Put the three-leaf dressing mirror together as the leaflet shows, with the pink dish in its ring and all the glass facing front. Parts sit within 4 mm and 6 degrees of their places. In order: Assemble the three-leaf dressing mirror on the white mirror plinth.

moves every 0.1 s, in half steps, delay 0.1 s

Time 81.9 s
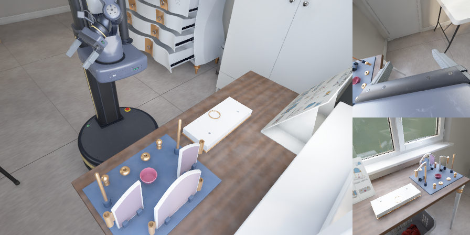C544 R409611435443558441427499569110e416509512

hold
B504502500
B513506500
B526512500
B538518500
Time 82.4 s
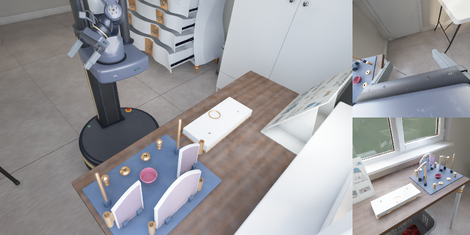C544 R413611433444558441427499569110e421509509

B547522500
B551524500
B554525500
B552524500
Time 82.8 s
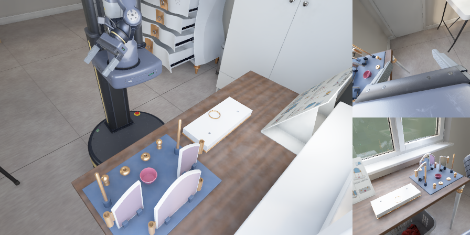C544 R435611421444558441427499569110e443509497

B547522500
B539518500
B528513500
B515507500
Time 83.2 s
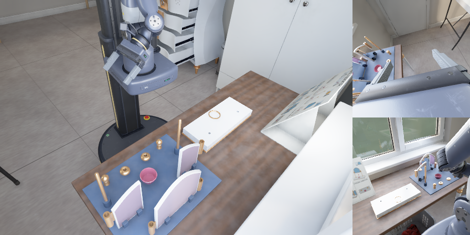C544 R452611412443558441427498569110e459509488

hold
hold
hold
hold
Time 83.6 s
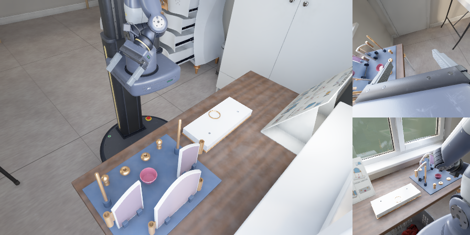C544 R453611412443558441427499569110e460509488

hold
R515506491504494500500
R531514484506488500460
R550520473510482499460
R562524466512476495460
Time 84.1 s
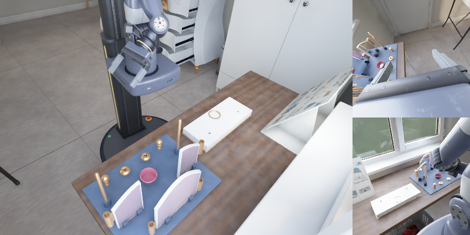C544 R458613409447559440423496564101e463509483

R572528462514472493460
R579532461514468493460
R585532459514468493460
R585532457514468493468
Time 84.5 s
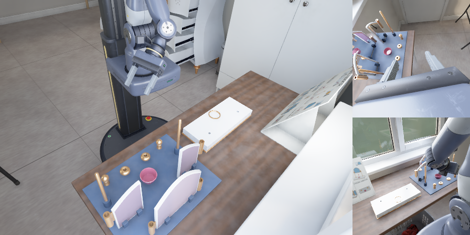C544 R474619401463568437411494546065e470509474

R587534455513468491500
R587536455513470491500
R587536455511470491500
R583536457511470491500
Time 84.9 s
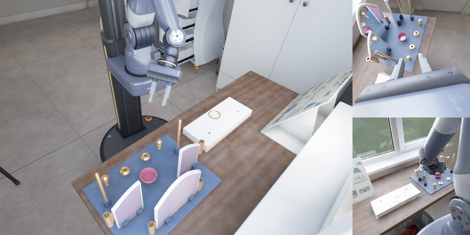C544 R493627391481576438403496524038e479511462

R568534462508474493500
R552530469506482494500
R534524476506488496500
R519518483504494496500
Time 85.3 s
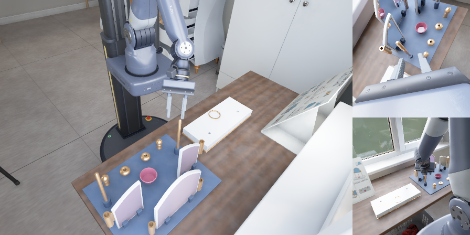C544 R507634383495580441400499507038e485515452

R509512489502498498500
R504508494
hold
R500500500
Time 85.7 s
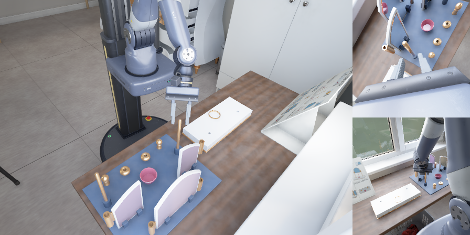C544 R509637381497581442400500506038e487517450

R498498500500498500500
hold
hold
hold
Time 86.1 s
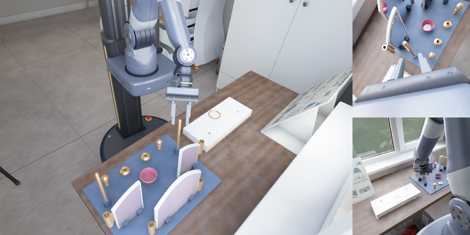C544 R509637381497581442400500505038e486517450

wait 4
R498516496
R497532490
R495546484500502500500
R495552480
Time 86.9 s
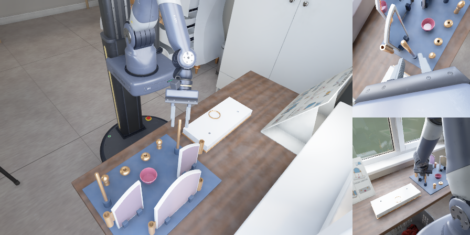C544 R509641379497581442400500505038e490520444

R497550476
R498540474
R497530480
R497522484
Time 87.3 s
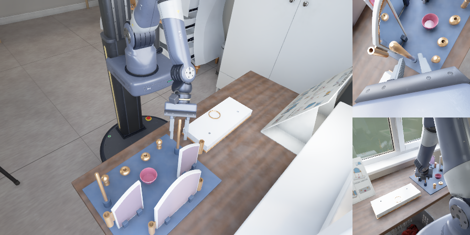C544 R509652374497581442400500506038e494527434

R499514490
R498506494
hold
hold
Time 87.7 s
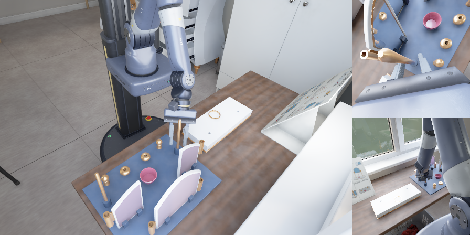C544 R508654372497581442400500506038e494528432

R500500502500500500462
hold
hold
R498498500
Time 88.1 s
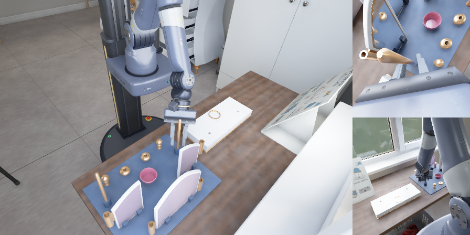C544 R508655372497581442400500506021e495528432

hold
hold
hold
hold
R500484500
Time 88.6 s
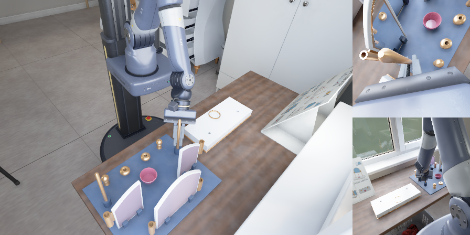C544 R508655372497581442400500506009e494528432

R500470500
R498460502
R500456504
R513454511500496500500
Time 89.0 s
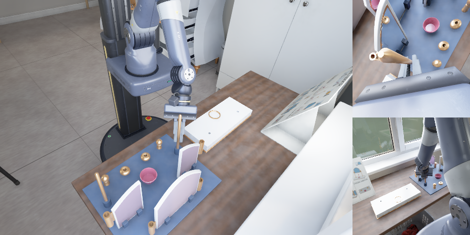C544 R508647372497581442400500506009e491523438

R529454524500492500500
R554464541500484500500
R573478557500478500500
R584488565500474500500
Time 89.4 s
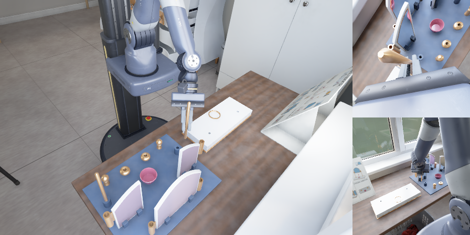C544 R520639381503581442400499494009e491519448

R586492567500472498500
R588496570500472498500
R588498570502472498500
R586502569502472500500
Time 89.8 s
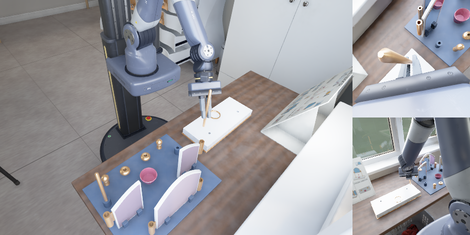C544 R539638396515581443403500474009e497518455

R586504569500472500500
R588504570500472498500
R588506570500472498500
R586508569500472500500
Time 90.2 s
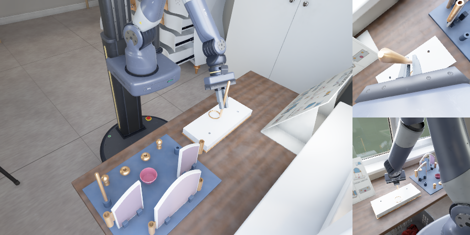C544 R555639409525581447410500457009e502519459

R584510567502472500500
R573512559502476498500
R559516548500480498500
R542516535500486498500
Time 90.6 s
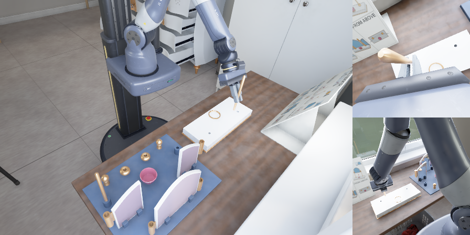C544 R574642424535581453420500439009e512523465

R527516524500492500500
R515510513
R506506506
hold
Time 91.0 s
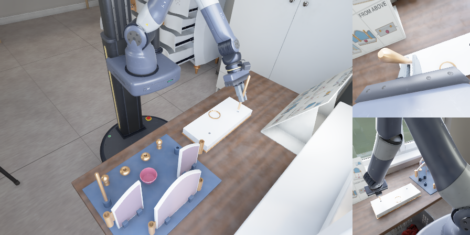C544 R579645428537581454423499437009e516525466

R498500500
hold
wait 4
R496498498
hold
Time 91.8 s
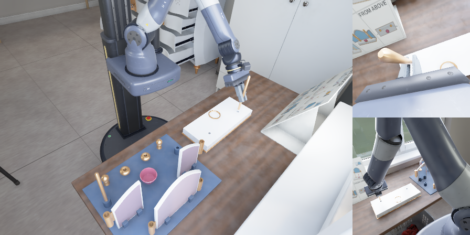C544 R579645427537581454423499437009e516525466

hold
hold
R498502500
R496508498502498498500
R496516498
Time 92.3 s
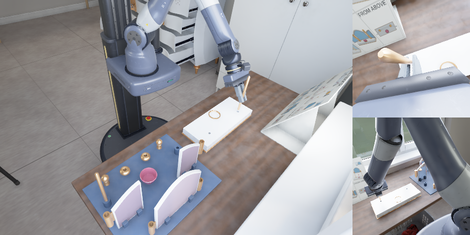C544 R579646427537581455423500436009e516526465

R496522500
R498522500
R498522500
R498524500
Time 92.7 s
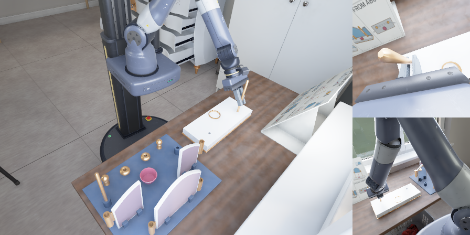C544 R579651427538581456423501436009e520529464

R498522500
R496516500
R496508500
hold
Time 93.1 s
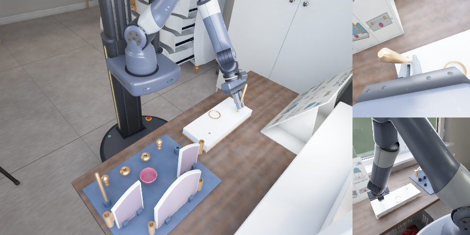C544 R579655427538581456423501436009e522531463

hold
R498500498500500502517
hold
R498500500
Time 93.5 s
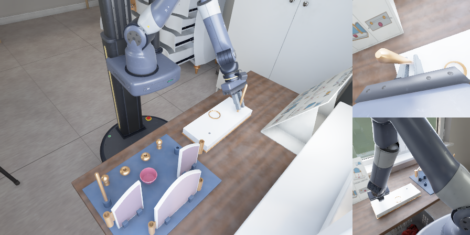C544 R579655427537581456423500436024e523531463

hold
hold
hold
R494488504
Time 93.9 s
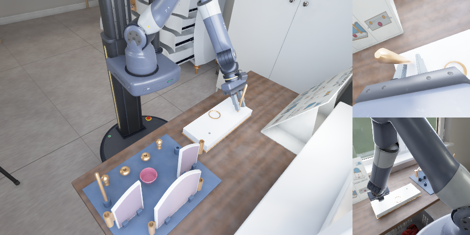C544 R578655427537581455423500436026e523531463

R489476509
R483464517
R477454521
R459446519500504500500
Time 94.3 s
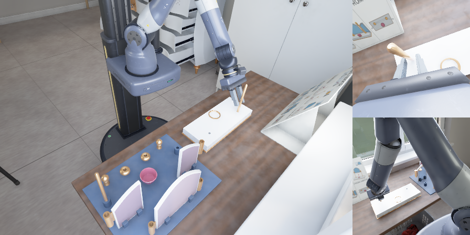C544 R575648430537581456423500436026e516526466

R439444512498508500512
R416450497498514498500
R403466480500520498500
R396476466500524500500
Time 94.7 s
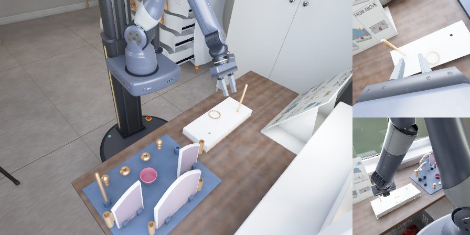C544 R558638430534581451417501444038e501516470

R396484458498526500500
R397490450498526500500
R401492446498524500500
R403494442498524500500
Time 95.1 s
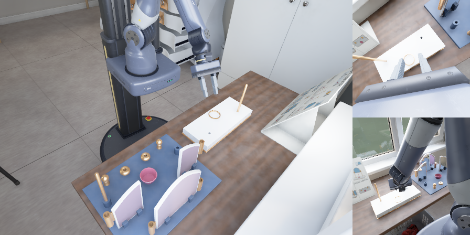C544 R539636421525580446409501458038e492513469

R404498438498526500500
R406500434498526502500
R408500430498524502500
R410502428498524500500
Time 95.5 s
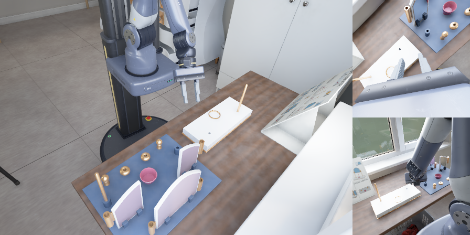C544 R516635406514580441403500478038e483512464

R414502427498526500500
R417504421498526500500
R419504419498526502500
R421504417498524502500
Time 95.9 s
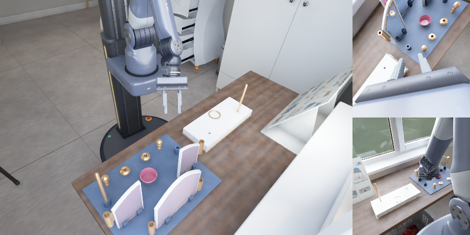C544 R498636389503579439400501496038e479513456

R425506417498524500500
R427506413498526500500
R429506411498526502500
R431508410498524502500
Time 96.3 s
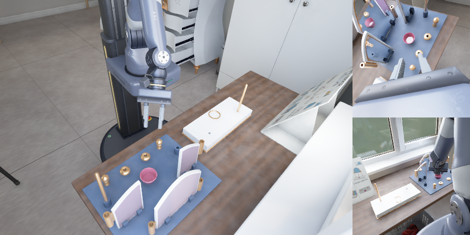C544 R482637371491578439401501515038e476517445

R434510408498524502500
R438510406498524502500
R442508404498524502500
R444510402498526502500
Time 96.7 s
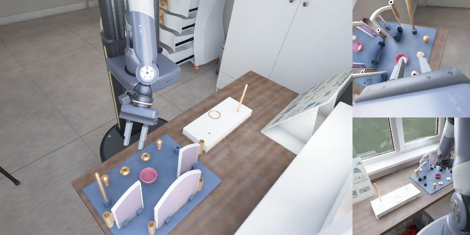C544 R469639351480578441405500532038e473523432

R448512405498524500500
R457512415498520500500
R464512428498516502500
R475510446498510502500
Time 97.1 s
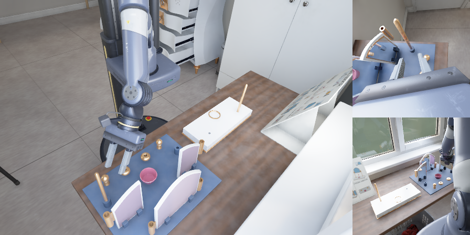C544 R459642333470578444412500547038e471532419

R484510463
R491506477
R495504488
hold
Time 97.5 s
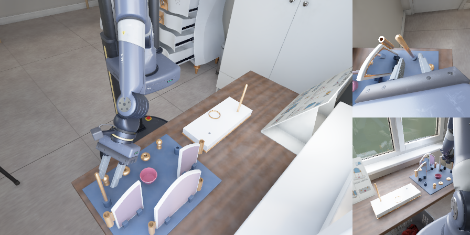C544 R457644327469577444412500548038e470536416

hold
hold
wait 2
R502498502
hold
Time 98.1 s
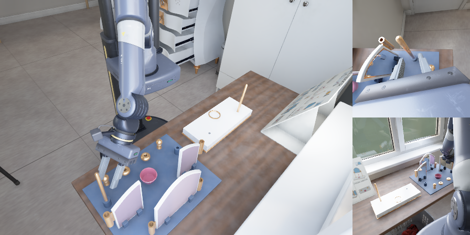C544 R457644327469577444412500548038e470536415

R502498502
hold
hold
R494512494
R491526485
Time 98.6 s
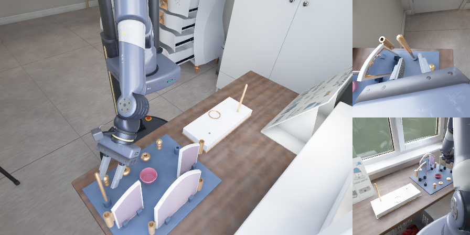C544 R457645327469577444412500548038e470537415

R487536479
R487534479
R489528483
R493518488
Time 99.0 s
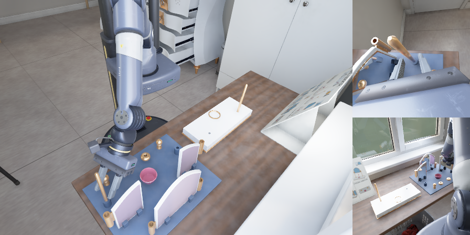C544 R454653322469577444412500548038e469543409

R495510492
R496506496
hold
hold
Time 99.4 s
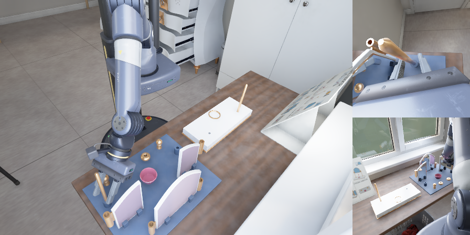C544 R454654321469577444412500548038e469545408

R500498502500502500462
hold
hold
hold
hold
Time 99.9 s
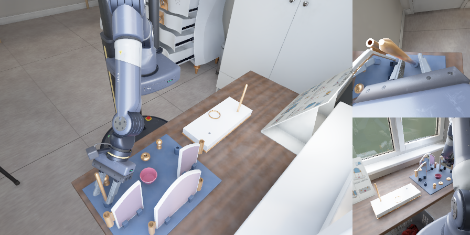C544 R454654321469577445413500549038e469545408

hold
hold
hold
hold
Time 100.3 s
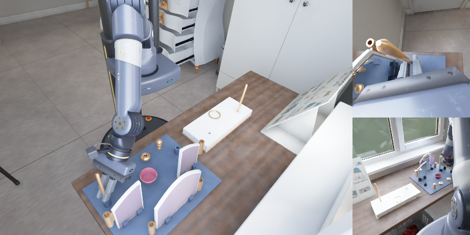C544 R453654321469577445413500549009e469545408

hold
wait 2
R500484500
R500470500
R500458500
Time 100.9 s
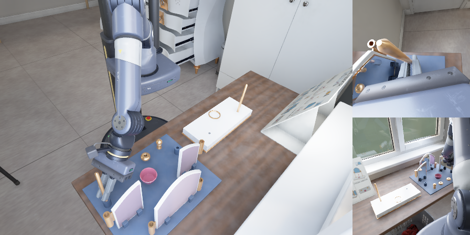C544 R453651321469577445413499549009e469543409

R502456502
R513454513498496500500
R528456526498494500500
R553464545500488500500
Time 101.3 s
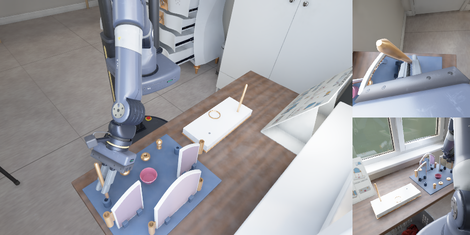C544 R457642323470577443412500547009e470536415

R574478561502482500500
R582486567500478500500
R584492569500478498500
R586494571500476498500
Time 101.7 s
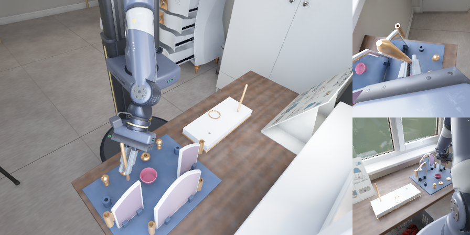C544 R474638337479577439406500533009e476528425

R586496571500476500500
R586500571502478500500
R586502571502478498500
R586502571500476498500
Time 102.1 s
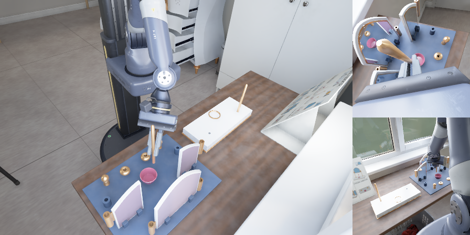C544 R493638352490577437401500516009e482523434

R586502571500476500500
R584504569500478500500
R584504569500478500500
R586504571500476500500
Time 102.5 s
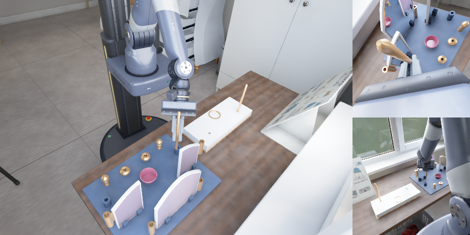C544 R511639367501576436400500499009e489521441

R586506571502476498500
R586510571502476498500
R582510567500478500500
R572512561500480500500
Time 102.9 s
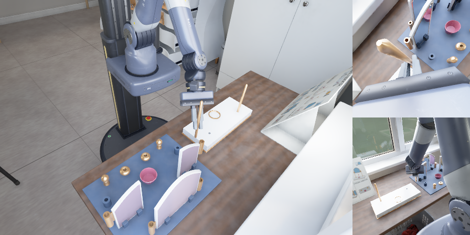C544 R530640383512577437402500481009e496521448

R561514552500484498500
R544516539500488498500
R527514524
R515510513
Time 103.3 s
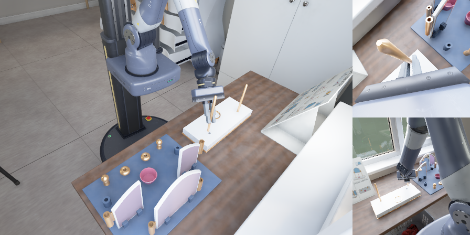C544 R540644391518576438404500473009e503522450

R508508506502498500500
hold
R500500500
hold
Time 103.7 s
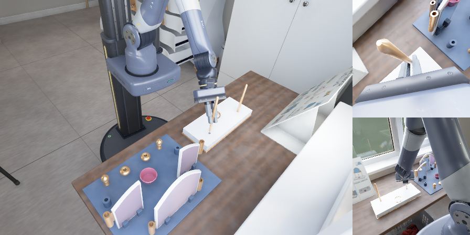C544 R542645392518577439404500472009e504523450

hold
hold
hold
R496498500
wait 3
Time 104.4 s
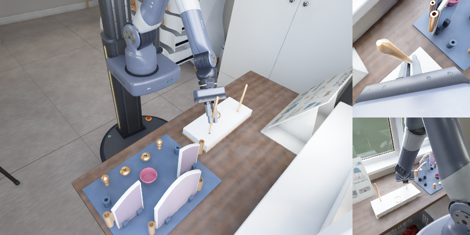C544 R542645392518577439404500472009e504523450

R498502500
R498508500
R498516500
R498520500
R498524500
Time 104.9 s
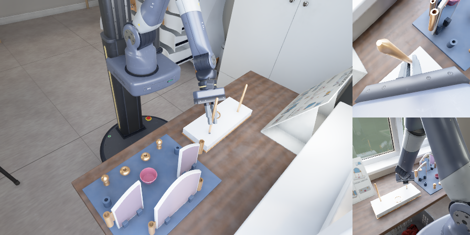C544 R541647392518577439404500472009e506525448

R498524502
R498524502
R498522500
R498516500
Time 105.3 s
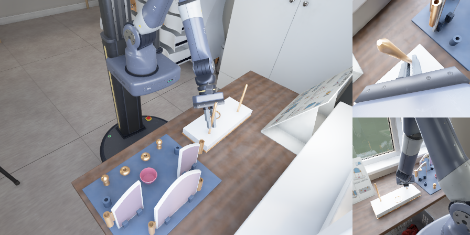C544 R542653392518577439404501472009e510529445

R498508500
R498504502
hold
hold
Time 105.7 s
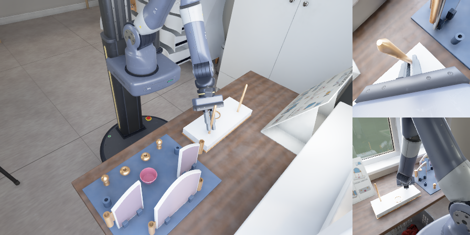C544 R542655392518577439404500472009e511530444

R498500500500500500517
hold
hold
hold
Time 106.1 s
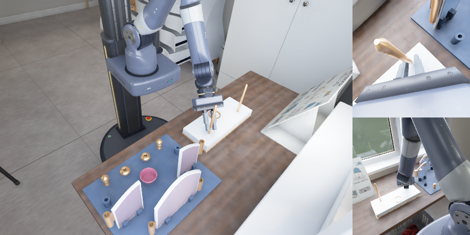C544 R542655392518577438404500472026e511530444

hold
hold
R496490508
R493478516
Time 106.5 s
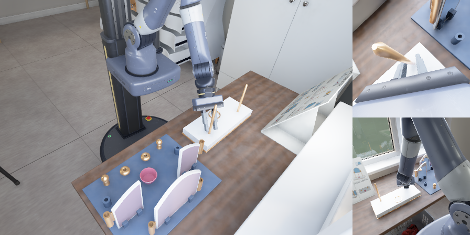C544 R541654393518577439404500472026e510529445

R493466524
R486456529
R470446536500504500500
R450444539500510500540
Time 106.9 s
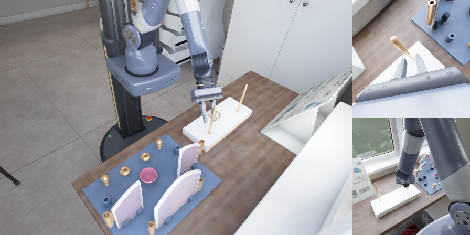C544 R538645399517577438404500473026e503521453

R422456525502516500540
R399472506504520500540
R391490481502522502539
R394504463502522502500
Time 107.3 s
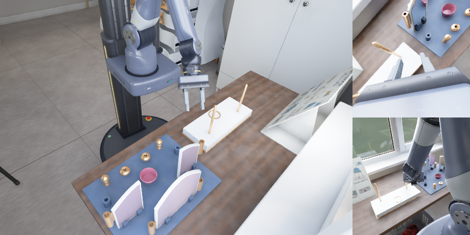C544 R518638401509578438401500486057e490515458

R403512446504520500500
R410516434502520500500
R420522425502522502500
R429526415502522500500
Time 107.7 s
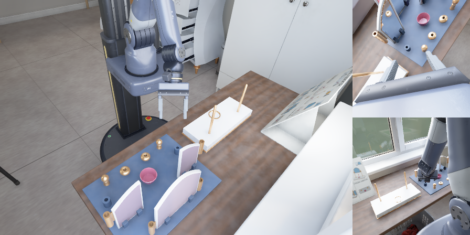C544 R499642387499579439400500502078e484517448

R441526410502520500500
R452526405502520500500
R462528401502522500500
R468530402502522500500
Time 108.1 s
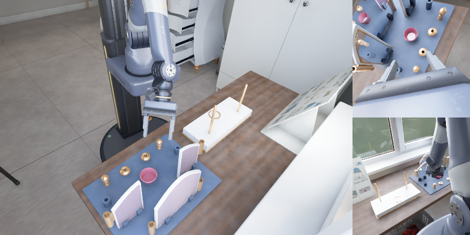C544 R488648367490580441402501518078e482524433

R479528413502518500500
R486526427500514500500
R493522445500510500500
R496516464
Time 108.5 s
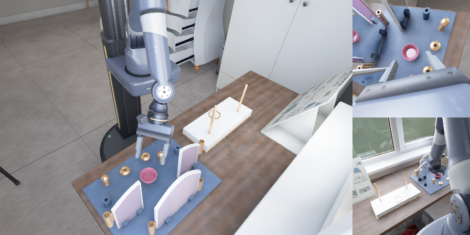C544 R485654351484581444404500529078e483532422

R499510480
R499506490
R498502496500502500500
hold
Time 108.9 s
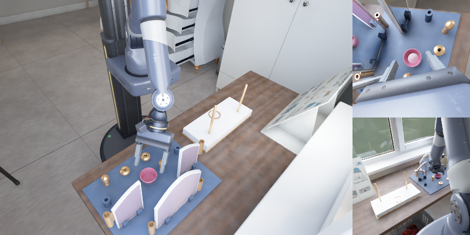C544 R484656348483581445405500530078e483534419

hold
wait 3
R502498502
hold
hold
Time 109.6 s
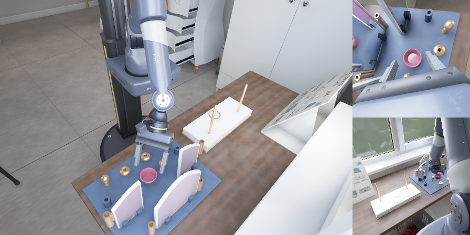C544 R485656348483581445405500530078e483534419

hold
R498512496
R497526492
R495534490
R495534490
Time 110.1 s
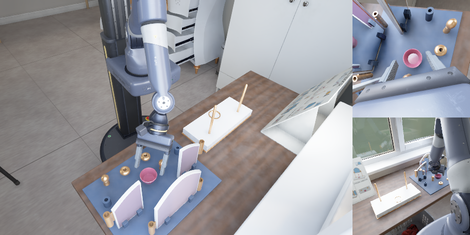C544 R485659346483581445405500530078e483538416

R497528492498500500500
R496520494
R496512496
R498506498
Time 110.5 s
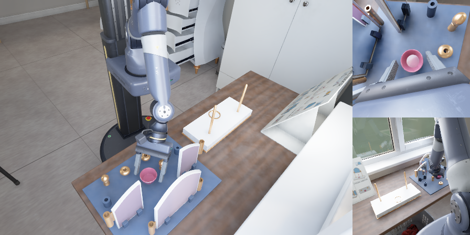C544 R484665344483581444405500530078e484542412

hold
hold
R500498500500500500460
R500498500500500500460
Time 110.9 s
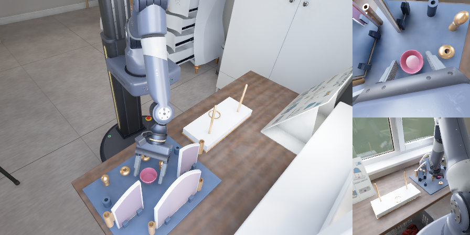C544 R484666344483581444405500530078e484543412

R498500502500500500460
R498500502500500500460
R500498502500500500460
R500498500500500500490
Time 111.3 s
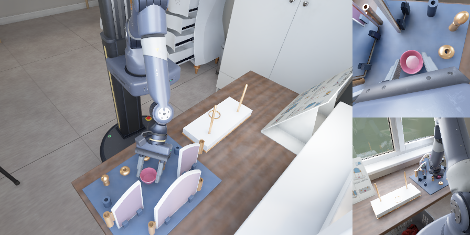C544 R484666344483581444405500530056e484543412

R500498500500500500490
R498500502500500500490
hold
hold
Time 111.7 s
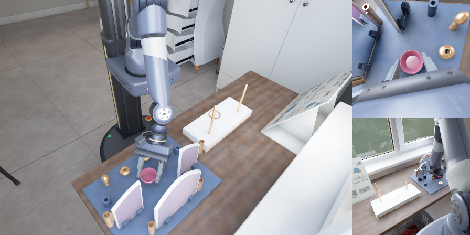C544 R484666344483581444404500530056e484543412

hold
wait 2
R500480502
R502456504500498500500
R505430512500492500500
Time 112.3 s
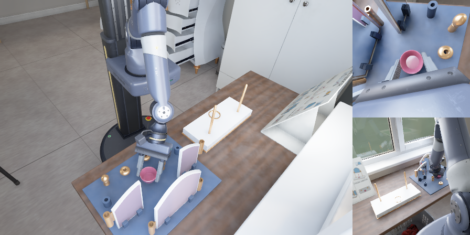C544 R484661344483581444404500529056e483539415

R511416523500486500500
R523416542500480500500
R534428562500478500500
R543446575500478500500
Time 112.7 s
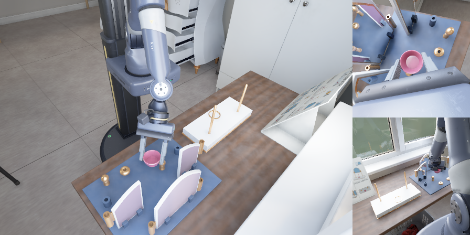C544 R489645353491581442401500516056e481526430

R551462583500478500500
R557478588500478500500
R559490588500478500500
R563498586502476500500
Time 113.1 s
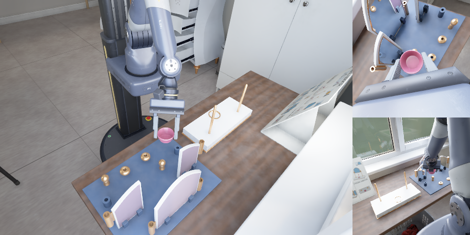C544 R501639371500581441400500499056e483518444

R565504584502476500500
R567510582500478500500
R569514582500478498500
R571516579502478498500
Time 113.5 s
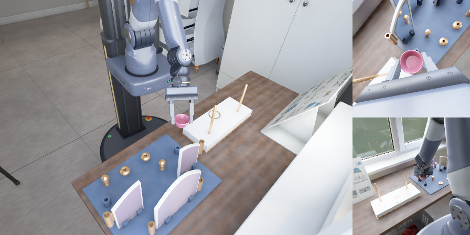C544 R515640390510581442402499482056e488516451

R571518577502478500500
R574522573500476500500
R576526571500476500500
R576528567502478498500
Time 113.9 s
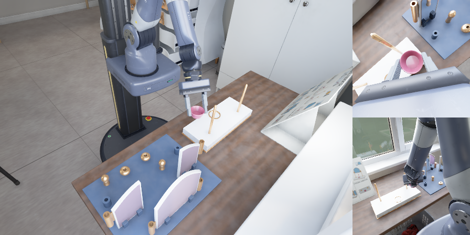C544 R532645406519581444406499465056e498518455

R576528563502478498500
R569528554500480500500
R557528544500484500500
R538524526500490498500
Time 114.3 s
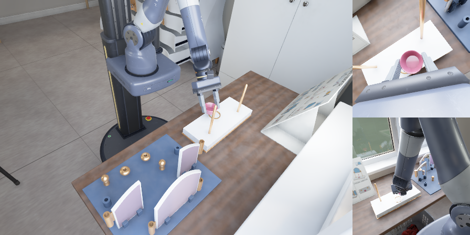C544 R546651418527581448412499453056e509523458

R525520516
R513512509
R506506504
R502504502
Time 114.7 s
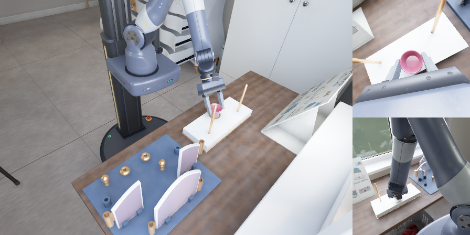C544 R550655420529581448413500451056e514526459

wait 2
R496498500
hold
R498502500502498500500
R500508500
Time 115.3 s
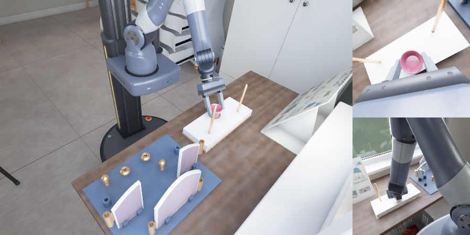C544 R551655420529581449413500450056e514526458

R500516500
R500520500
R498516500
R498510500
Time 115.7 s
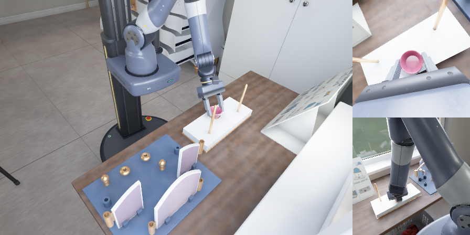C544 R551659420529581449413500450056e518529457

hold
hold
R498502500500500500517
hold
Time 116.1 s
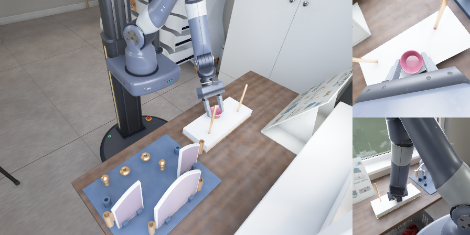C544 R551659420529581449413500450062e518529457

hold
hold
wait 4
R496500498
hold
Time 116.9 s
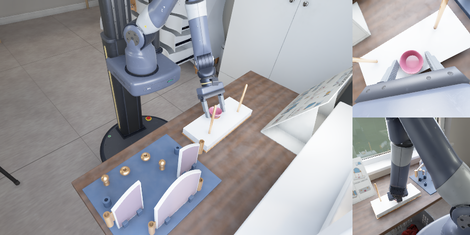C544 R551660420529581449413500450073e518530456

hold
hold
R498490504
R496480508
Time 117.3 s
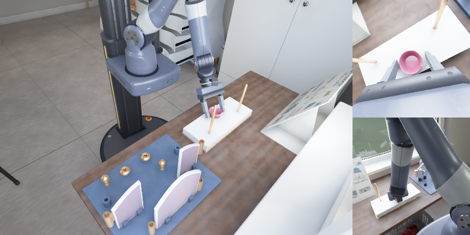C544 R551659420529581449413500450073e517529457

R491472509
R487466509
R476460503500504500500
R460462492500508500481
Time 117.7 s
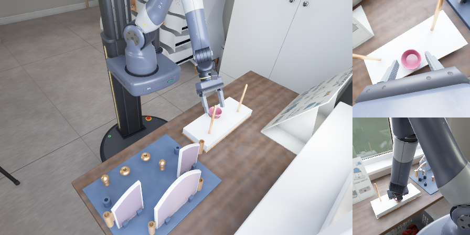C544 R548652422528581449413500451073e510523460

R440472468500518500500
R423484449500526500500
R414492437500530500500
R410498432500530500500
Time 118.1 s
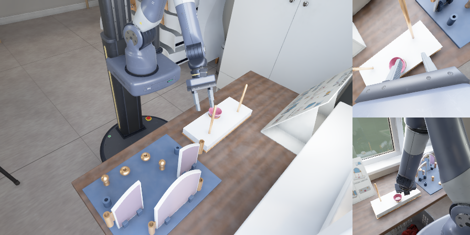C544 R532648412520581445406500467054e501519457

R410504430498530500500
R412506430498532502500
R412508430500532502500
R414510433500532500500
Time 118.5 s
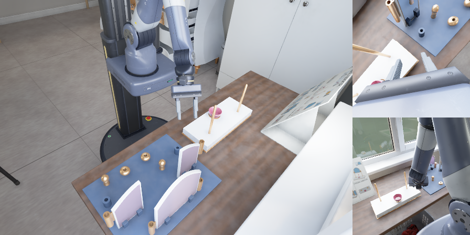C544 R513649397506581442401500489054e495520447

R412512430498532500500
R414512429498532500500
R416514431498530502500
R416516433498530502500
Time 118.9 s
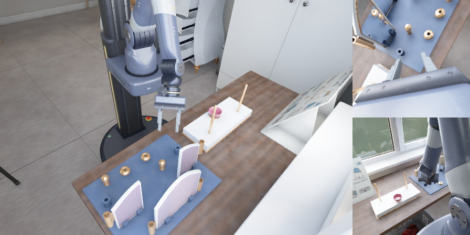C544 R495652382493581442401500512054e488523436

R428518439500528500500
R441518450500522500500
R458518463498514502500
R474516474498510502500
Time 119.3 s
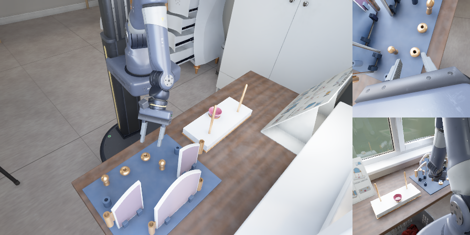C544 R482656371483581443404500529054e483528427

R485512487
R492506494
hold
hold
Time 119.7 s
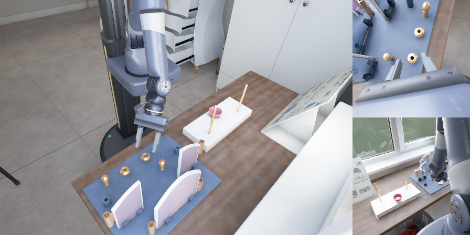C544 R480658369482580444405500531054e483530425

R500500500
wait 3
R496516496
R497534492500500498500
R495538488
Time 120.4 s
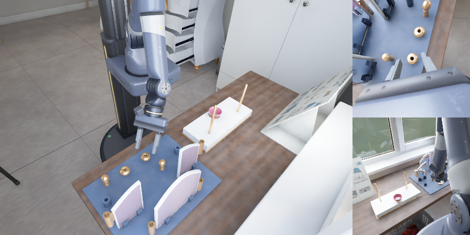C544 R479661368482581444405500531054e483533421

R495530488
R496520494
R498512496
hold
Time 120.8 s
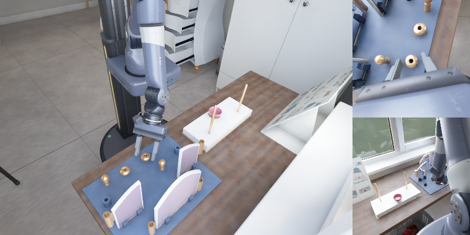C544 R479667366482581444405501531054e484537417

hold
R500500502500500500460
R500500502500500500460
R500498500500500500460
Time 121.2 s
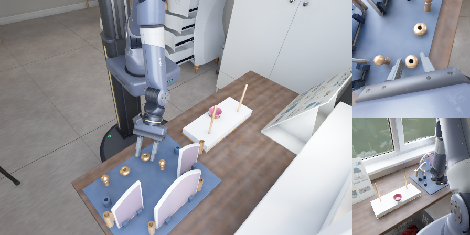C544 R479667366482581444405500531039e484537416

R500498500500500500461
hold
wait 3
R502482504
R507462510
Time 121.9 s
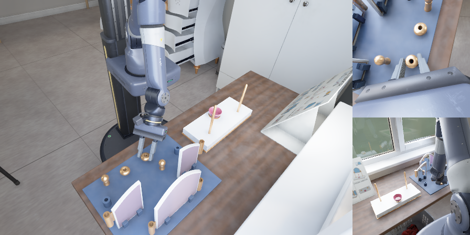C544 R479666365482581444405500531033e484536418

R524450528500492500500
R543446543500484500500
R557448554500480500500
R564450560500476500500
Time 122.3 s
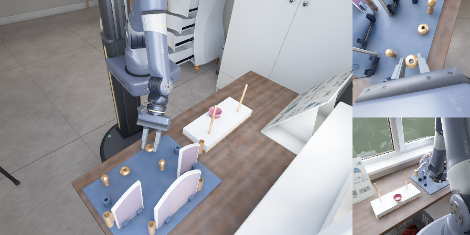C544 R486656372487581442403500523033e486526430

R570454560500474500500
R575456559500474500500
R577458559500474500500
R579460559502474500500
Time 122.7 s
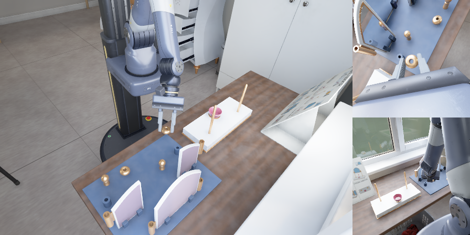C544 R502646386497580441400500504033e488518446

R579462557502476500500
R581462553500476498500
R583462553500474498500
R583464551500474500500
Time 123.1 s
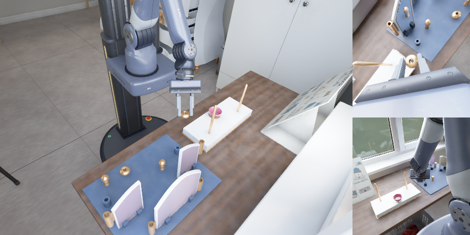C544 R519637398508581441401500486033e488514459

R585464551500474500500
R587466549502474498500
R587468547502474498500
R589468548500474500500
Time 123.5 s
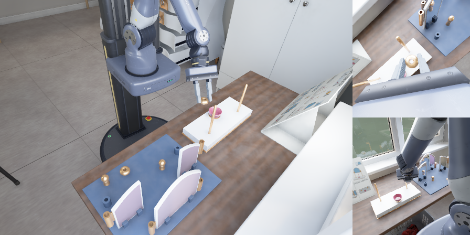C544 R538630409519581444406500467033e487512467

R589468546500474500500
R589470544500474498500
R592472542500474498500
R590474538500476500500
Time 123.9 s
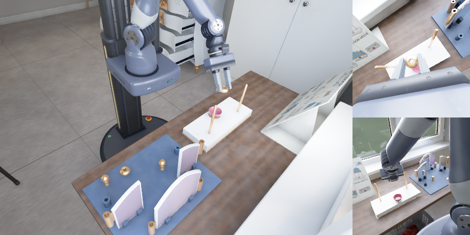C544 R557624420529581449414499449033e490513471

R580480533502478500500
R565488526502482500500
R547494519500488498500
R531500512
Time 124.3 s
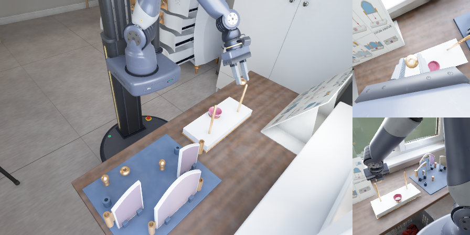C544 R574620426536581454422499437033e495514471

R518502505
R508502502
R502500500
R500500500
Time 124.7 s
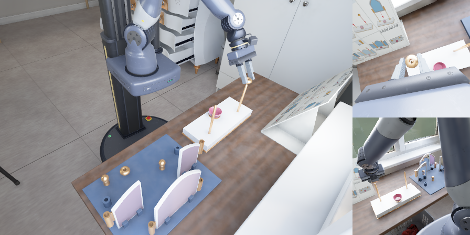C544 R578621428537581455423500436033e497515471

hold
hold
R498502500
R498508500
R498516500
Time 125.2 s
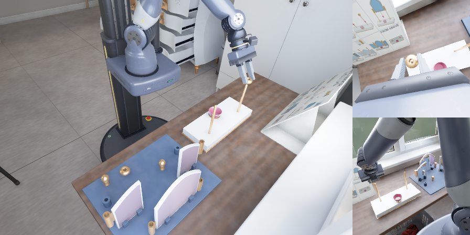C544 R578621428537581455423500436033e498515471

R498524500
R498536500
R498546500
R498560500
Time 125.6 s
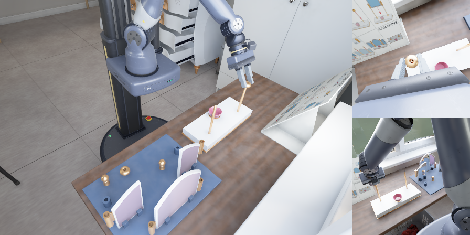C544 R578628428537581455423500436033e504518469

R498574500
R498580500
R498580500
R496576500
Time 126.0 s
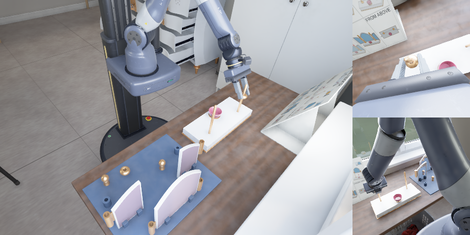C544 R578644428537581454423499436033e516526466

R496568500
R498552500
R498536500
R498522500
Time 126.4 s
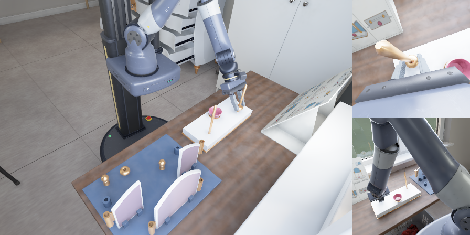C544 R578658428537581454423500436033e525533463

R498512500
hold
hold
R498500500502500500517
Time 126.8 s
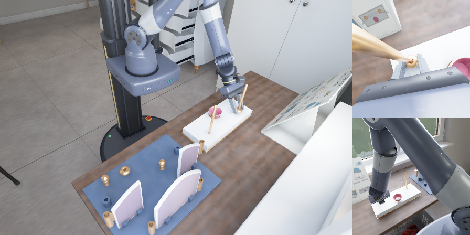C544 R578660428538581454423500436033e526535463

hold
hold
hold
hold
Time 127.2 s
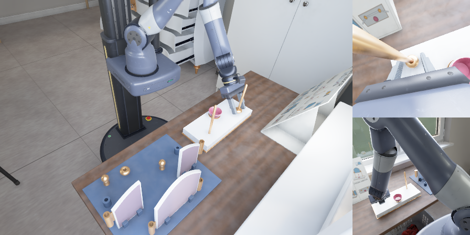C544 R578660428537581455423500436050e526535463

hold
R494490504
R489480509
R485468515
R481456519
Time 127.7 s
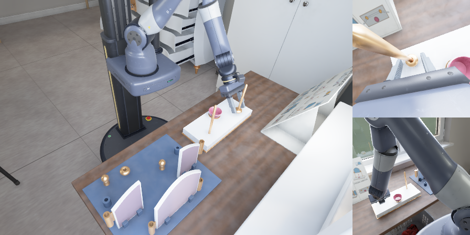C544 R577658429537581455423500436050e525533463

R469438522498504500500
R453424521498510500503
R434426502500518500500
R423438477500522500500
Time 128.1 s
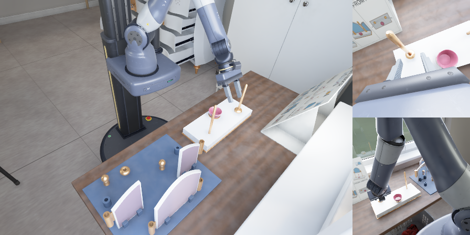C544 R569644433535581452420500440053e509520470

R417456455500526500500
R415474443500526500500
R414486433500526500500
R416494431500526500500
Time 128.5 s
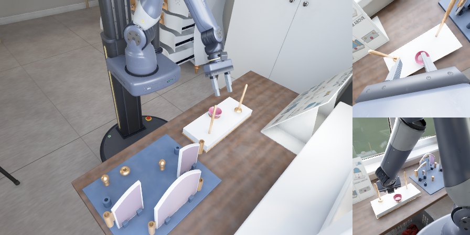C544 R551635423526581447410500456053e496515468

R418500431500526500500
R418504429498526500500
R418508429498526500500
R420512429498524502500
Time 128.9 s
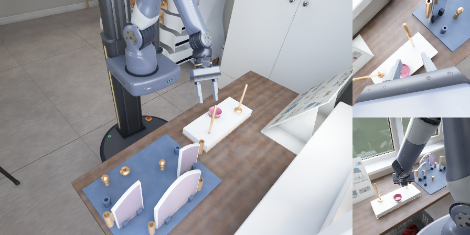C544 R533636408516580443403501474053e491514462

R418514429498524502500
R420516431500526500500
R420518433500526500500
R418520431498526500500
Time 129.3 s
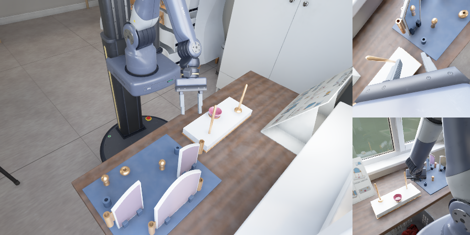C544 R516639393505581441400500492053e489516453

R418520433498526500500
R418522435498526502500
R418524435498526502500
R420524437498524500500
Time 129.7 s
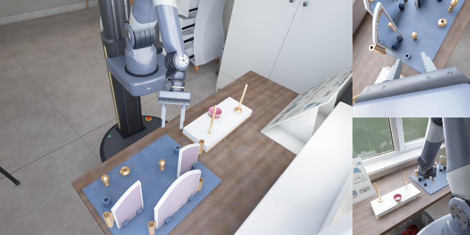C544 R498644379493580440401500512053e486520441

R420524439500524500500
R418526439500526500500
R417528441498526502500
R419530445498524502500
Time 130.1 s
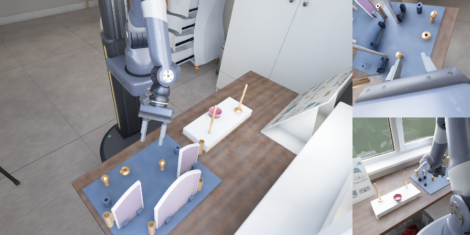C544 R481649365482580443405500530053e480526429

R431528454500520500500
R444524462500516500500
R462520474498510500500
R475516482
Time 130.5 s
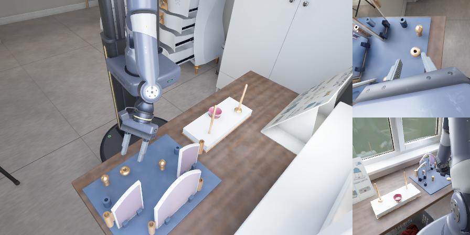C544 R467655355474580445410500543053e475532420

R485510491
R490506495
R496502498
hold
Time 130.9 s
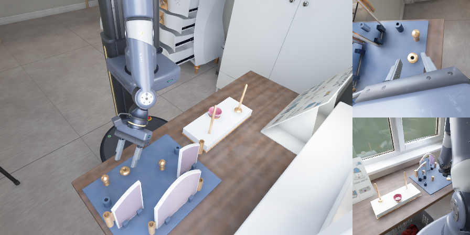C544 R464658353474579445410501544053e474534418

hold
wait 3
R500500502
hold
hold
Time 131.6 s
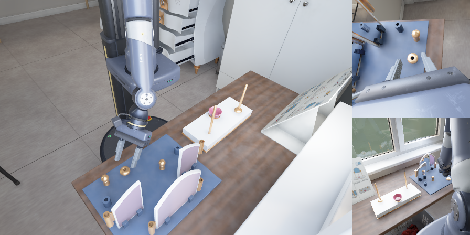C544 R464658353474579445410501544053e474534418

hold
R498516496
R497534492
R495538490
R495530490
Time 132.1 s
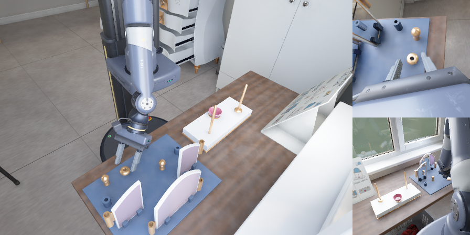C544 R463664352474579445410500544053e474538414

R496518494
R496510498
R498504498
hold
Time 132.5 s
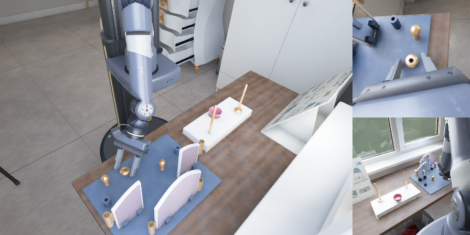C544 R463667350474579445410501544053e474541411

hold
R500498502500500500460
R500498502500500500460
R500500502500500500460
R500500502500500500460
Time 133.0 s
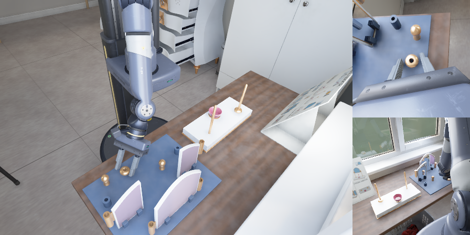C544 R463667350474579445410501544038e474541411

R500500500500500500465
hold
hold
hold
R502482504
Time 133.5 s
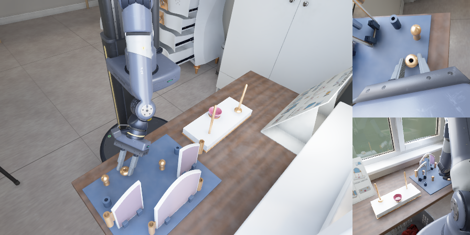C544 R463667350474579445410500544034e474541411

R505462508500498500500
R523444523500492500500
R540438541500486500500
R553436551500482500500
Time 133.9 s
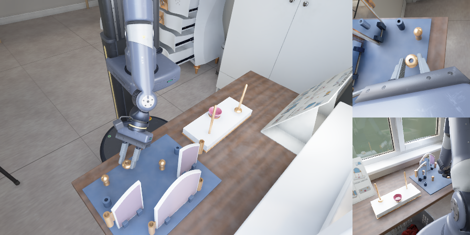C544 R468656355477579444408500539034e475532420

R563442556500478500500
R569448554500478500500
R573450555500478500500
R575452553500478500500
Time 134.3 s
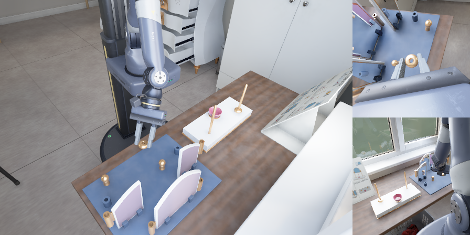C544 R482644367486579440403500523034e479522436

R575452549500476500500
R579454547502476500500
R581456545502478500500
R583458543500478498500
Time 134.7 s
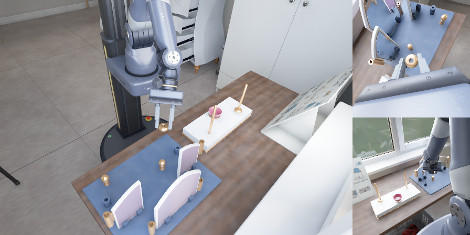C544 R499634378496579439400499506034e481515451

R586458541500476498500
R588460539500476500500
R588462535500478500500
R590464534502478500500
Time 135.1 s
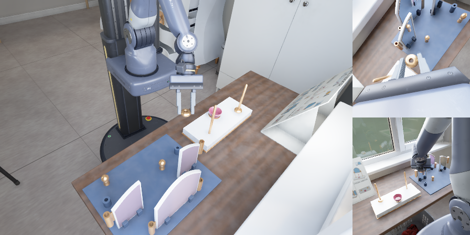C544 R516627386505579439400499491034e481513459

R590466532502478498500
R579476525500480498500
R563484518500484500500
R547494511500490500500
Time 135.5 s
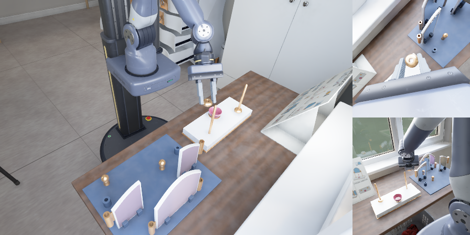C544 R536620393515580441403499475034e484512464

R532500508
R520502505500498498500
R510502503
hold
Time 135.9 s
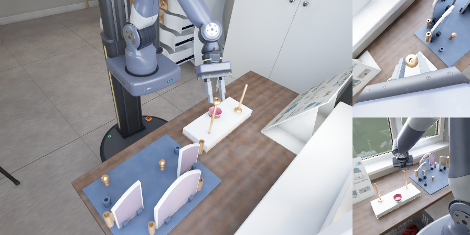C544 R541621394517580442404500472034e486513464

hold
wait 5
R498504500
R496508500
R498516500
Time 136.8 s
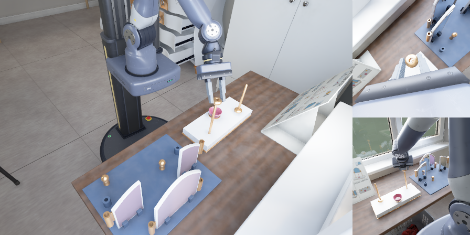C544 R541621394517580442404500472034e487513463

R498526500
R498536500
R498546500
R500560500
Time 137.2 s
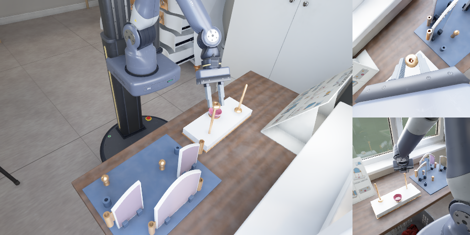C544 R541628394517580442404500473034e492515459

R500574500
R498582502
R498580502
R498576502
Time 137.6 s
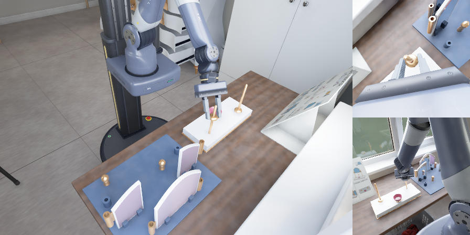C544 R541644393516579442404500473034e504523449

R500570500
R500554500
R498536500
R498522502
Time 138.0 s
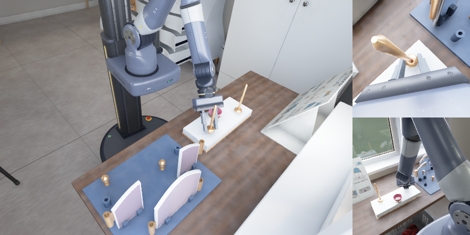C544 R541658393517579441404500472034e512531443

R498512500
R498504500
hold
hold
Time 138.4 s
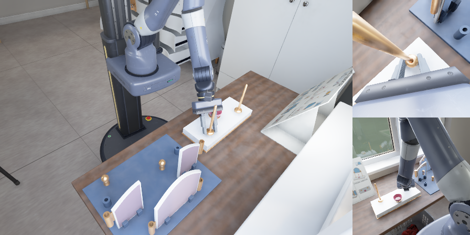C544 R541660393517579441404500472034e513533442

R498502500500500502517
hold
hold
hold
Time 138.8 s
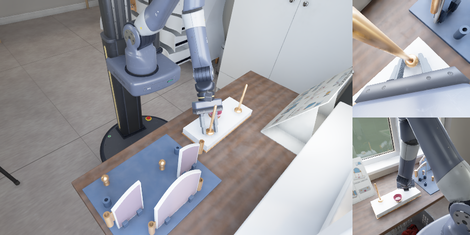C544 R541660394517579441404499472049e514533442

hold
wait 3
R496492506
R493482512
R493468520
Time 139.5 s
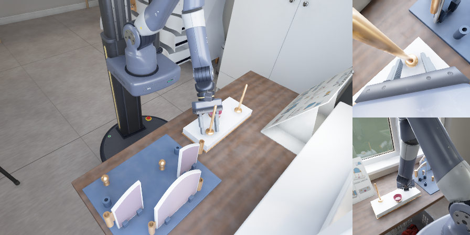C544 R541659394516579441404499472051e512531443

R490456527
R482436537502508500500
R471418542502516500483
R456410535502522500500
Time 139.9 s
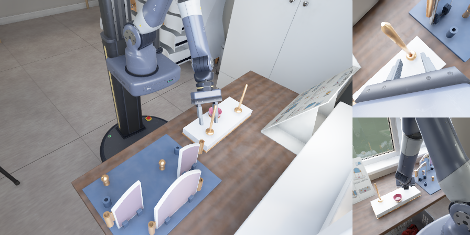C544 R538648401514580441403499476051e503521455

R443412519504528500500
R434424490506530500500
R430432466504532500500
R434444438504532500500
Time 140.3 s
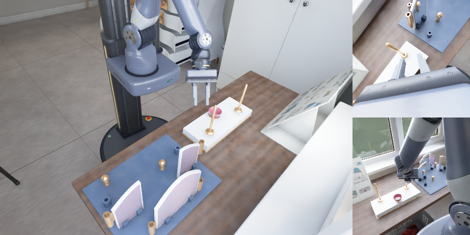C544 R528632404504581442400500493034e489513464

R443456420504532500500
R454468407504532500500
R462476401504532500500
R470482398502532500500
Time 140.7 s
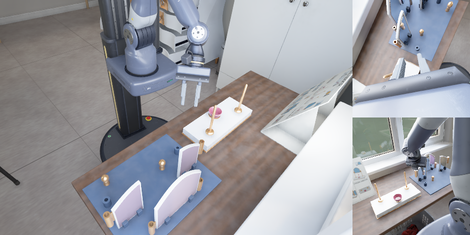C544 R515622385489583446402500520034e482513459

R476486396502530500500
R482490397502530500500
R488492397502532500500
R492494397502532498500
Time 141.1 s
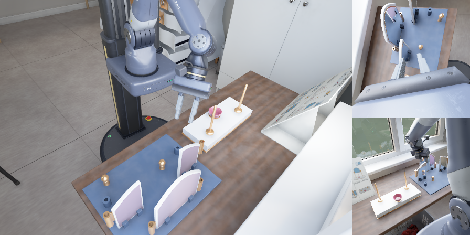C544 R510619366479585451408500539034e486517449

R496498398502530498500
R500500396500530498500
R502502400500530498500
R503504412500526498500
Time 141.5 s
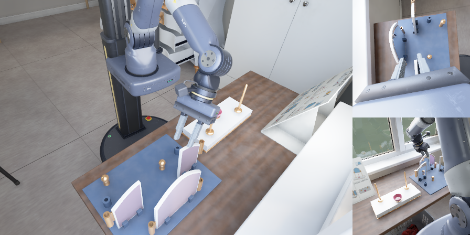C544 R510619340468586461422500562034e493532427

R503506426500520498500
R501506446500512500500
R500506464500506500500
R499504480498502500500
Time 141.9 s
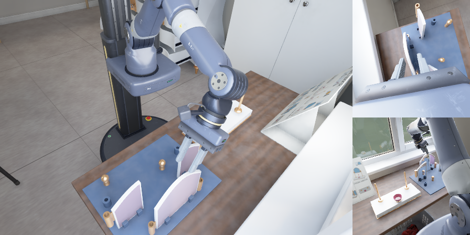C544 R511620325464587466431499572034e497543416

R499504490
hold
R500498500
hold
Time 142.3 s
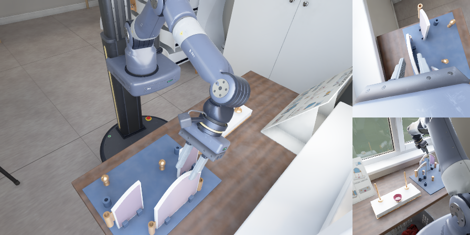C544 R511621323464587466431500572034e497545415

hold
hold
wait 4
R492510496
R485524489
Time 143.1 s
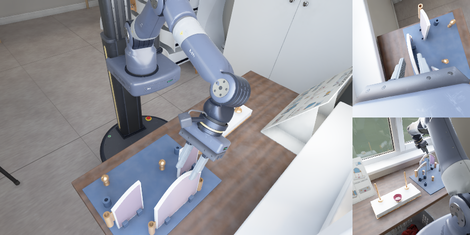C544 R511622323464587466431500572034e497545415

R481536487
R483538487
R487532491
R490522493
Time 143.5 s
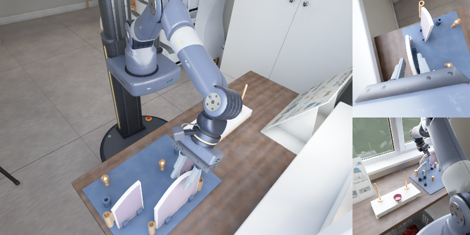C544 R507630320464587466431500572034e496549411

R494514498
R496508500
hold
hold
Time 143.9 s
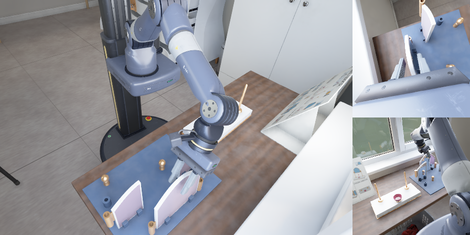C544 R507632319464587466431500572034e496550411

R500498500500500500466
hold
hold
hold
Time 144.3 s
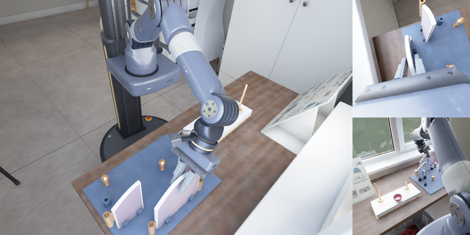C544 R507632319464587466431500572012e496550410

hold
hold
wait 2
R498488502
R498476502
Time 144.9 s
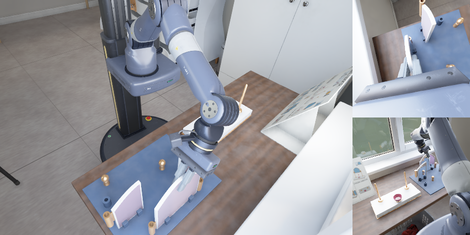C544 R507632319464587466431499572010e496550411

R498464502
R502454504
R511442513
R524434526
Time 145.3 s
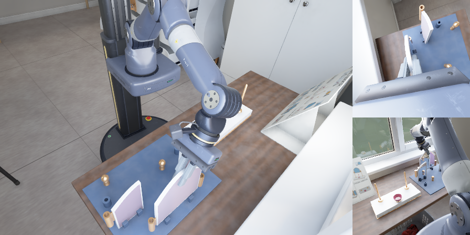C544 R508623320464587466431499572010e495546413

R539430545
R550432561
R558436572
R556442574
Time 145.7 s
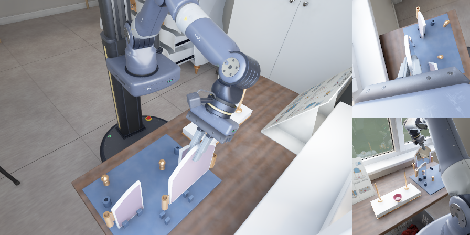C544 R518609332464587466431500572010e498537423

R557446580
R555450584
R553452585
R553454587
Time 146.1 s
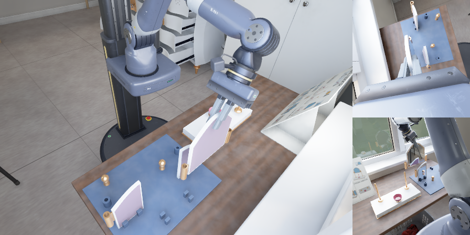C544 R530598350464587466431500572010e501529435

R551458589
R550462591
R546466591
R544468595500502500500
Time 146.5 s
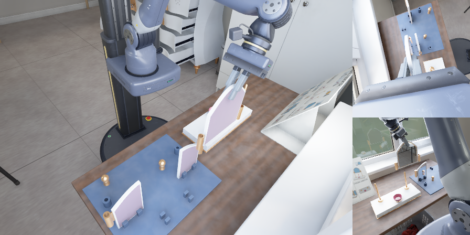C544 R541590369464587466431499572010e502524446

R544470599
R542472599
R538478599
R534482598
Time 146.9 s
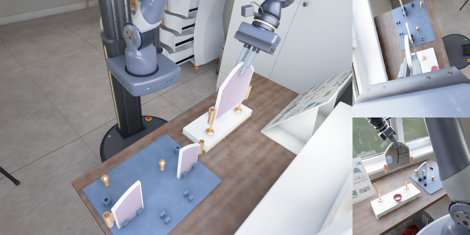C544 R551585391463586466431500573010e502520456

R531490590
R525496578
R517504557
R510506539
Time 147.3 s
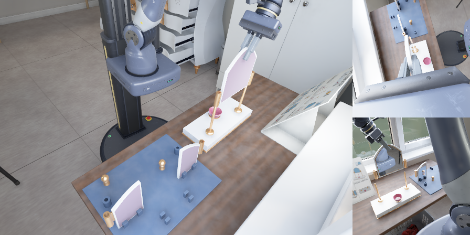C544 R557584408463586466431500573010e503519463

R503506522
R499502512
R498500504
hold
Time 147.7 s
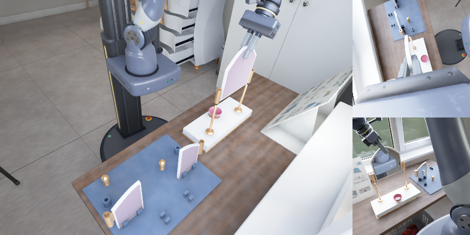C544 R557585411463586466431499573010e503519464

R498498500
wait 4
R496496498
hold
hold
hold
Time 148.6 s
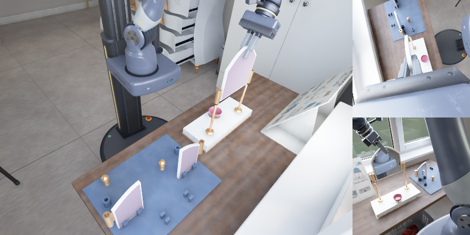C544 R557585411463586466431499573010e503519464

R496502502
R496506502
R496512502
R496518502
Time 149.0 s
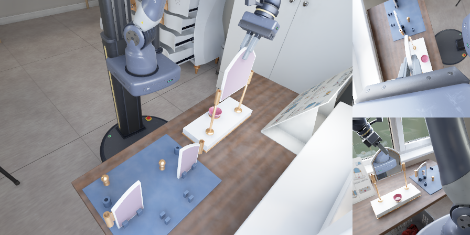C544 R557587411463586466431500573010e503519464

R498524500
R498530500
R498544500
R498558502
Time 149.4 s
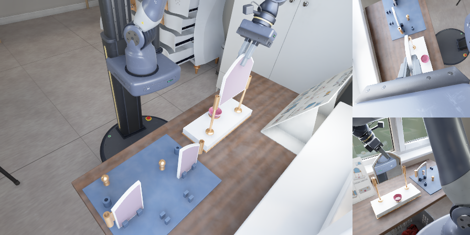C544 R557595411463586466431500573010e505520463

R498572502
R498576500
R498572500
R498566502
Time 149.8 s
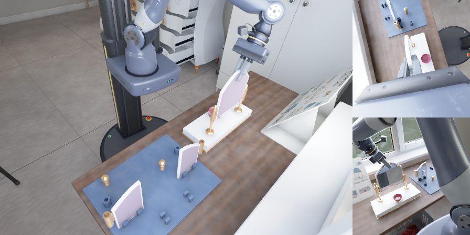C544 R557612411463586466431500573010e510523461

R498552502
R498536500
R496520500
R498510500
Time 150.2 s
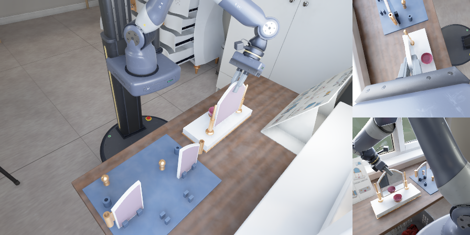C544 R557621411463586466431499573010e513525459

R498502502
hold
hold
hold
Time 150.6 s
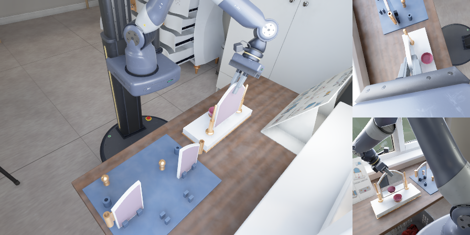C544 R557621411463586466431500573010e514526459

R496500500500500500516
hold
R498500500
hold
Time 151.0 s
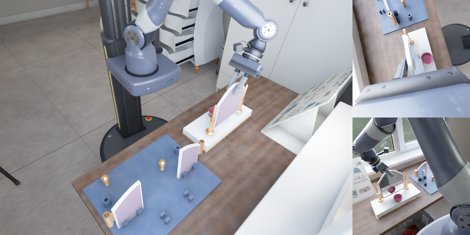C544 R557622411463586466431500573026e514526459

hold
hold
R502486504
R507472508
R513460515
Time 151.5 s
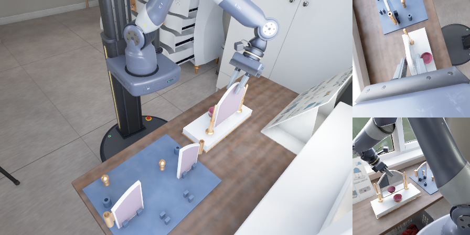C544 R558619412463586466432500573026e513525460

R513452515
R504452504
R489458487500500498508
R466466460
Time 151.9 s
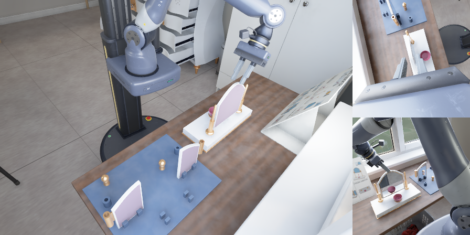C544 R559609412464587466431500573029e510523461

R448472439
R436482428
R432486426
R431490424
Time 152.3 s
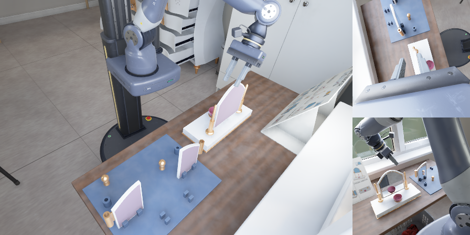C544 R547605397464587466431500573034e502520457

R433494424
R433500424
R431500422
R431502424
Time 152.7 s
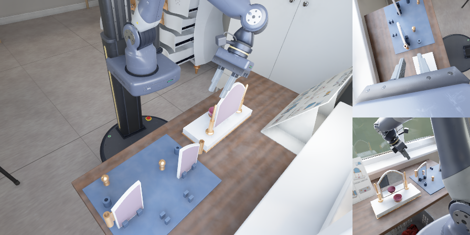C544 R532605381464587466431500573034e497519452

R431504424
R433508424
R433510424
R431512424
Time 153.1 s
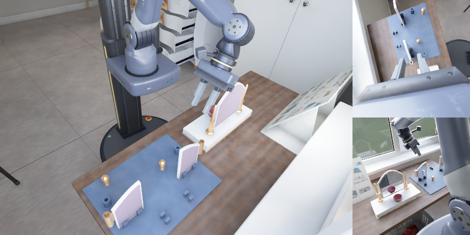C544 R518607364464587466431500573034e492521444

R432514426
R434516426
R432518426
R432522426
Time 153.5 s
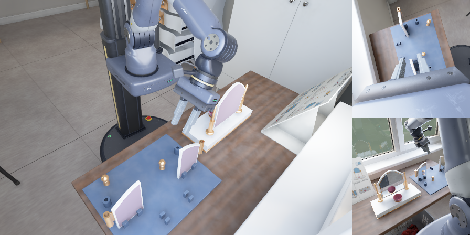C544 R503610347464587466432500573034e489525434

R434524426
R436528428
R434532428
R436536432
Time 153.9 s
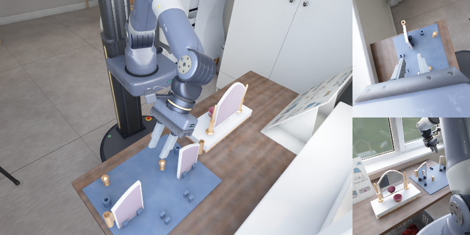C544 R489617330464587466431500573034e485532423

R440540436
R449540447
R460536459
R474528472
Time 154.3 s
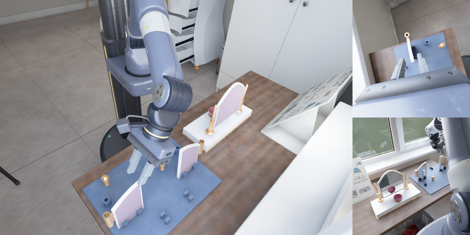C544 R478626318464587466431500573034e481541413

R483522483
R491514491
R494506498
R496502500
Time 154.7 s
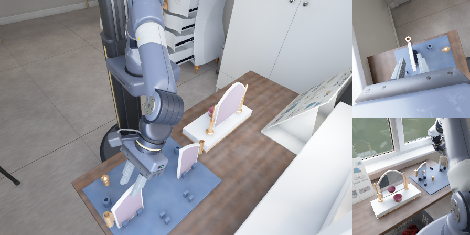C544 R476629315464587466431500573034e480544410

R498500502
hold
hold
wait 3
R502498504
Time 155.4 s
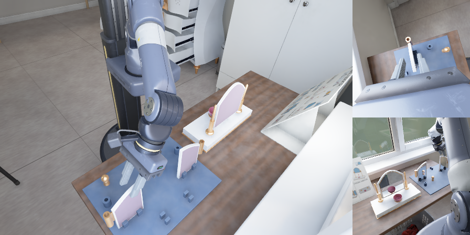C544 R476630315464587466431500573034e480544410

hold
hold
hold
R492512496
R485526489
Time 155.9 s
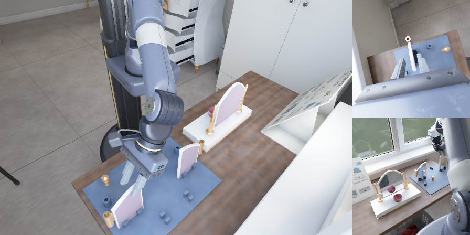C544 R476630315464587466431500573034e480544410

R481536487
R483536487
R489532489
R492524494
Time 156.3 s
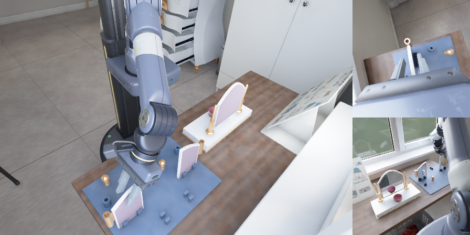C544 R472638312464587466431500573034e479549406

R496514498
R498506500
R498502502
hold
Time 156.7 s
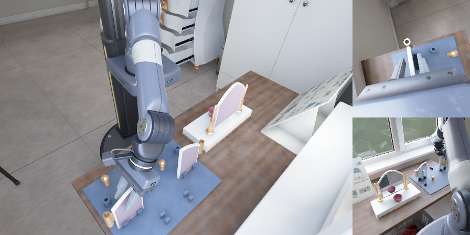C544 R472641311464587466431500573034e479551405

hold
R500498502500500500466
hold
hold
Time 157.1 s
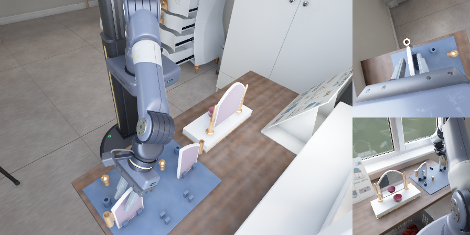C544 R472641311464587466431500573024e479551405

hold
hold
hold
hold
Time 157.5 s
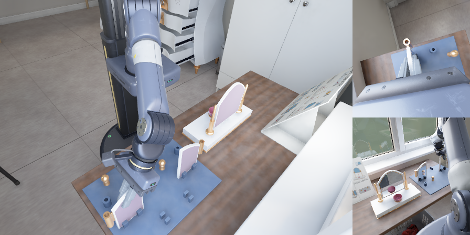C544 R472641311464587466431500573010e479551405

hold
R498488502
R498476502
R500464502
R502458504
R507454516
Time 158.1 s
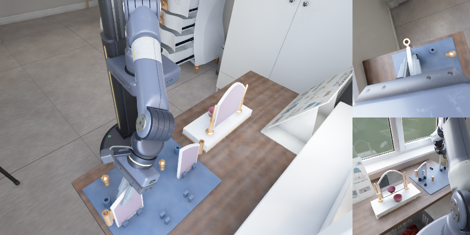C544 R472636311464587466431500573010e478548407

R514456533500498500500
R526458560500496500500
R537464580500494500500
R546468591500492500500
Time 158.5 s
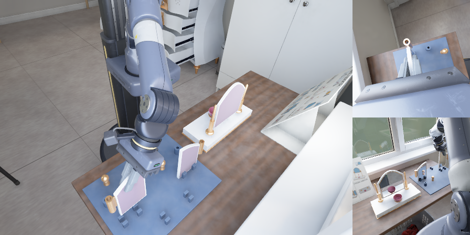C544 R476627321465587465430500571010e480536417

R546474591502492500500
R548476593502494500500
R550476593500494500500
R552478593500492500500
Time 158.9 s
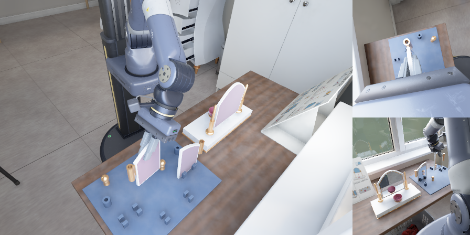C544 R486622341467587463426500567010e483525432

R552480591502492500500
R552480591502492500500
R555480590500494500500
R555482590500494500500
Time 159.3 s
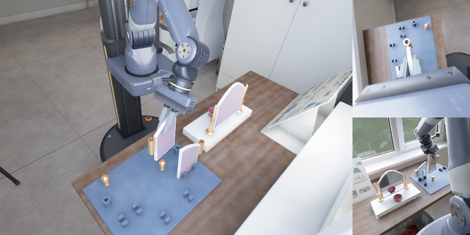C544 R498617361469587461422500562010e484517446

R557484588502492500500
R559484588502492498500
R559482588502492498500
R561484586500492500500
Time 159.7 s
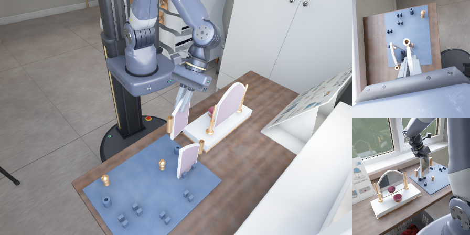C544 R510614380471587459418500558010e484513458

R563484586500492500500
R563486584502492500500
R565486582502494500500
R567486582500494500500
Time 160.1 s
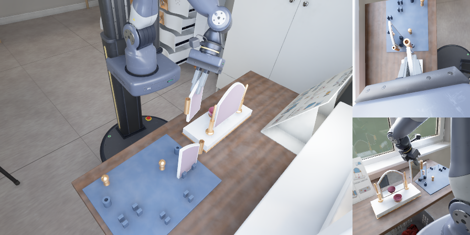C544 R524611398474587458415500553010e485512466

R569486582500492498500
R571488581502492498500
R571488577502492500500
R575490577500492500500
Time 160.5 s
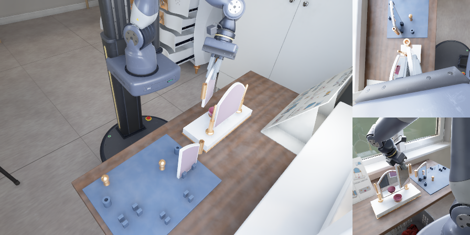C544 R539608416476587456412500548010e488512471

R578490575500492500500
R580490571502492500500
R582494567502492498500
R586498561500492498500
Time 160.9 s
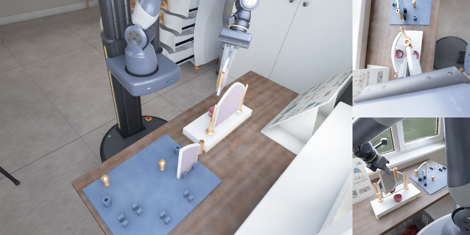C544 R556606432479587455409499542010e498515474

R589500552500492500500
R582504533500494500500
R569508516500496500500
R552510501
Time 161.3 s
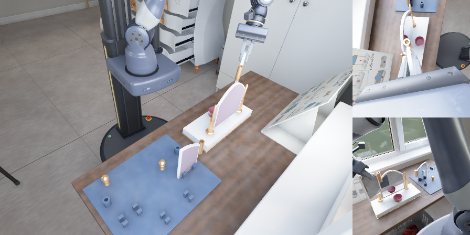C544 R574607442481587454407500538010e511521476

R535510492500498498500
R519506491
R508502495
hold
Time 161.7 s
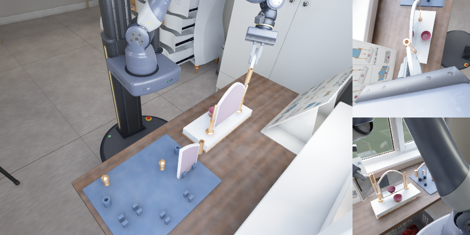C544 R581609441482587454407500537010e515524475

hold
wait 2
R498498498
R496498498
R496498498
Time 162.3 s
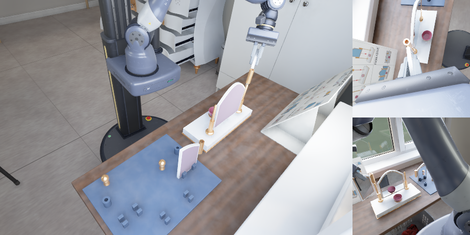C544 R582609440482587454407500537010e515524475

hold
hold
R498502500
R498506500
R498514500
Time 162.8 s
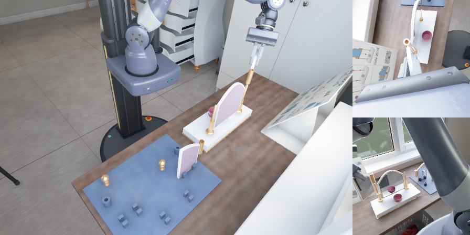C544 R581609440482587454407500537010e516524475

R496520500
R496526500
R496530500
R496540502
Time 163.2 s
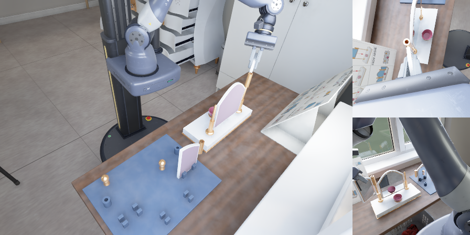C544 R581615440482587454407500537010e518526475

R498550502
R498552500
R498544500
R498532500500500502500
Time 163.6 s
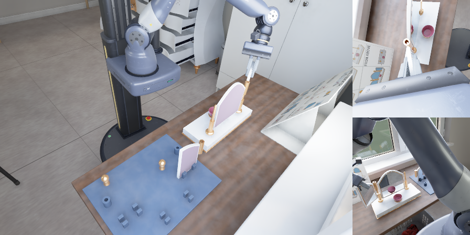C544 R581626440481587453407500537010e522529474

R498522502498500502500
R498512502
R498506502498500500500
R498502500
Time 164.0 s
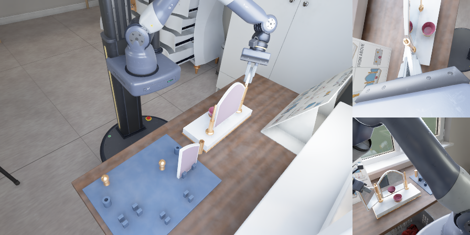C544 R581630440481586452407500537010e524531475

hold
hold
R498502500500500500516
hold
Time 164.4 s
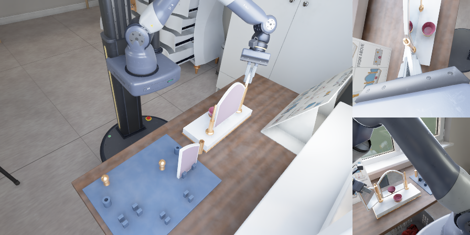C544 R581630441480585452407500537012e525531475

hold
hold
hold
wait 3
R500486506
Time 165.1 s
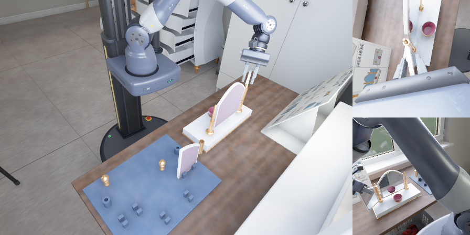C544 R581631440480585452407499537026e525531475

R503472512
R505460518
R505452522
R493450516498496498500
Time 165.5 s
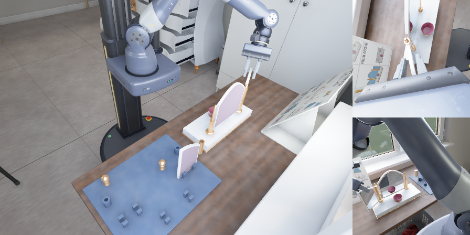C544 R583623444481585452407500537026e522529477

R478454503496490496500
R467460490492474494500
R459466477487458491508
R454472469484452493500
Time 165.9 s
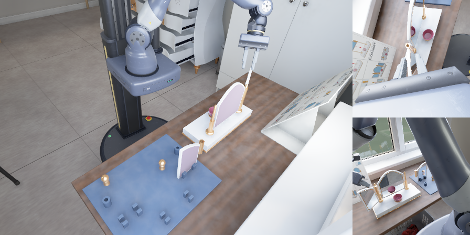C544 R576614442495583444402506518026e509520478

R450474465484450493500
R448478459484448493500
R447480457484450495500
R445482453484450497500
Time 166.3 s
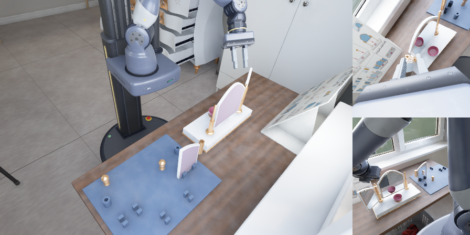C544 R566610434521575438403510479034e489512478

R441484444484450497500
R436488436484450497500
R432490430484452499500
R431496424484454503500
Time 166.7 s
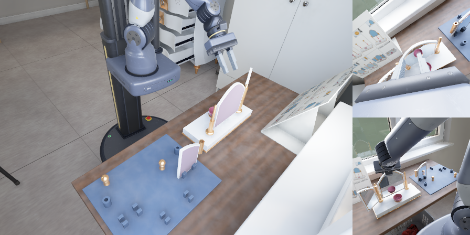C544 R552607420546568442418507443034e470509478

R435500420486458507500
R441504420487460509500
R445506422491462509500
R445510420495458512500
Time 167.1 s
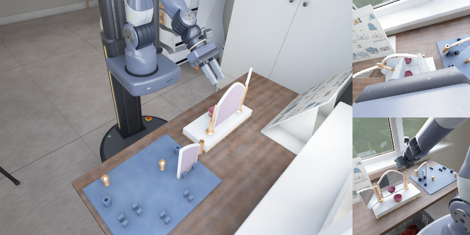C544 R539608403559566453440496420034e469509476

R447516419495454514500
R453520421497450512500
R458520427499450512500
R462522434499448512500
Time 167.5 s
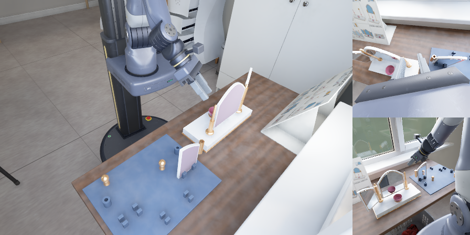C544 R529612386566571475473490404034e472512458

R468522438499448512500
R472522442501448512500
R473522446501448512500
R475524448499448512500
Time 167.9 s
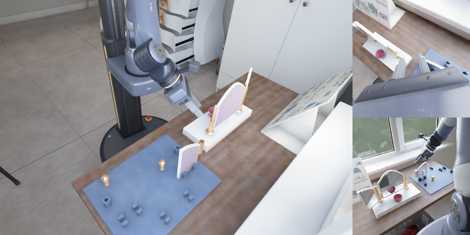C544 R523617373563577502515490402034e473520437

R477524450499450512500
R477524450501450514500
R479526453501450516500
R483526457501454516500
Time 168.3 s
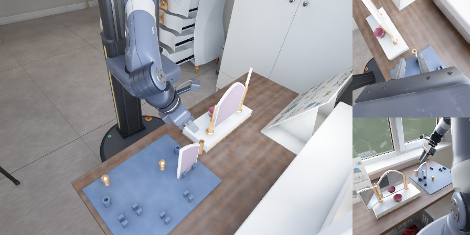C544 R518623362550583525552494415034e476533420

R486524463501462514500
R490522469499474510500
R495522476500486506500
R499516484
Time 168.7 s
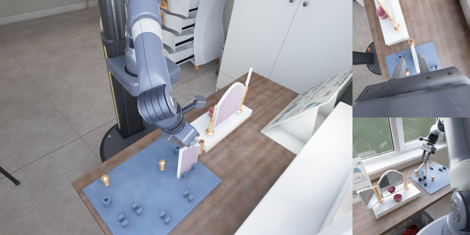C544 R516628354536587534569500427034e479544410

R501510490
hold
R498500500
hold
hold
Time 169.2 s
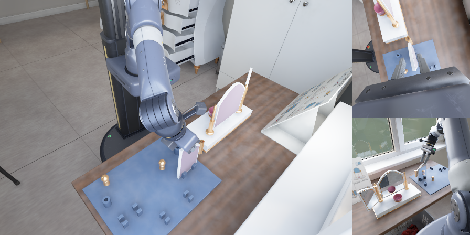C544 R516630353536587534569500428034e479546408

hold
R500498502
hold
R502498504
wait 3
R507510510
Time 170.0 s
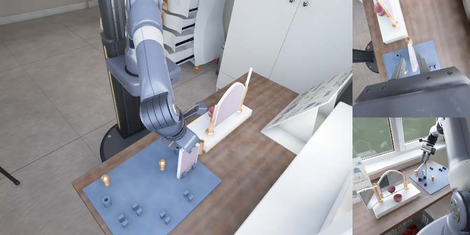C544 R516630353536587534569500427034e479545409

R515524517
R517534519
R515538519
R511532515
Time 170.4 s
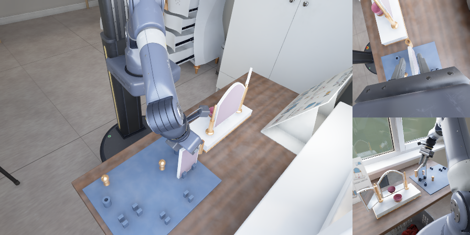C544 R520637356536587534569500427034e481546409

R507524508
R504516504
R502508504
hold
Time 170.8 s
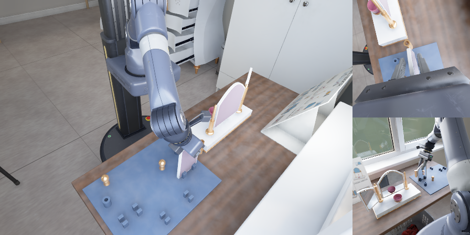C544 R521641358536587534569500427034e482547408

hold
R498498502498500500466
hold
hold
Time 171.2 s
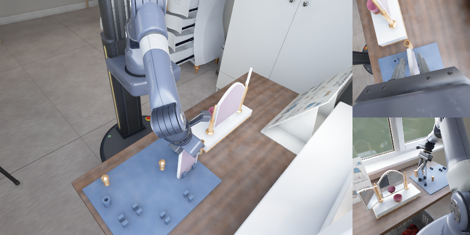C544 R521641358536587534569499428024e482547408

hold
hold
hold
hold
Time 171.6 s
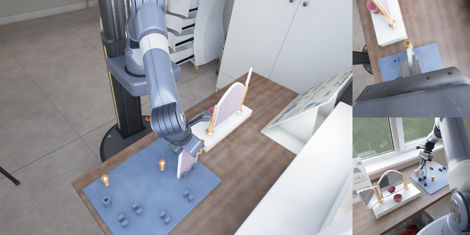C544 R521641358536587534569499427010e482547408

hold
R500488502
R500476502
R498466502
R498458502
R501446510500504500500
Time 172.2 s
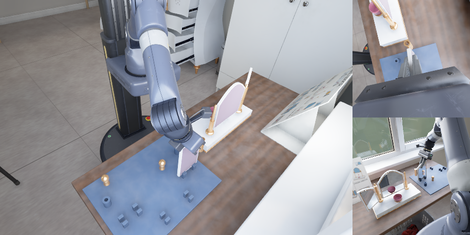C544 R521636358536587534569499427010e482544410

R507436522500510500500
R514434541500518500500
R519434557500524500500
R520438569500526500500
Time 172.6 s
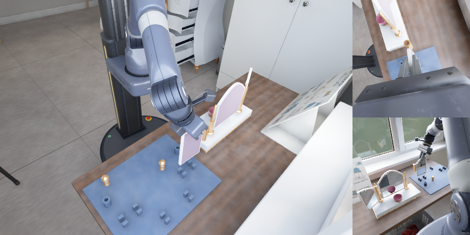C544 R523623364539587530561499421010e480532421

R521442575500528500500
R523448576500526500500
R522456571502524500500
R518468563502520498500
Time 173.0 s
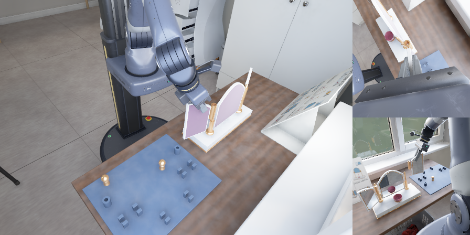C544 R528611380544587521544499410010e478519440

R513480551500516498500
R510492539500512500500
R506500526500508500500
R503504516
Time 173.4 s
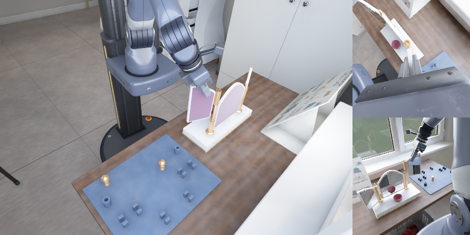C544 R531608390547587516533499406010e477515449

R502502508
R500500504
hold
hold
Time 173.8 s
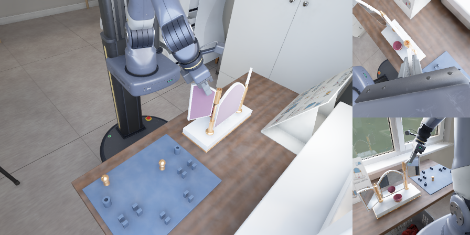C544 R531609392547587516532499405010e477515450

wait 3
R498500498
hold
R498500500500502500500
hold
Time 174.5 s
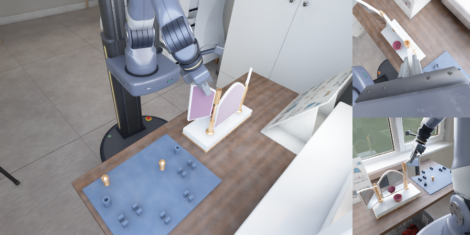C544 R531609392547587515532499405010e477515450

R498498502500500500500
hold
R500502500
R500506500
R500514502
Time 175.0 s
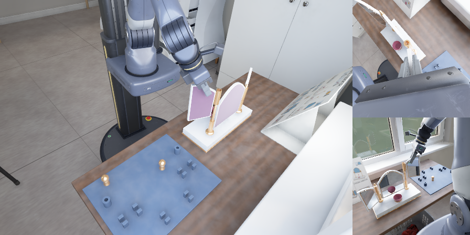C544 R531610392547587515532499405010e477515449

R498520502
R498526500
R498532498
R498542500
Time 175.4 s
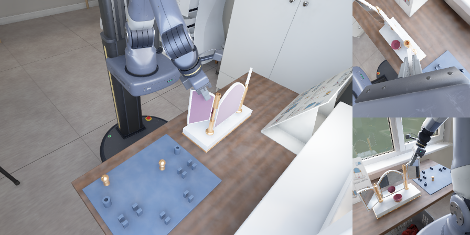C544 R531616392547587515532499405010e478516446

R498550500
R498550500
R498546500
R498534502
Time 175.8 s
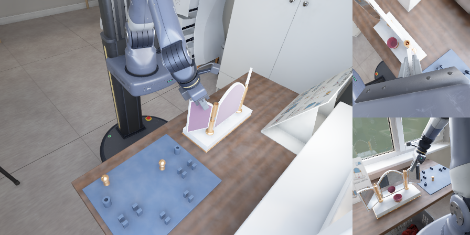C544 R531627391547587515532500405010e481519440

R498522502500502498500
R498514502500500496500
R498506500
R498502500
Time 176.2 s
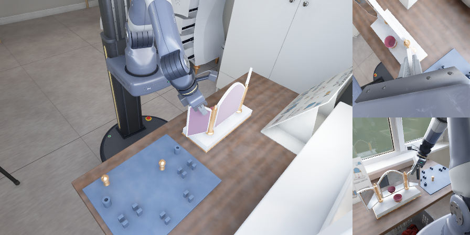C544 R531630391549586516532499405010e481521438

hold
hold
R498502500500500500516
hold
R500500502
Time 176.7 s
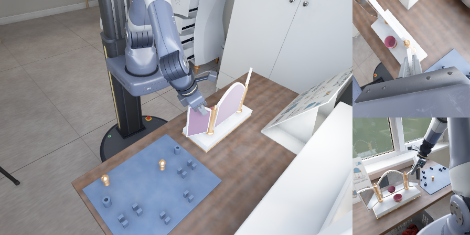C544 R531631391549585516532499405016e481521437

R500498502
hold
hold
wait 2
R494488500
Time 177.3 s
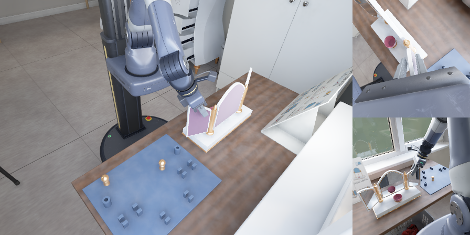C544 R531631391549586516532499405026e481521438

R486476497
R478462495
R472450492500502500500
R461444488500512500500
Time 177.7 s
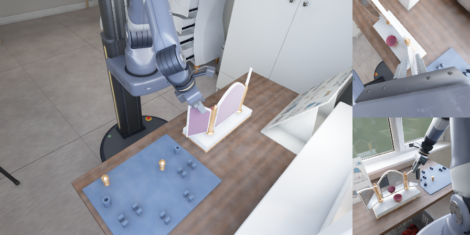C544 R527623390549586515531499405026e478518442

R453448487502520500518
R447466487502526498500
R447488485500530498500
R447508481500532498500
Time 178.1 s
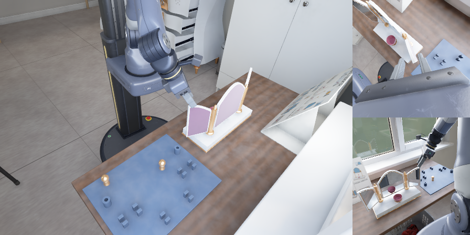C544 R516616387552585506513500401044e472515448

R445522479500532498500
R447534475500534498500
R452542473500536500500
R458548469498536500500
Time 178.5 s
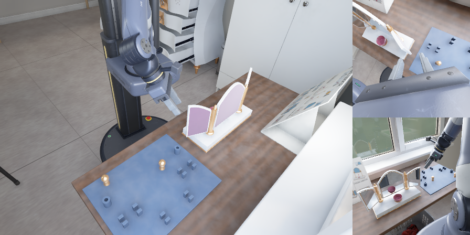C544 R505623381553584493487500401044e468515446

R464548468498534498500
R468552466500536498500
R470552464500536500500
R476552462498534500500
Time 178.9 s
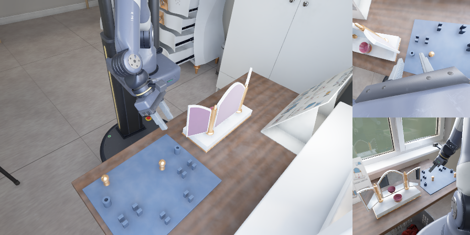C544 R498634374551584479461500408044e466519438

R480552461498534498500
R483554459498536498500
R486552459498534500500
R492544465498528500500
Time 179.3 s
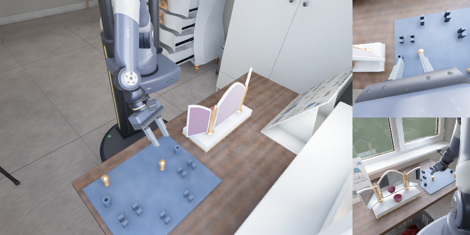C544 R494646365545583466439500421044e466525428

R496536472498524500500
R497530478498518500500
R501524484498512500500
R501516490500506500500
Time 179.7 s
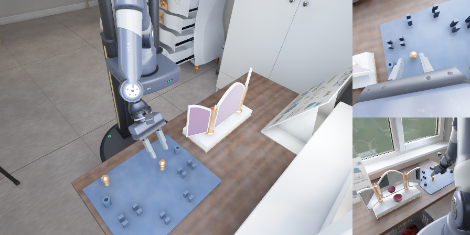C544 R494653359539582459428500430044e468530422

R500508494
R500502498
hold
hold
hold
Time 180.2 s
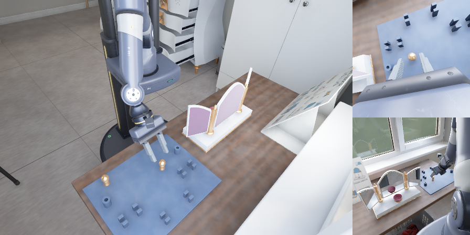C544 R494654359539582459428500431044e468531421

R504516496498502500500
R509532491
R509534489500500500500
R508528493
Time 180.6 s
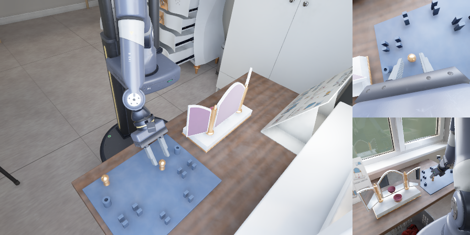C544 R495659357539582458427500431044e469535416

R506518496
R504510496
hold
hold
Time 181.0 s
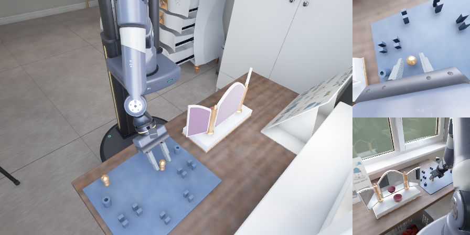C544 R496662356539582459427500431044e470537414

R498498502500500500460
R500500502500500500460
R500500502500500500460
R500498502500500500466
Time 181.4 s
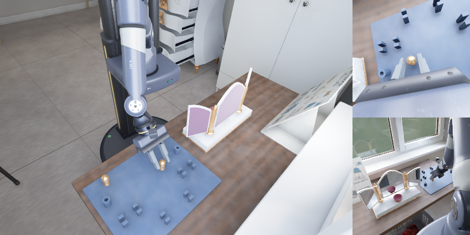C544 R496663356539582459427500431024e470537414

hold
hold
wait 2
R500480502
R504456502
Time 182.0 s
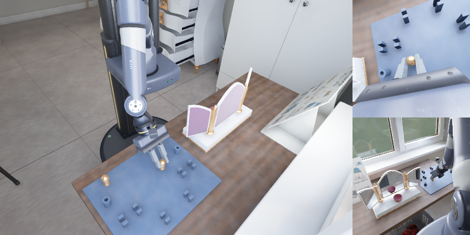C544 R496662356539582459427500431022e470536415

R515432509500492500500
R529416516500486500500
R543408525500482500500
R552410531500478500500
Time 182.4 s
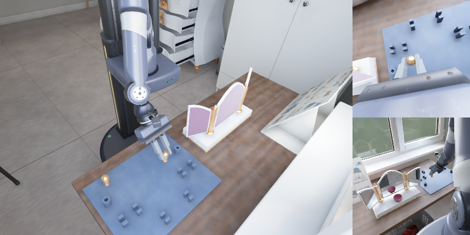C544 R501646358542582461432499427022e471526428

R556414536500476500500
R560418538500476498500
R566422542500476498500
R567428546500478500500
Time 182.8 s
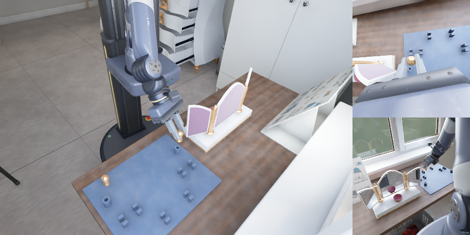C544 R513628366548582468446499416022e474518442

R569432548500478500500
R571434550500476500500
R571440554500476500500
R573444559502478498500
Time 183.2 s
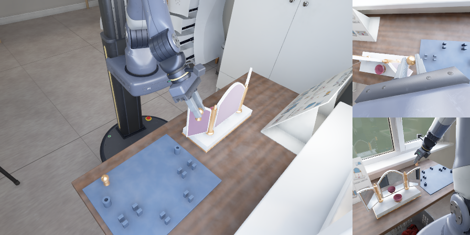C544 R529614377552582477461499408022e475513454

R574450563502478498500
R574456565500476498500
R576464569500476498500
R576470573500478500500
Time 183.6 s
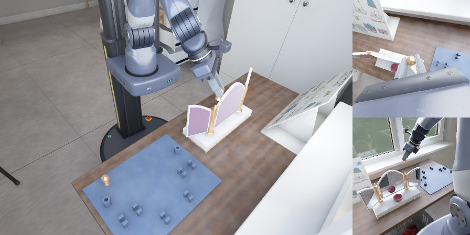C544 R545604391556582486478499403022e477511461

R574480575500478500500
R571488577500478498500
R571500579502476498500
R569510580502476500500
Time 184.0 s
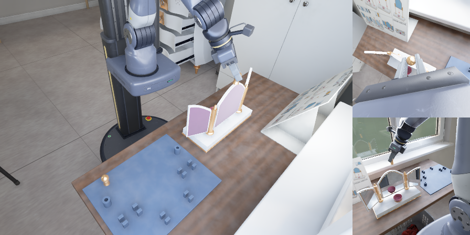C544 R562600408557582496494499400022e480511465

R563526578500478500500
R557538576500478498500
R544546563500480498500
R529550546500484500500
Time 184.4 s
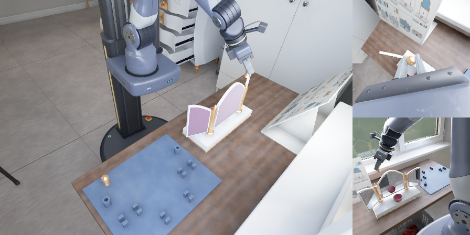C544 R576606424557582506511499401022e487513464

R516544527
R507532512502496498500
R502520506
R498512502500500500500
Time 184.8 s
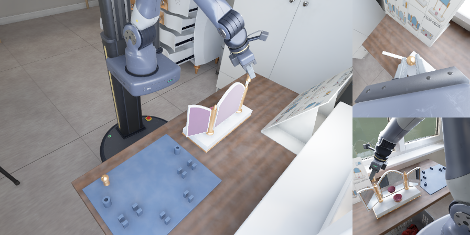C544 R579615430556582510517500401022e492515462

R498506502
hold
hold
hold
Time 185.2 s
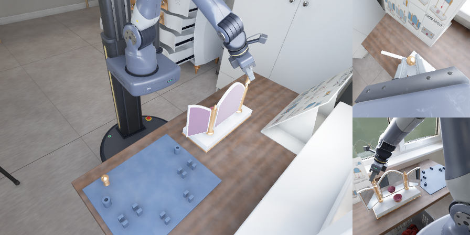C544 R579616430556582509517499401022e492515461

R498502500
R498506500
R498514500
R498520498
R496522496
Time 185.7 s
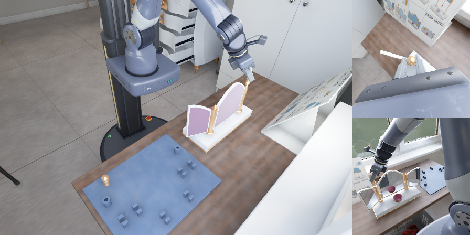C544 R579619430556582509517500401022e494516460

R496520496
R496512498498500500500
R498506500496500500500
R500502502496500502500
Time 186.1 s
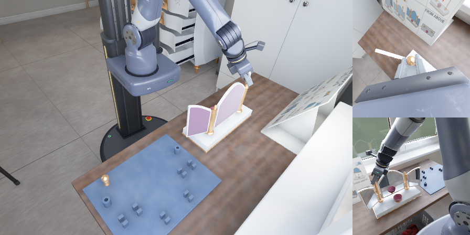C544 R579623429556582509517499401022e496516459

hold
R498500502
hold
R498498500
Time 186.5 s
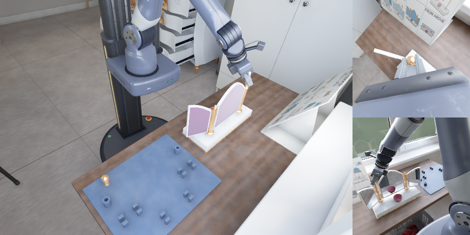C544 R579623430555583507517497402022e496517459

hold
R498498500500500500519
hold
hold
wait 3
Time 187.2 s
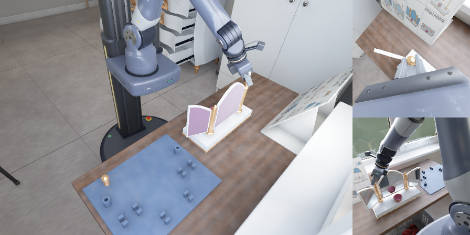C544 R579623430555583508517497402025e496516459

hold
hold
hold
hold
R492480500
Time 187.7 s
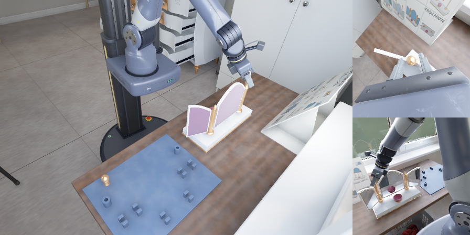C544 R579623430555583507517497402041e496516459

R482460497
R468438492500504498503
R455428487500510498500
R435432480500518500500
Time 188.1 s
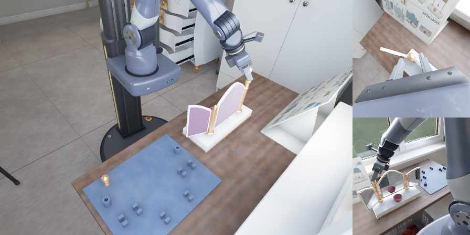C544 R573611428556582506514497401044e486512465

R418446471500524500500
R408468462500526500500
R407484456500526500500
R405498454500526500500
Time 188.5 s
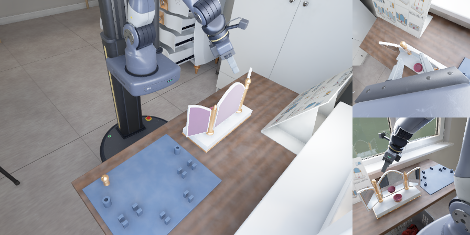C544 R554603420557582495495498400044e471509474

R405508452500526500500
R405518450502528500500
R407522448500528500500
R409526446500528500500
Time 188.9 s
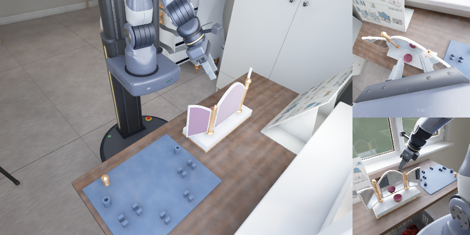C544 R534606410556582484475498403044e467509478

R409530446500528500500
R411534444500526502500
R413534445500526502500
R413536443500528500500
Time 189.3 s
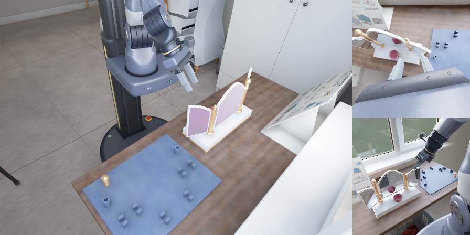C544 R515612398551582474456499410044e467509474

R415540443500528500500
R415542441500528500500
R415542441500528500500
R417542441498528502500
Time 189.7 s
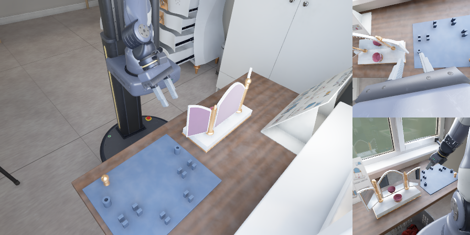C544 R497620386546581464439500421044e466510463

R418544439498528502500
R420546437500528500500
R422546439500526500500
R424546439500526500500
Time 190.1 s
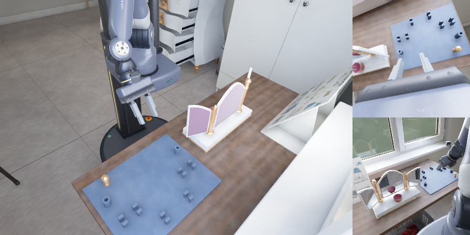C544 R480630373538581456424500435044e462514448

R424548437500528500500
R428548437498528500500
R428550435498528502500
R430550436500528502500
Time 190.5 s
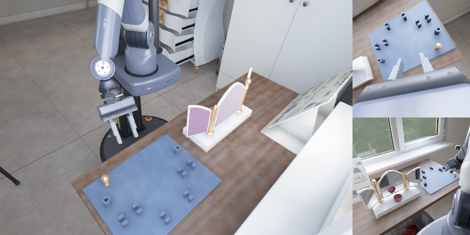C544 R463640359528581448412500452044e455522433

R436548438500526500500
R445546445498522500500
R457538455498516500500
R472530466500510500500
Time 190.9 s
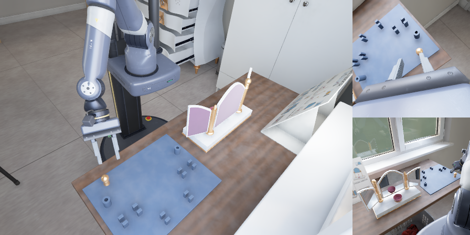C544 R451650347520581444406500466044e450531422

R483522477
R491514487
R496506494
R498502498
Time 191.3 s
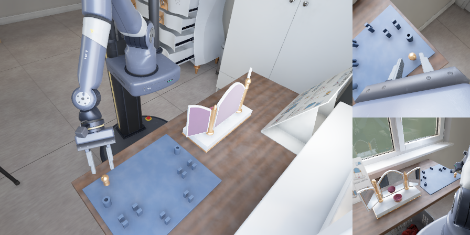C544 R449654343519581444405500468044e449535418

hold
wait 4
R502498502
hold
hold
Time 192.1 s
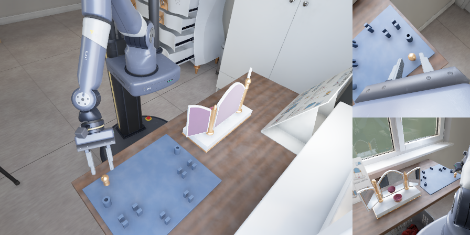C544 R449654343519581444405500468044e449535418

hold
R504516496
R507532488
R505534486
R505528488498502500500
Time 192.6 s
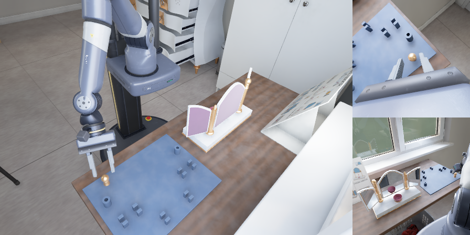C544 R450659341519581444405500468044e449539414

R504518492
R502510496
hold
hold
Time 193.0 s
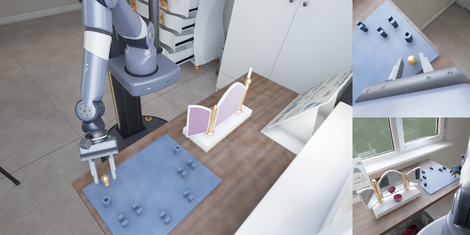C544 R450662340519581444405500469044e449542412

hold
R500498500500500500460
R500498500500500500460
R500498502500500500460
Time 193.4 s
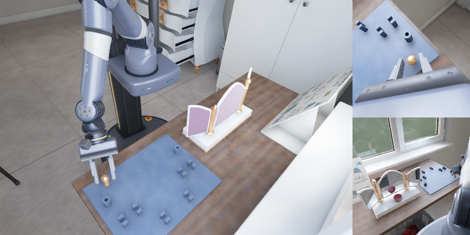C544 R450662339519581444405500469032e449542412

hold
R500500502
hold
hold
hold
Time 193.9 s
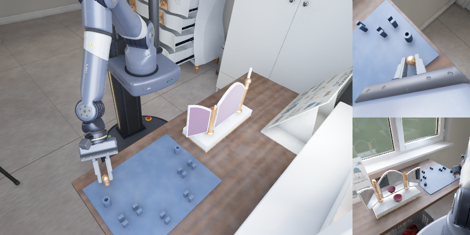C544 R450662340519581444405500469023e449541412

R504480502
R512460505500496500500
R533444510500488500500
R555436517500478500500
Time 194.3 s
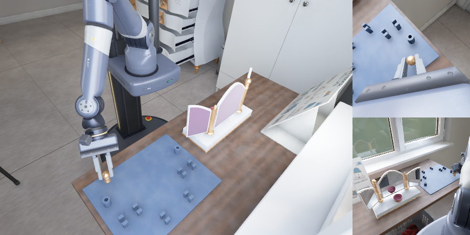C544 R454655340521580444406500465023e451536416

R569432524500468500500
R576436529500464500500
R580442531500464500500
R582442533500464500500
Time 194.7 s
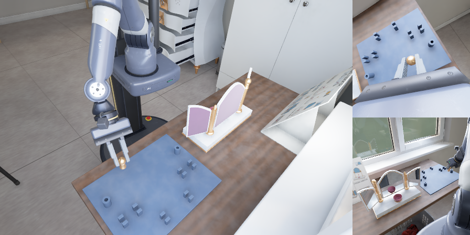C544 R470641346533581451418499443023e457527426

R580444535500464500500
R580448539500464500500
R582448541500462500500
R581450543500464498500
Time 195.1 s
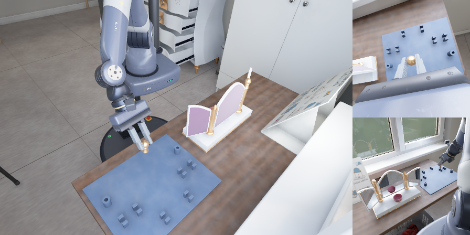C544 R488630354545581462437499423023e463521434

R581452545500464498500
R579454547500464500500
R579456547500464500500
R579458551502464498500
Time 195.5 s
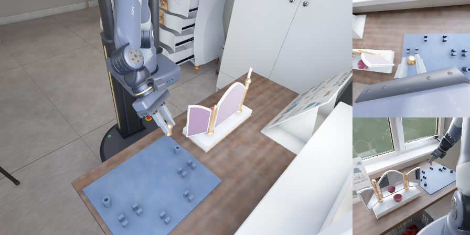C544 R505620365553581475460499409023e468517442

R581460555502464498500
R579464557500464500500
R579468559500464500500
R576474561500464498500
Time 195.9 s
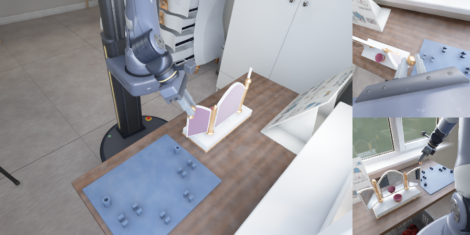C544 R523612377558581491486499401023e473515448

R574482565500464498500
R570490564500466500500
R559504558500470500500
R545516547500474500500
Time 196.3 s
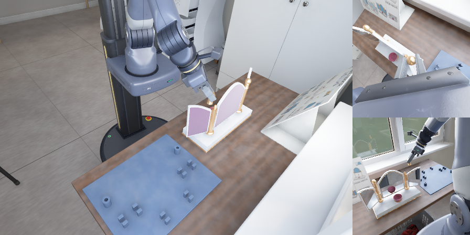C544 R538610390558581505511499401023e477514451

R528524532502484498500
R513524517502494498500
R505520508500498500500
R502512504
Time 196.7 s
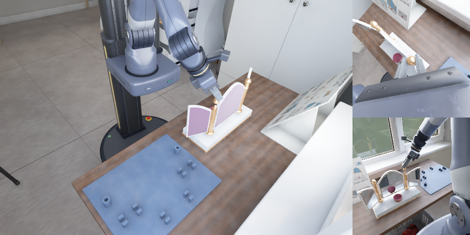C544 R542615395558581511519500402023e480516449

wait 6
R498500500
hold
hold
R498498500
hold
R498502502
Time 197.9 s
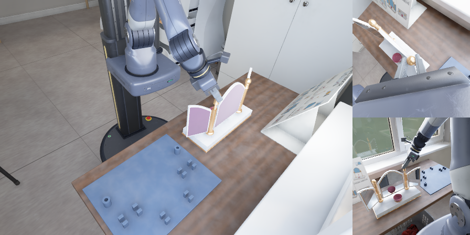C544 R542616395557581510519499402023e480516448

R498508502500498498500
R498514500
R500520500
R502522500
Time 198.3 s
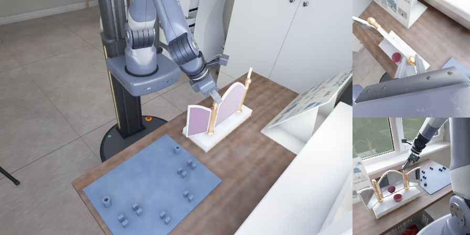C544 R542619395558581511520499402023e481517446

R504520500
R502512500500500498500
R498506500
R496502500500500496500
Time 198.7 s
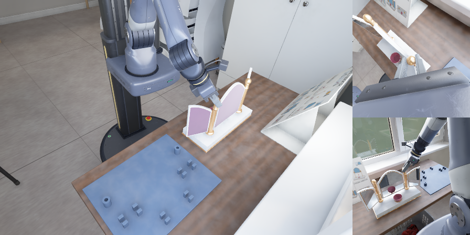C544 R543623395559580511520499402023e482518444

R496502500
hold
R498500500
hold
hold
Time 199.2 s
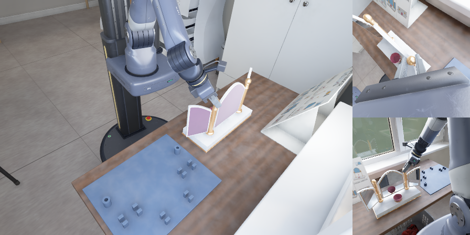C544 R543623395560579512520499402023e482518443

R498500500500500500518
hold
hold
hold
hold
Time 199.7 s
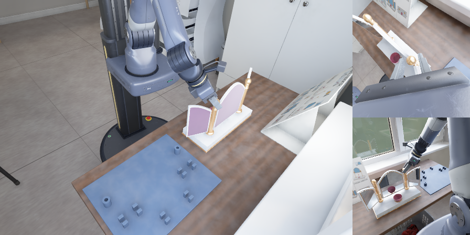C544 R542623395560579512520500402041e482518443

hold
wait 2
R492482500
R484462499
R471442508
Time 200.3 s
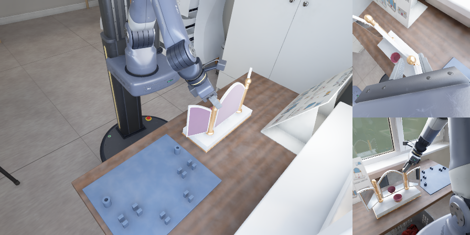C544 R541619395560579511520499402041e480517446

R461430518
R450428531
R447432541
R453442539
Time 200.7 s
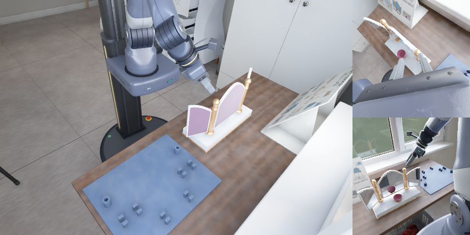C544 R531604401560579511519499402041e472511460

R462454532
R473468522
R481476517
R489486511
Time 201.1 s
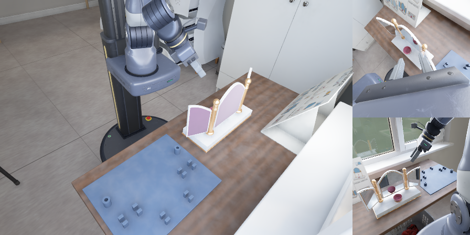C544 R525596406560579511519499402041e468509470

R494492506
R496496502
hold
hold
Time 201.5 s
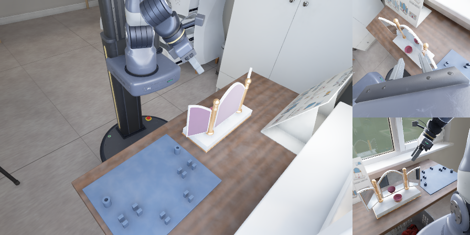C544 R524595407560579511520499402041e468509471

hold
hold
hold
hold
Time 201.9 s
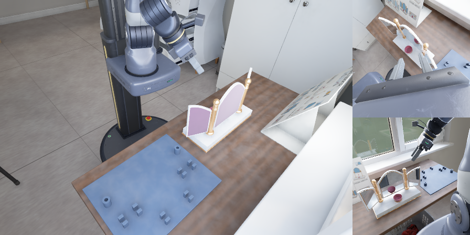C544 R524595407560579512520499402041e468509471

hold
hold
hold
hold
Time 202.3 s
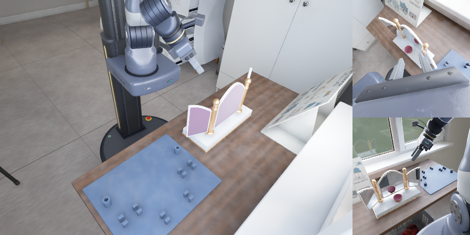C544 R524595407560579512520499402041e468509471

done
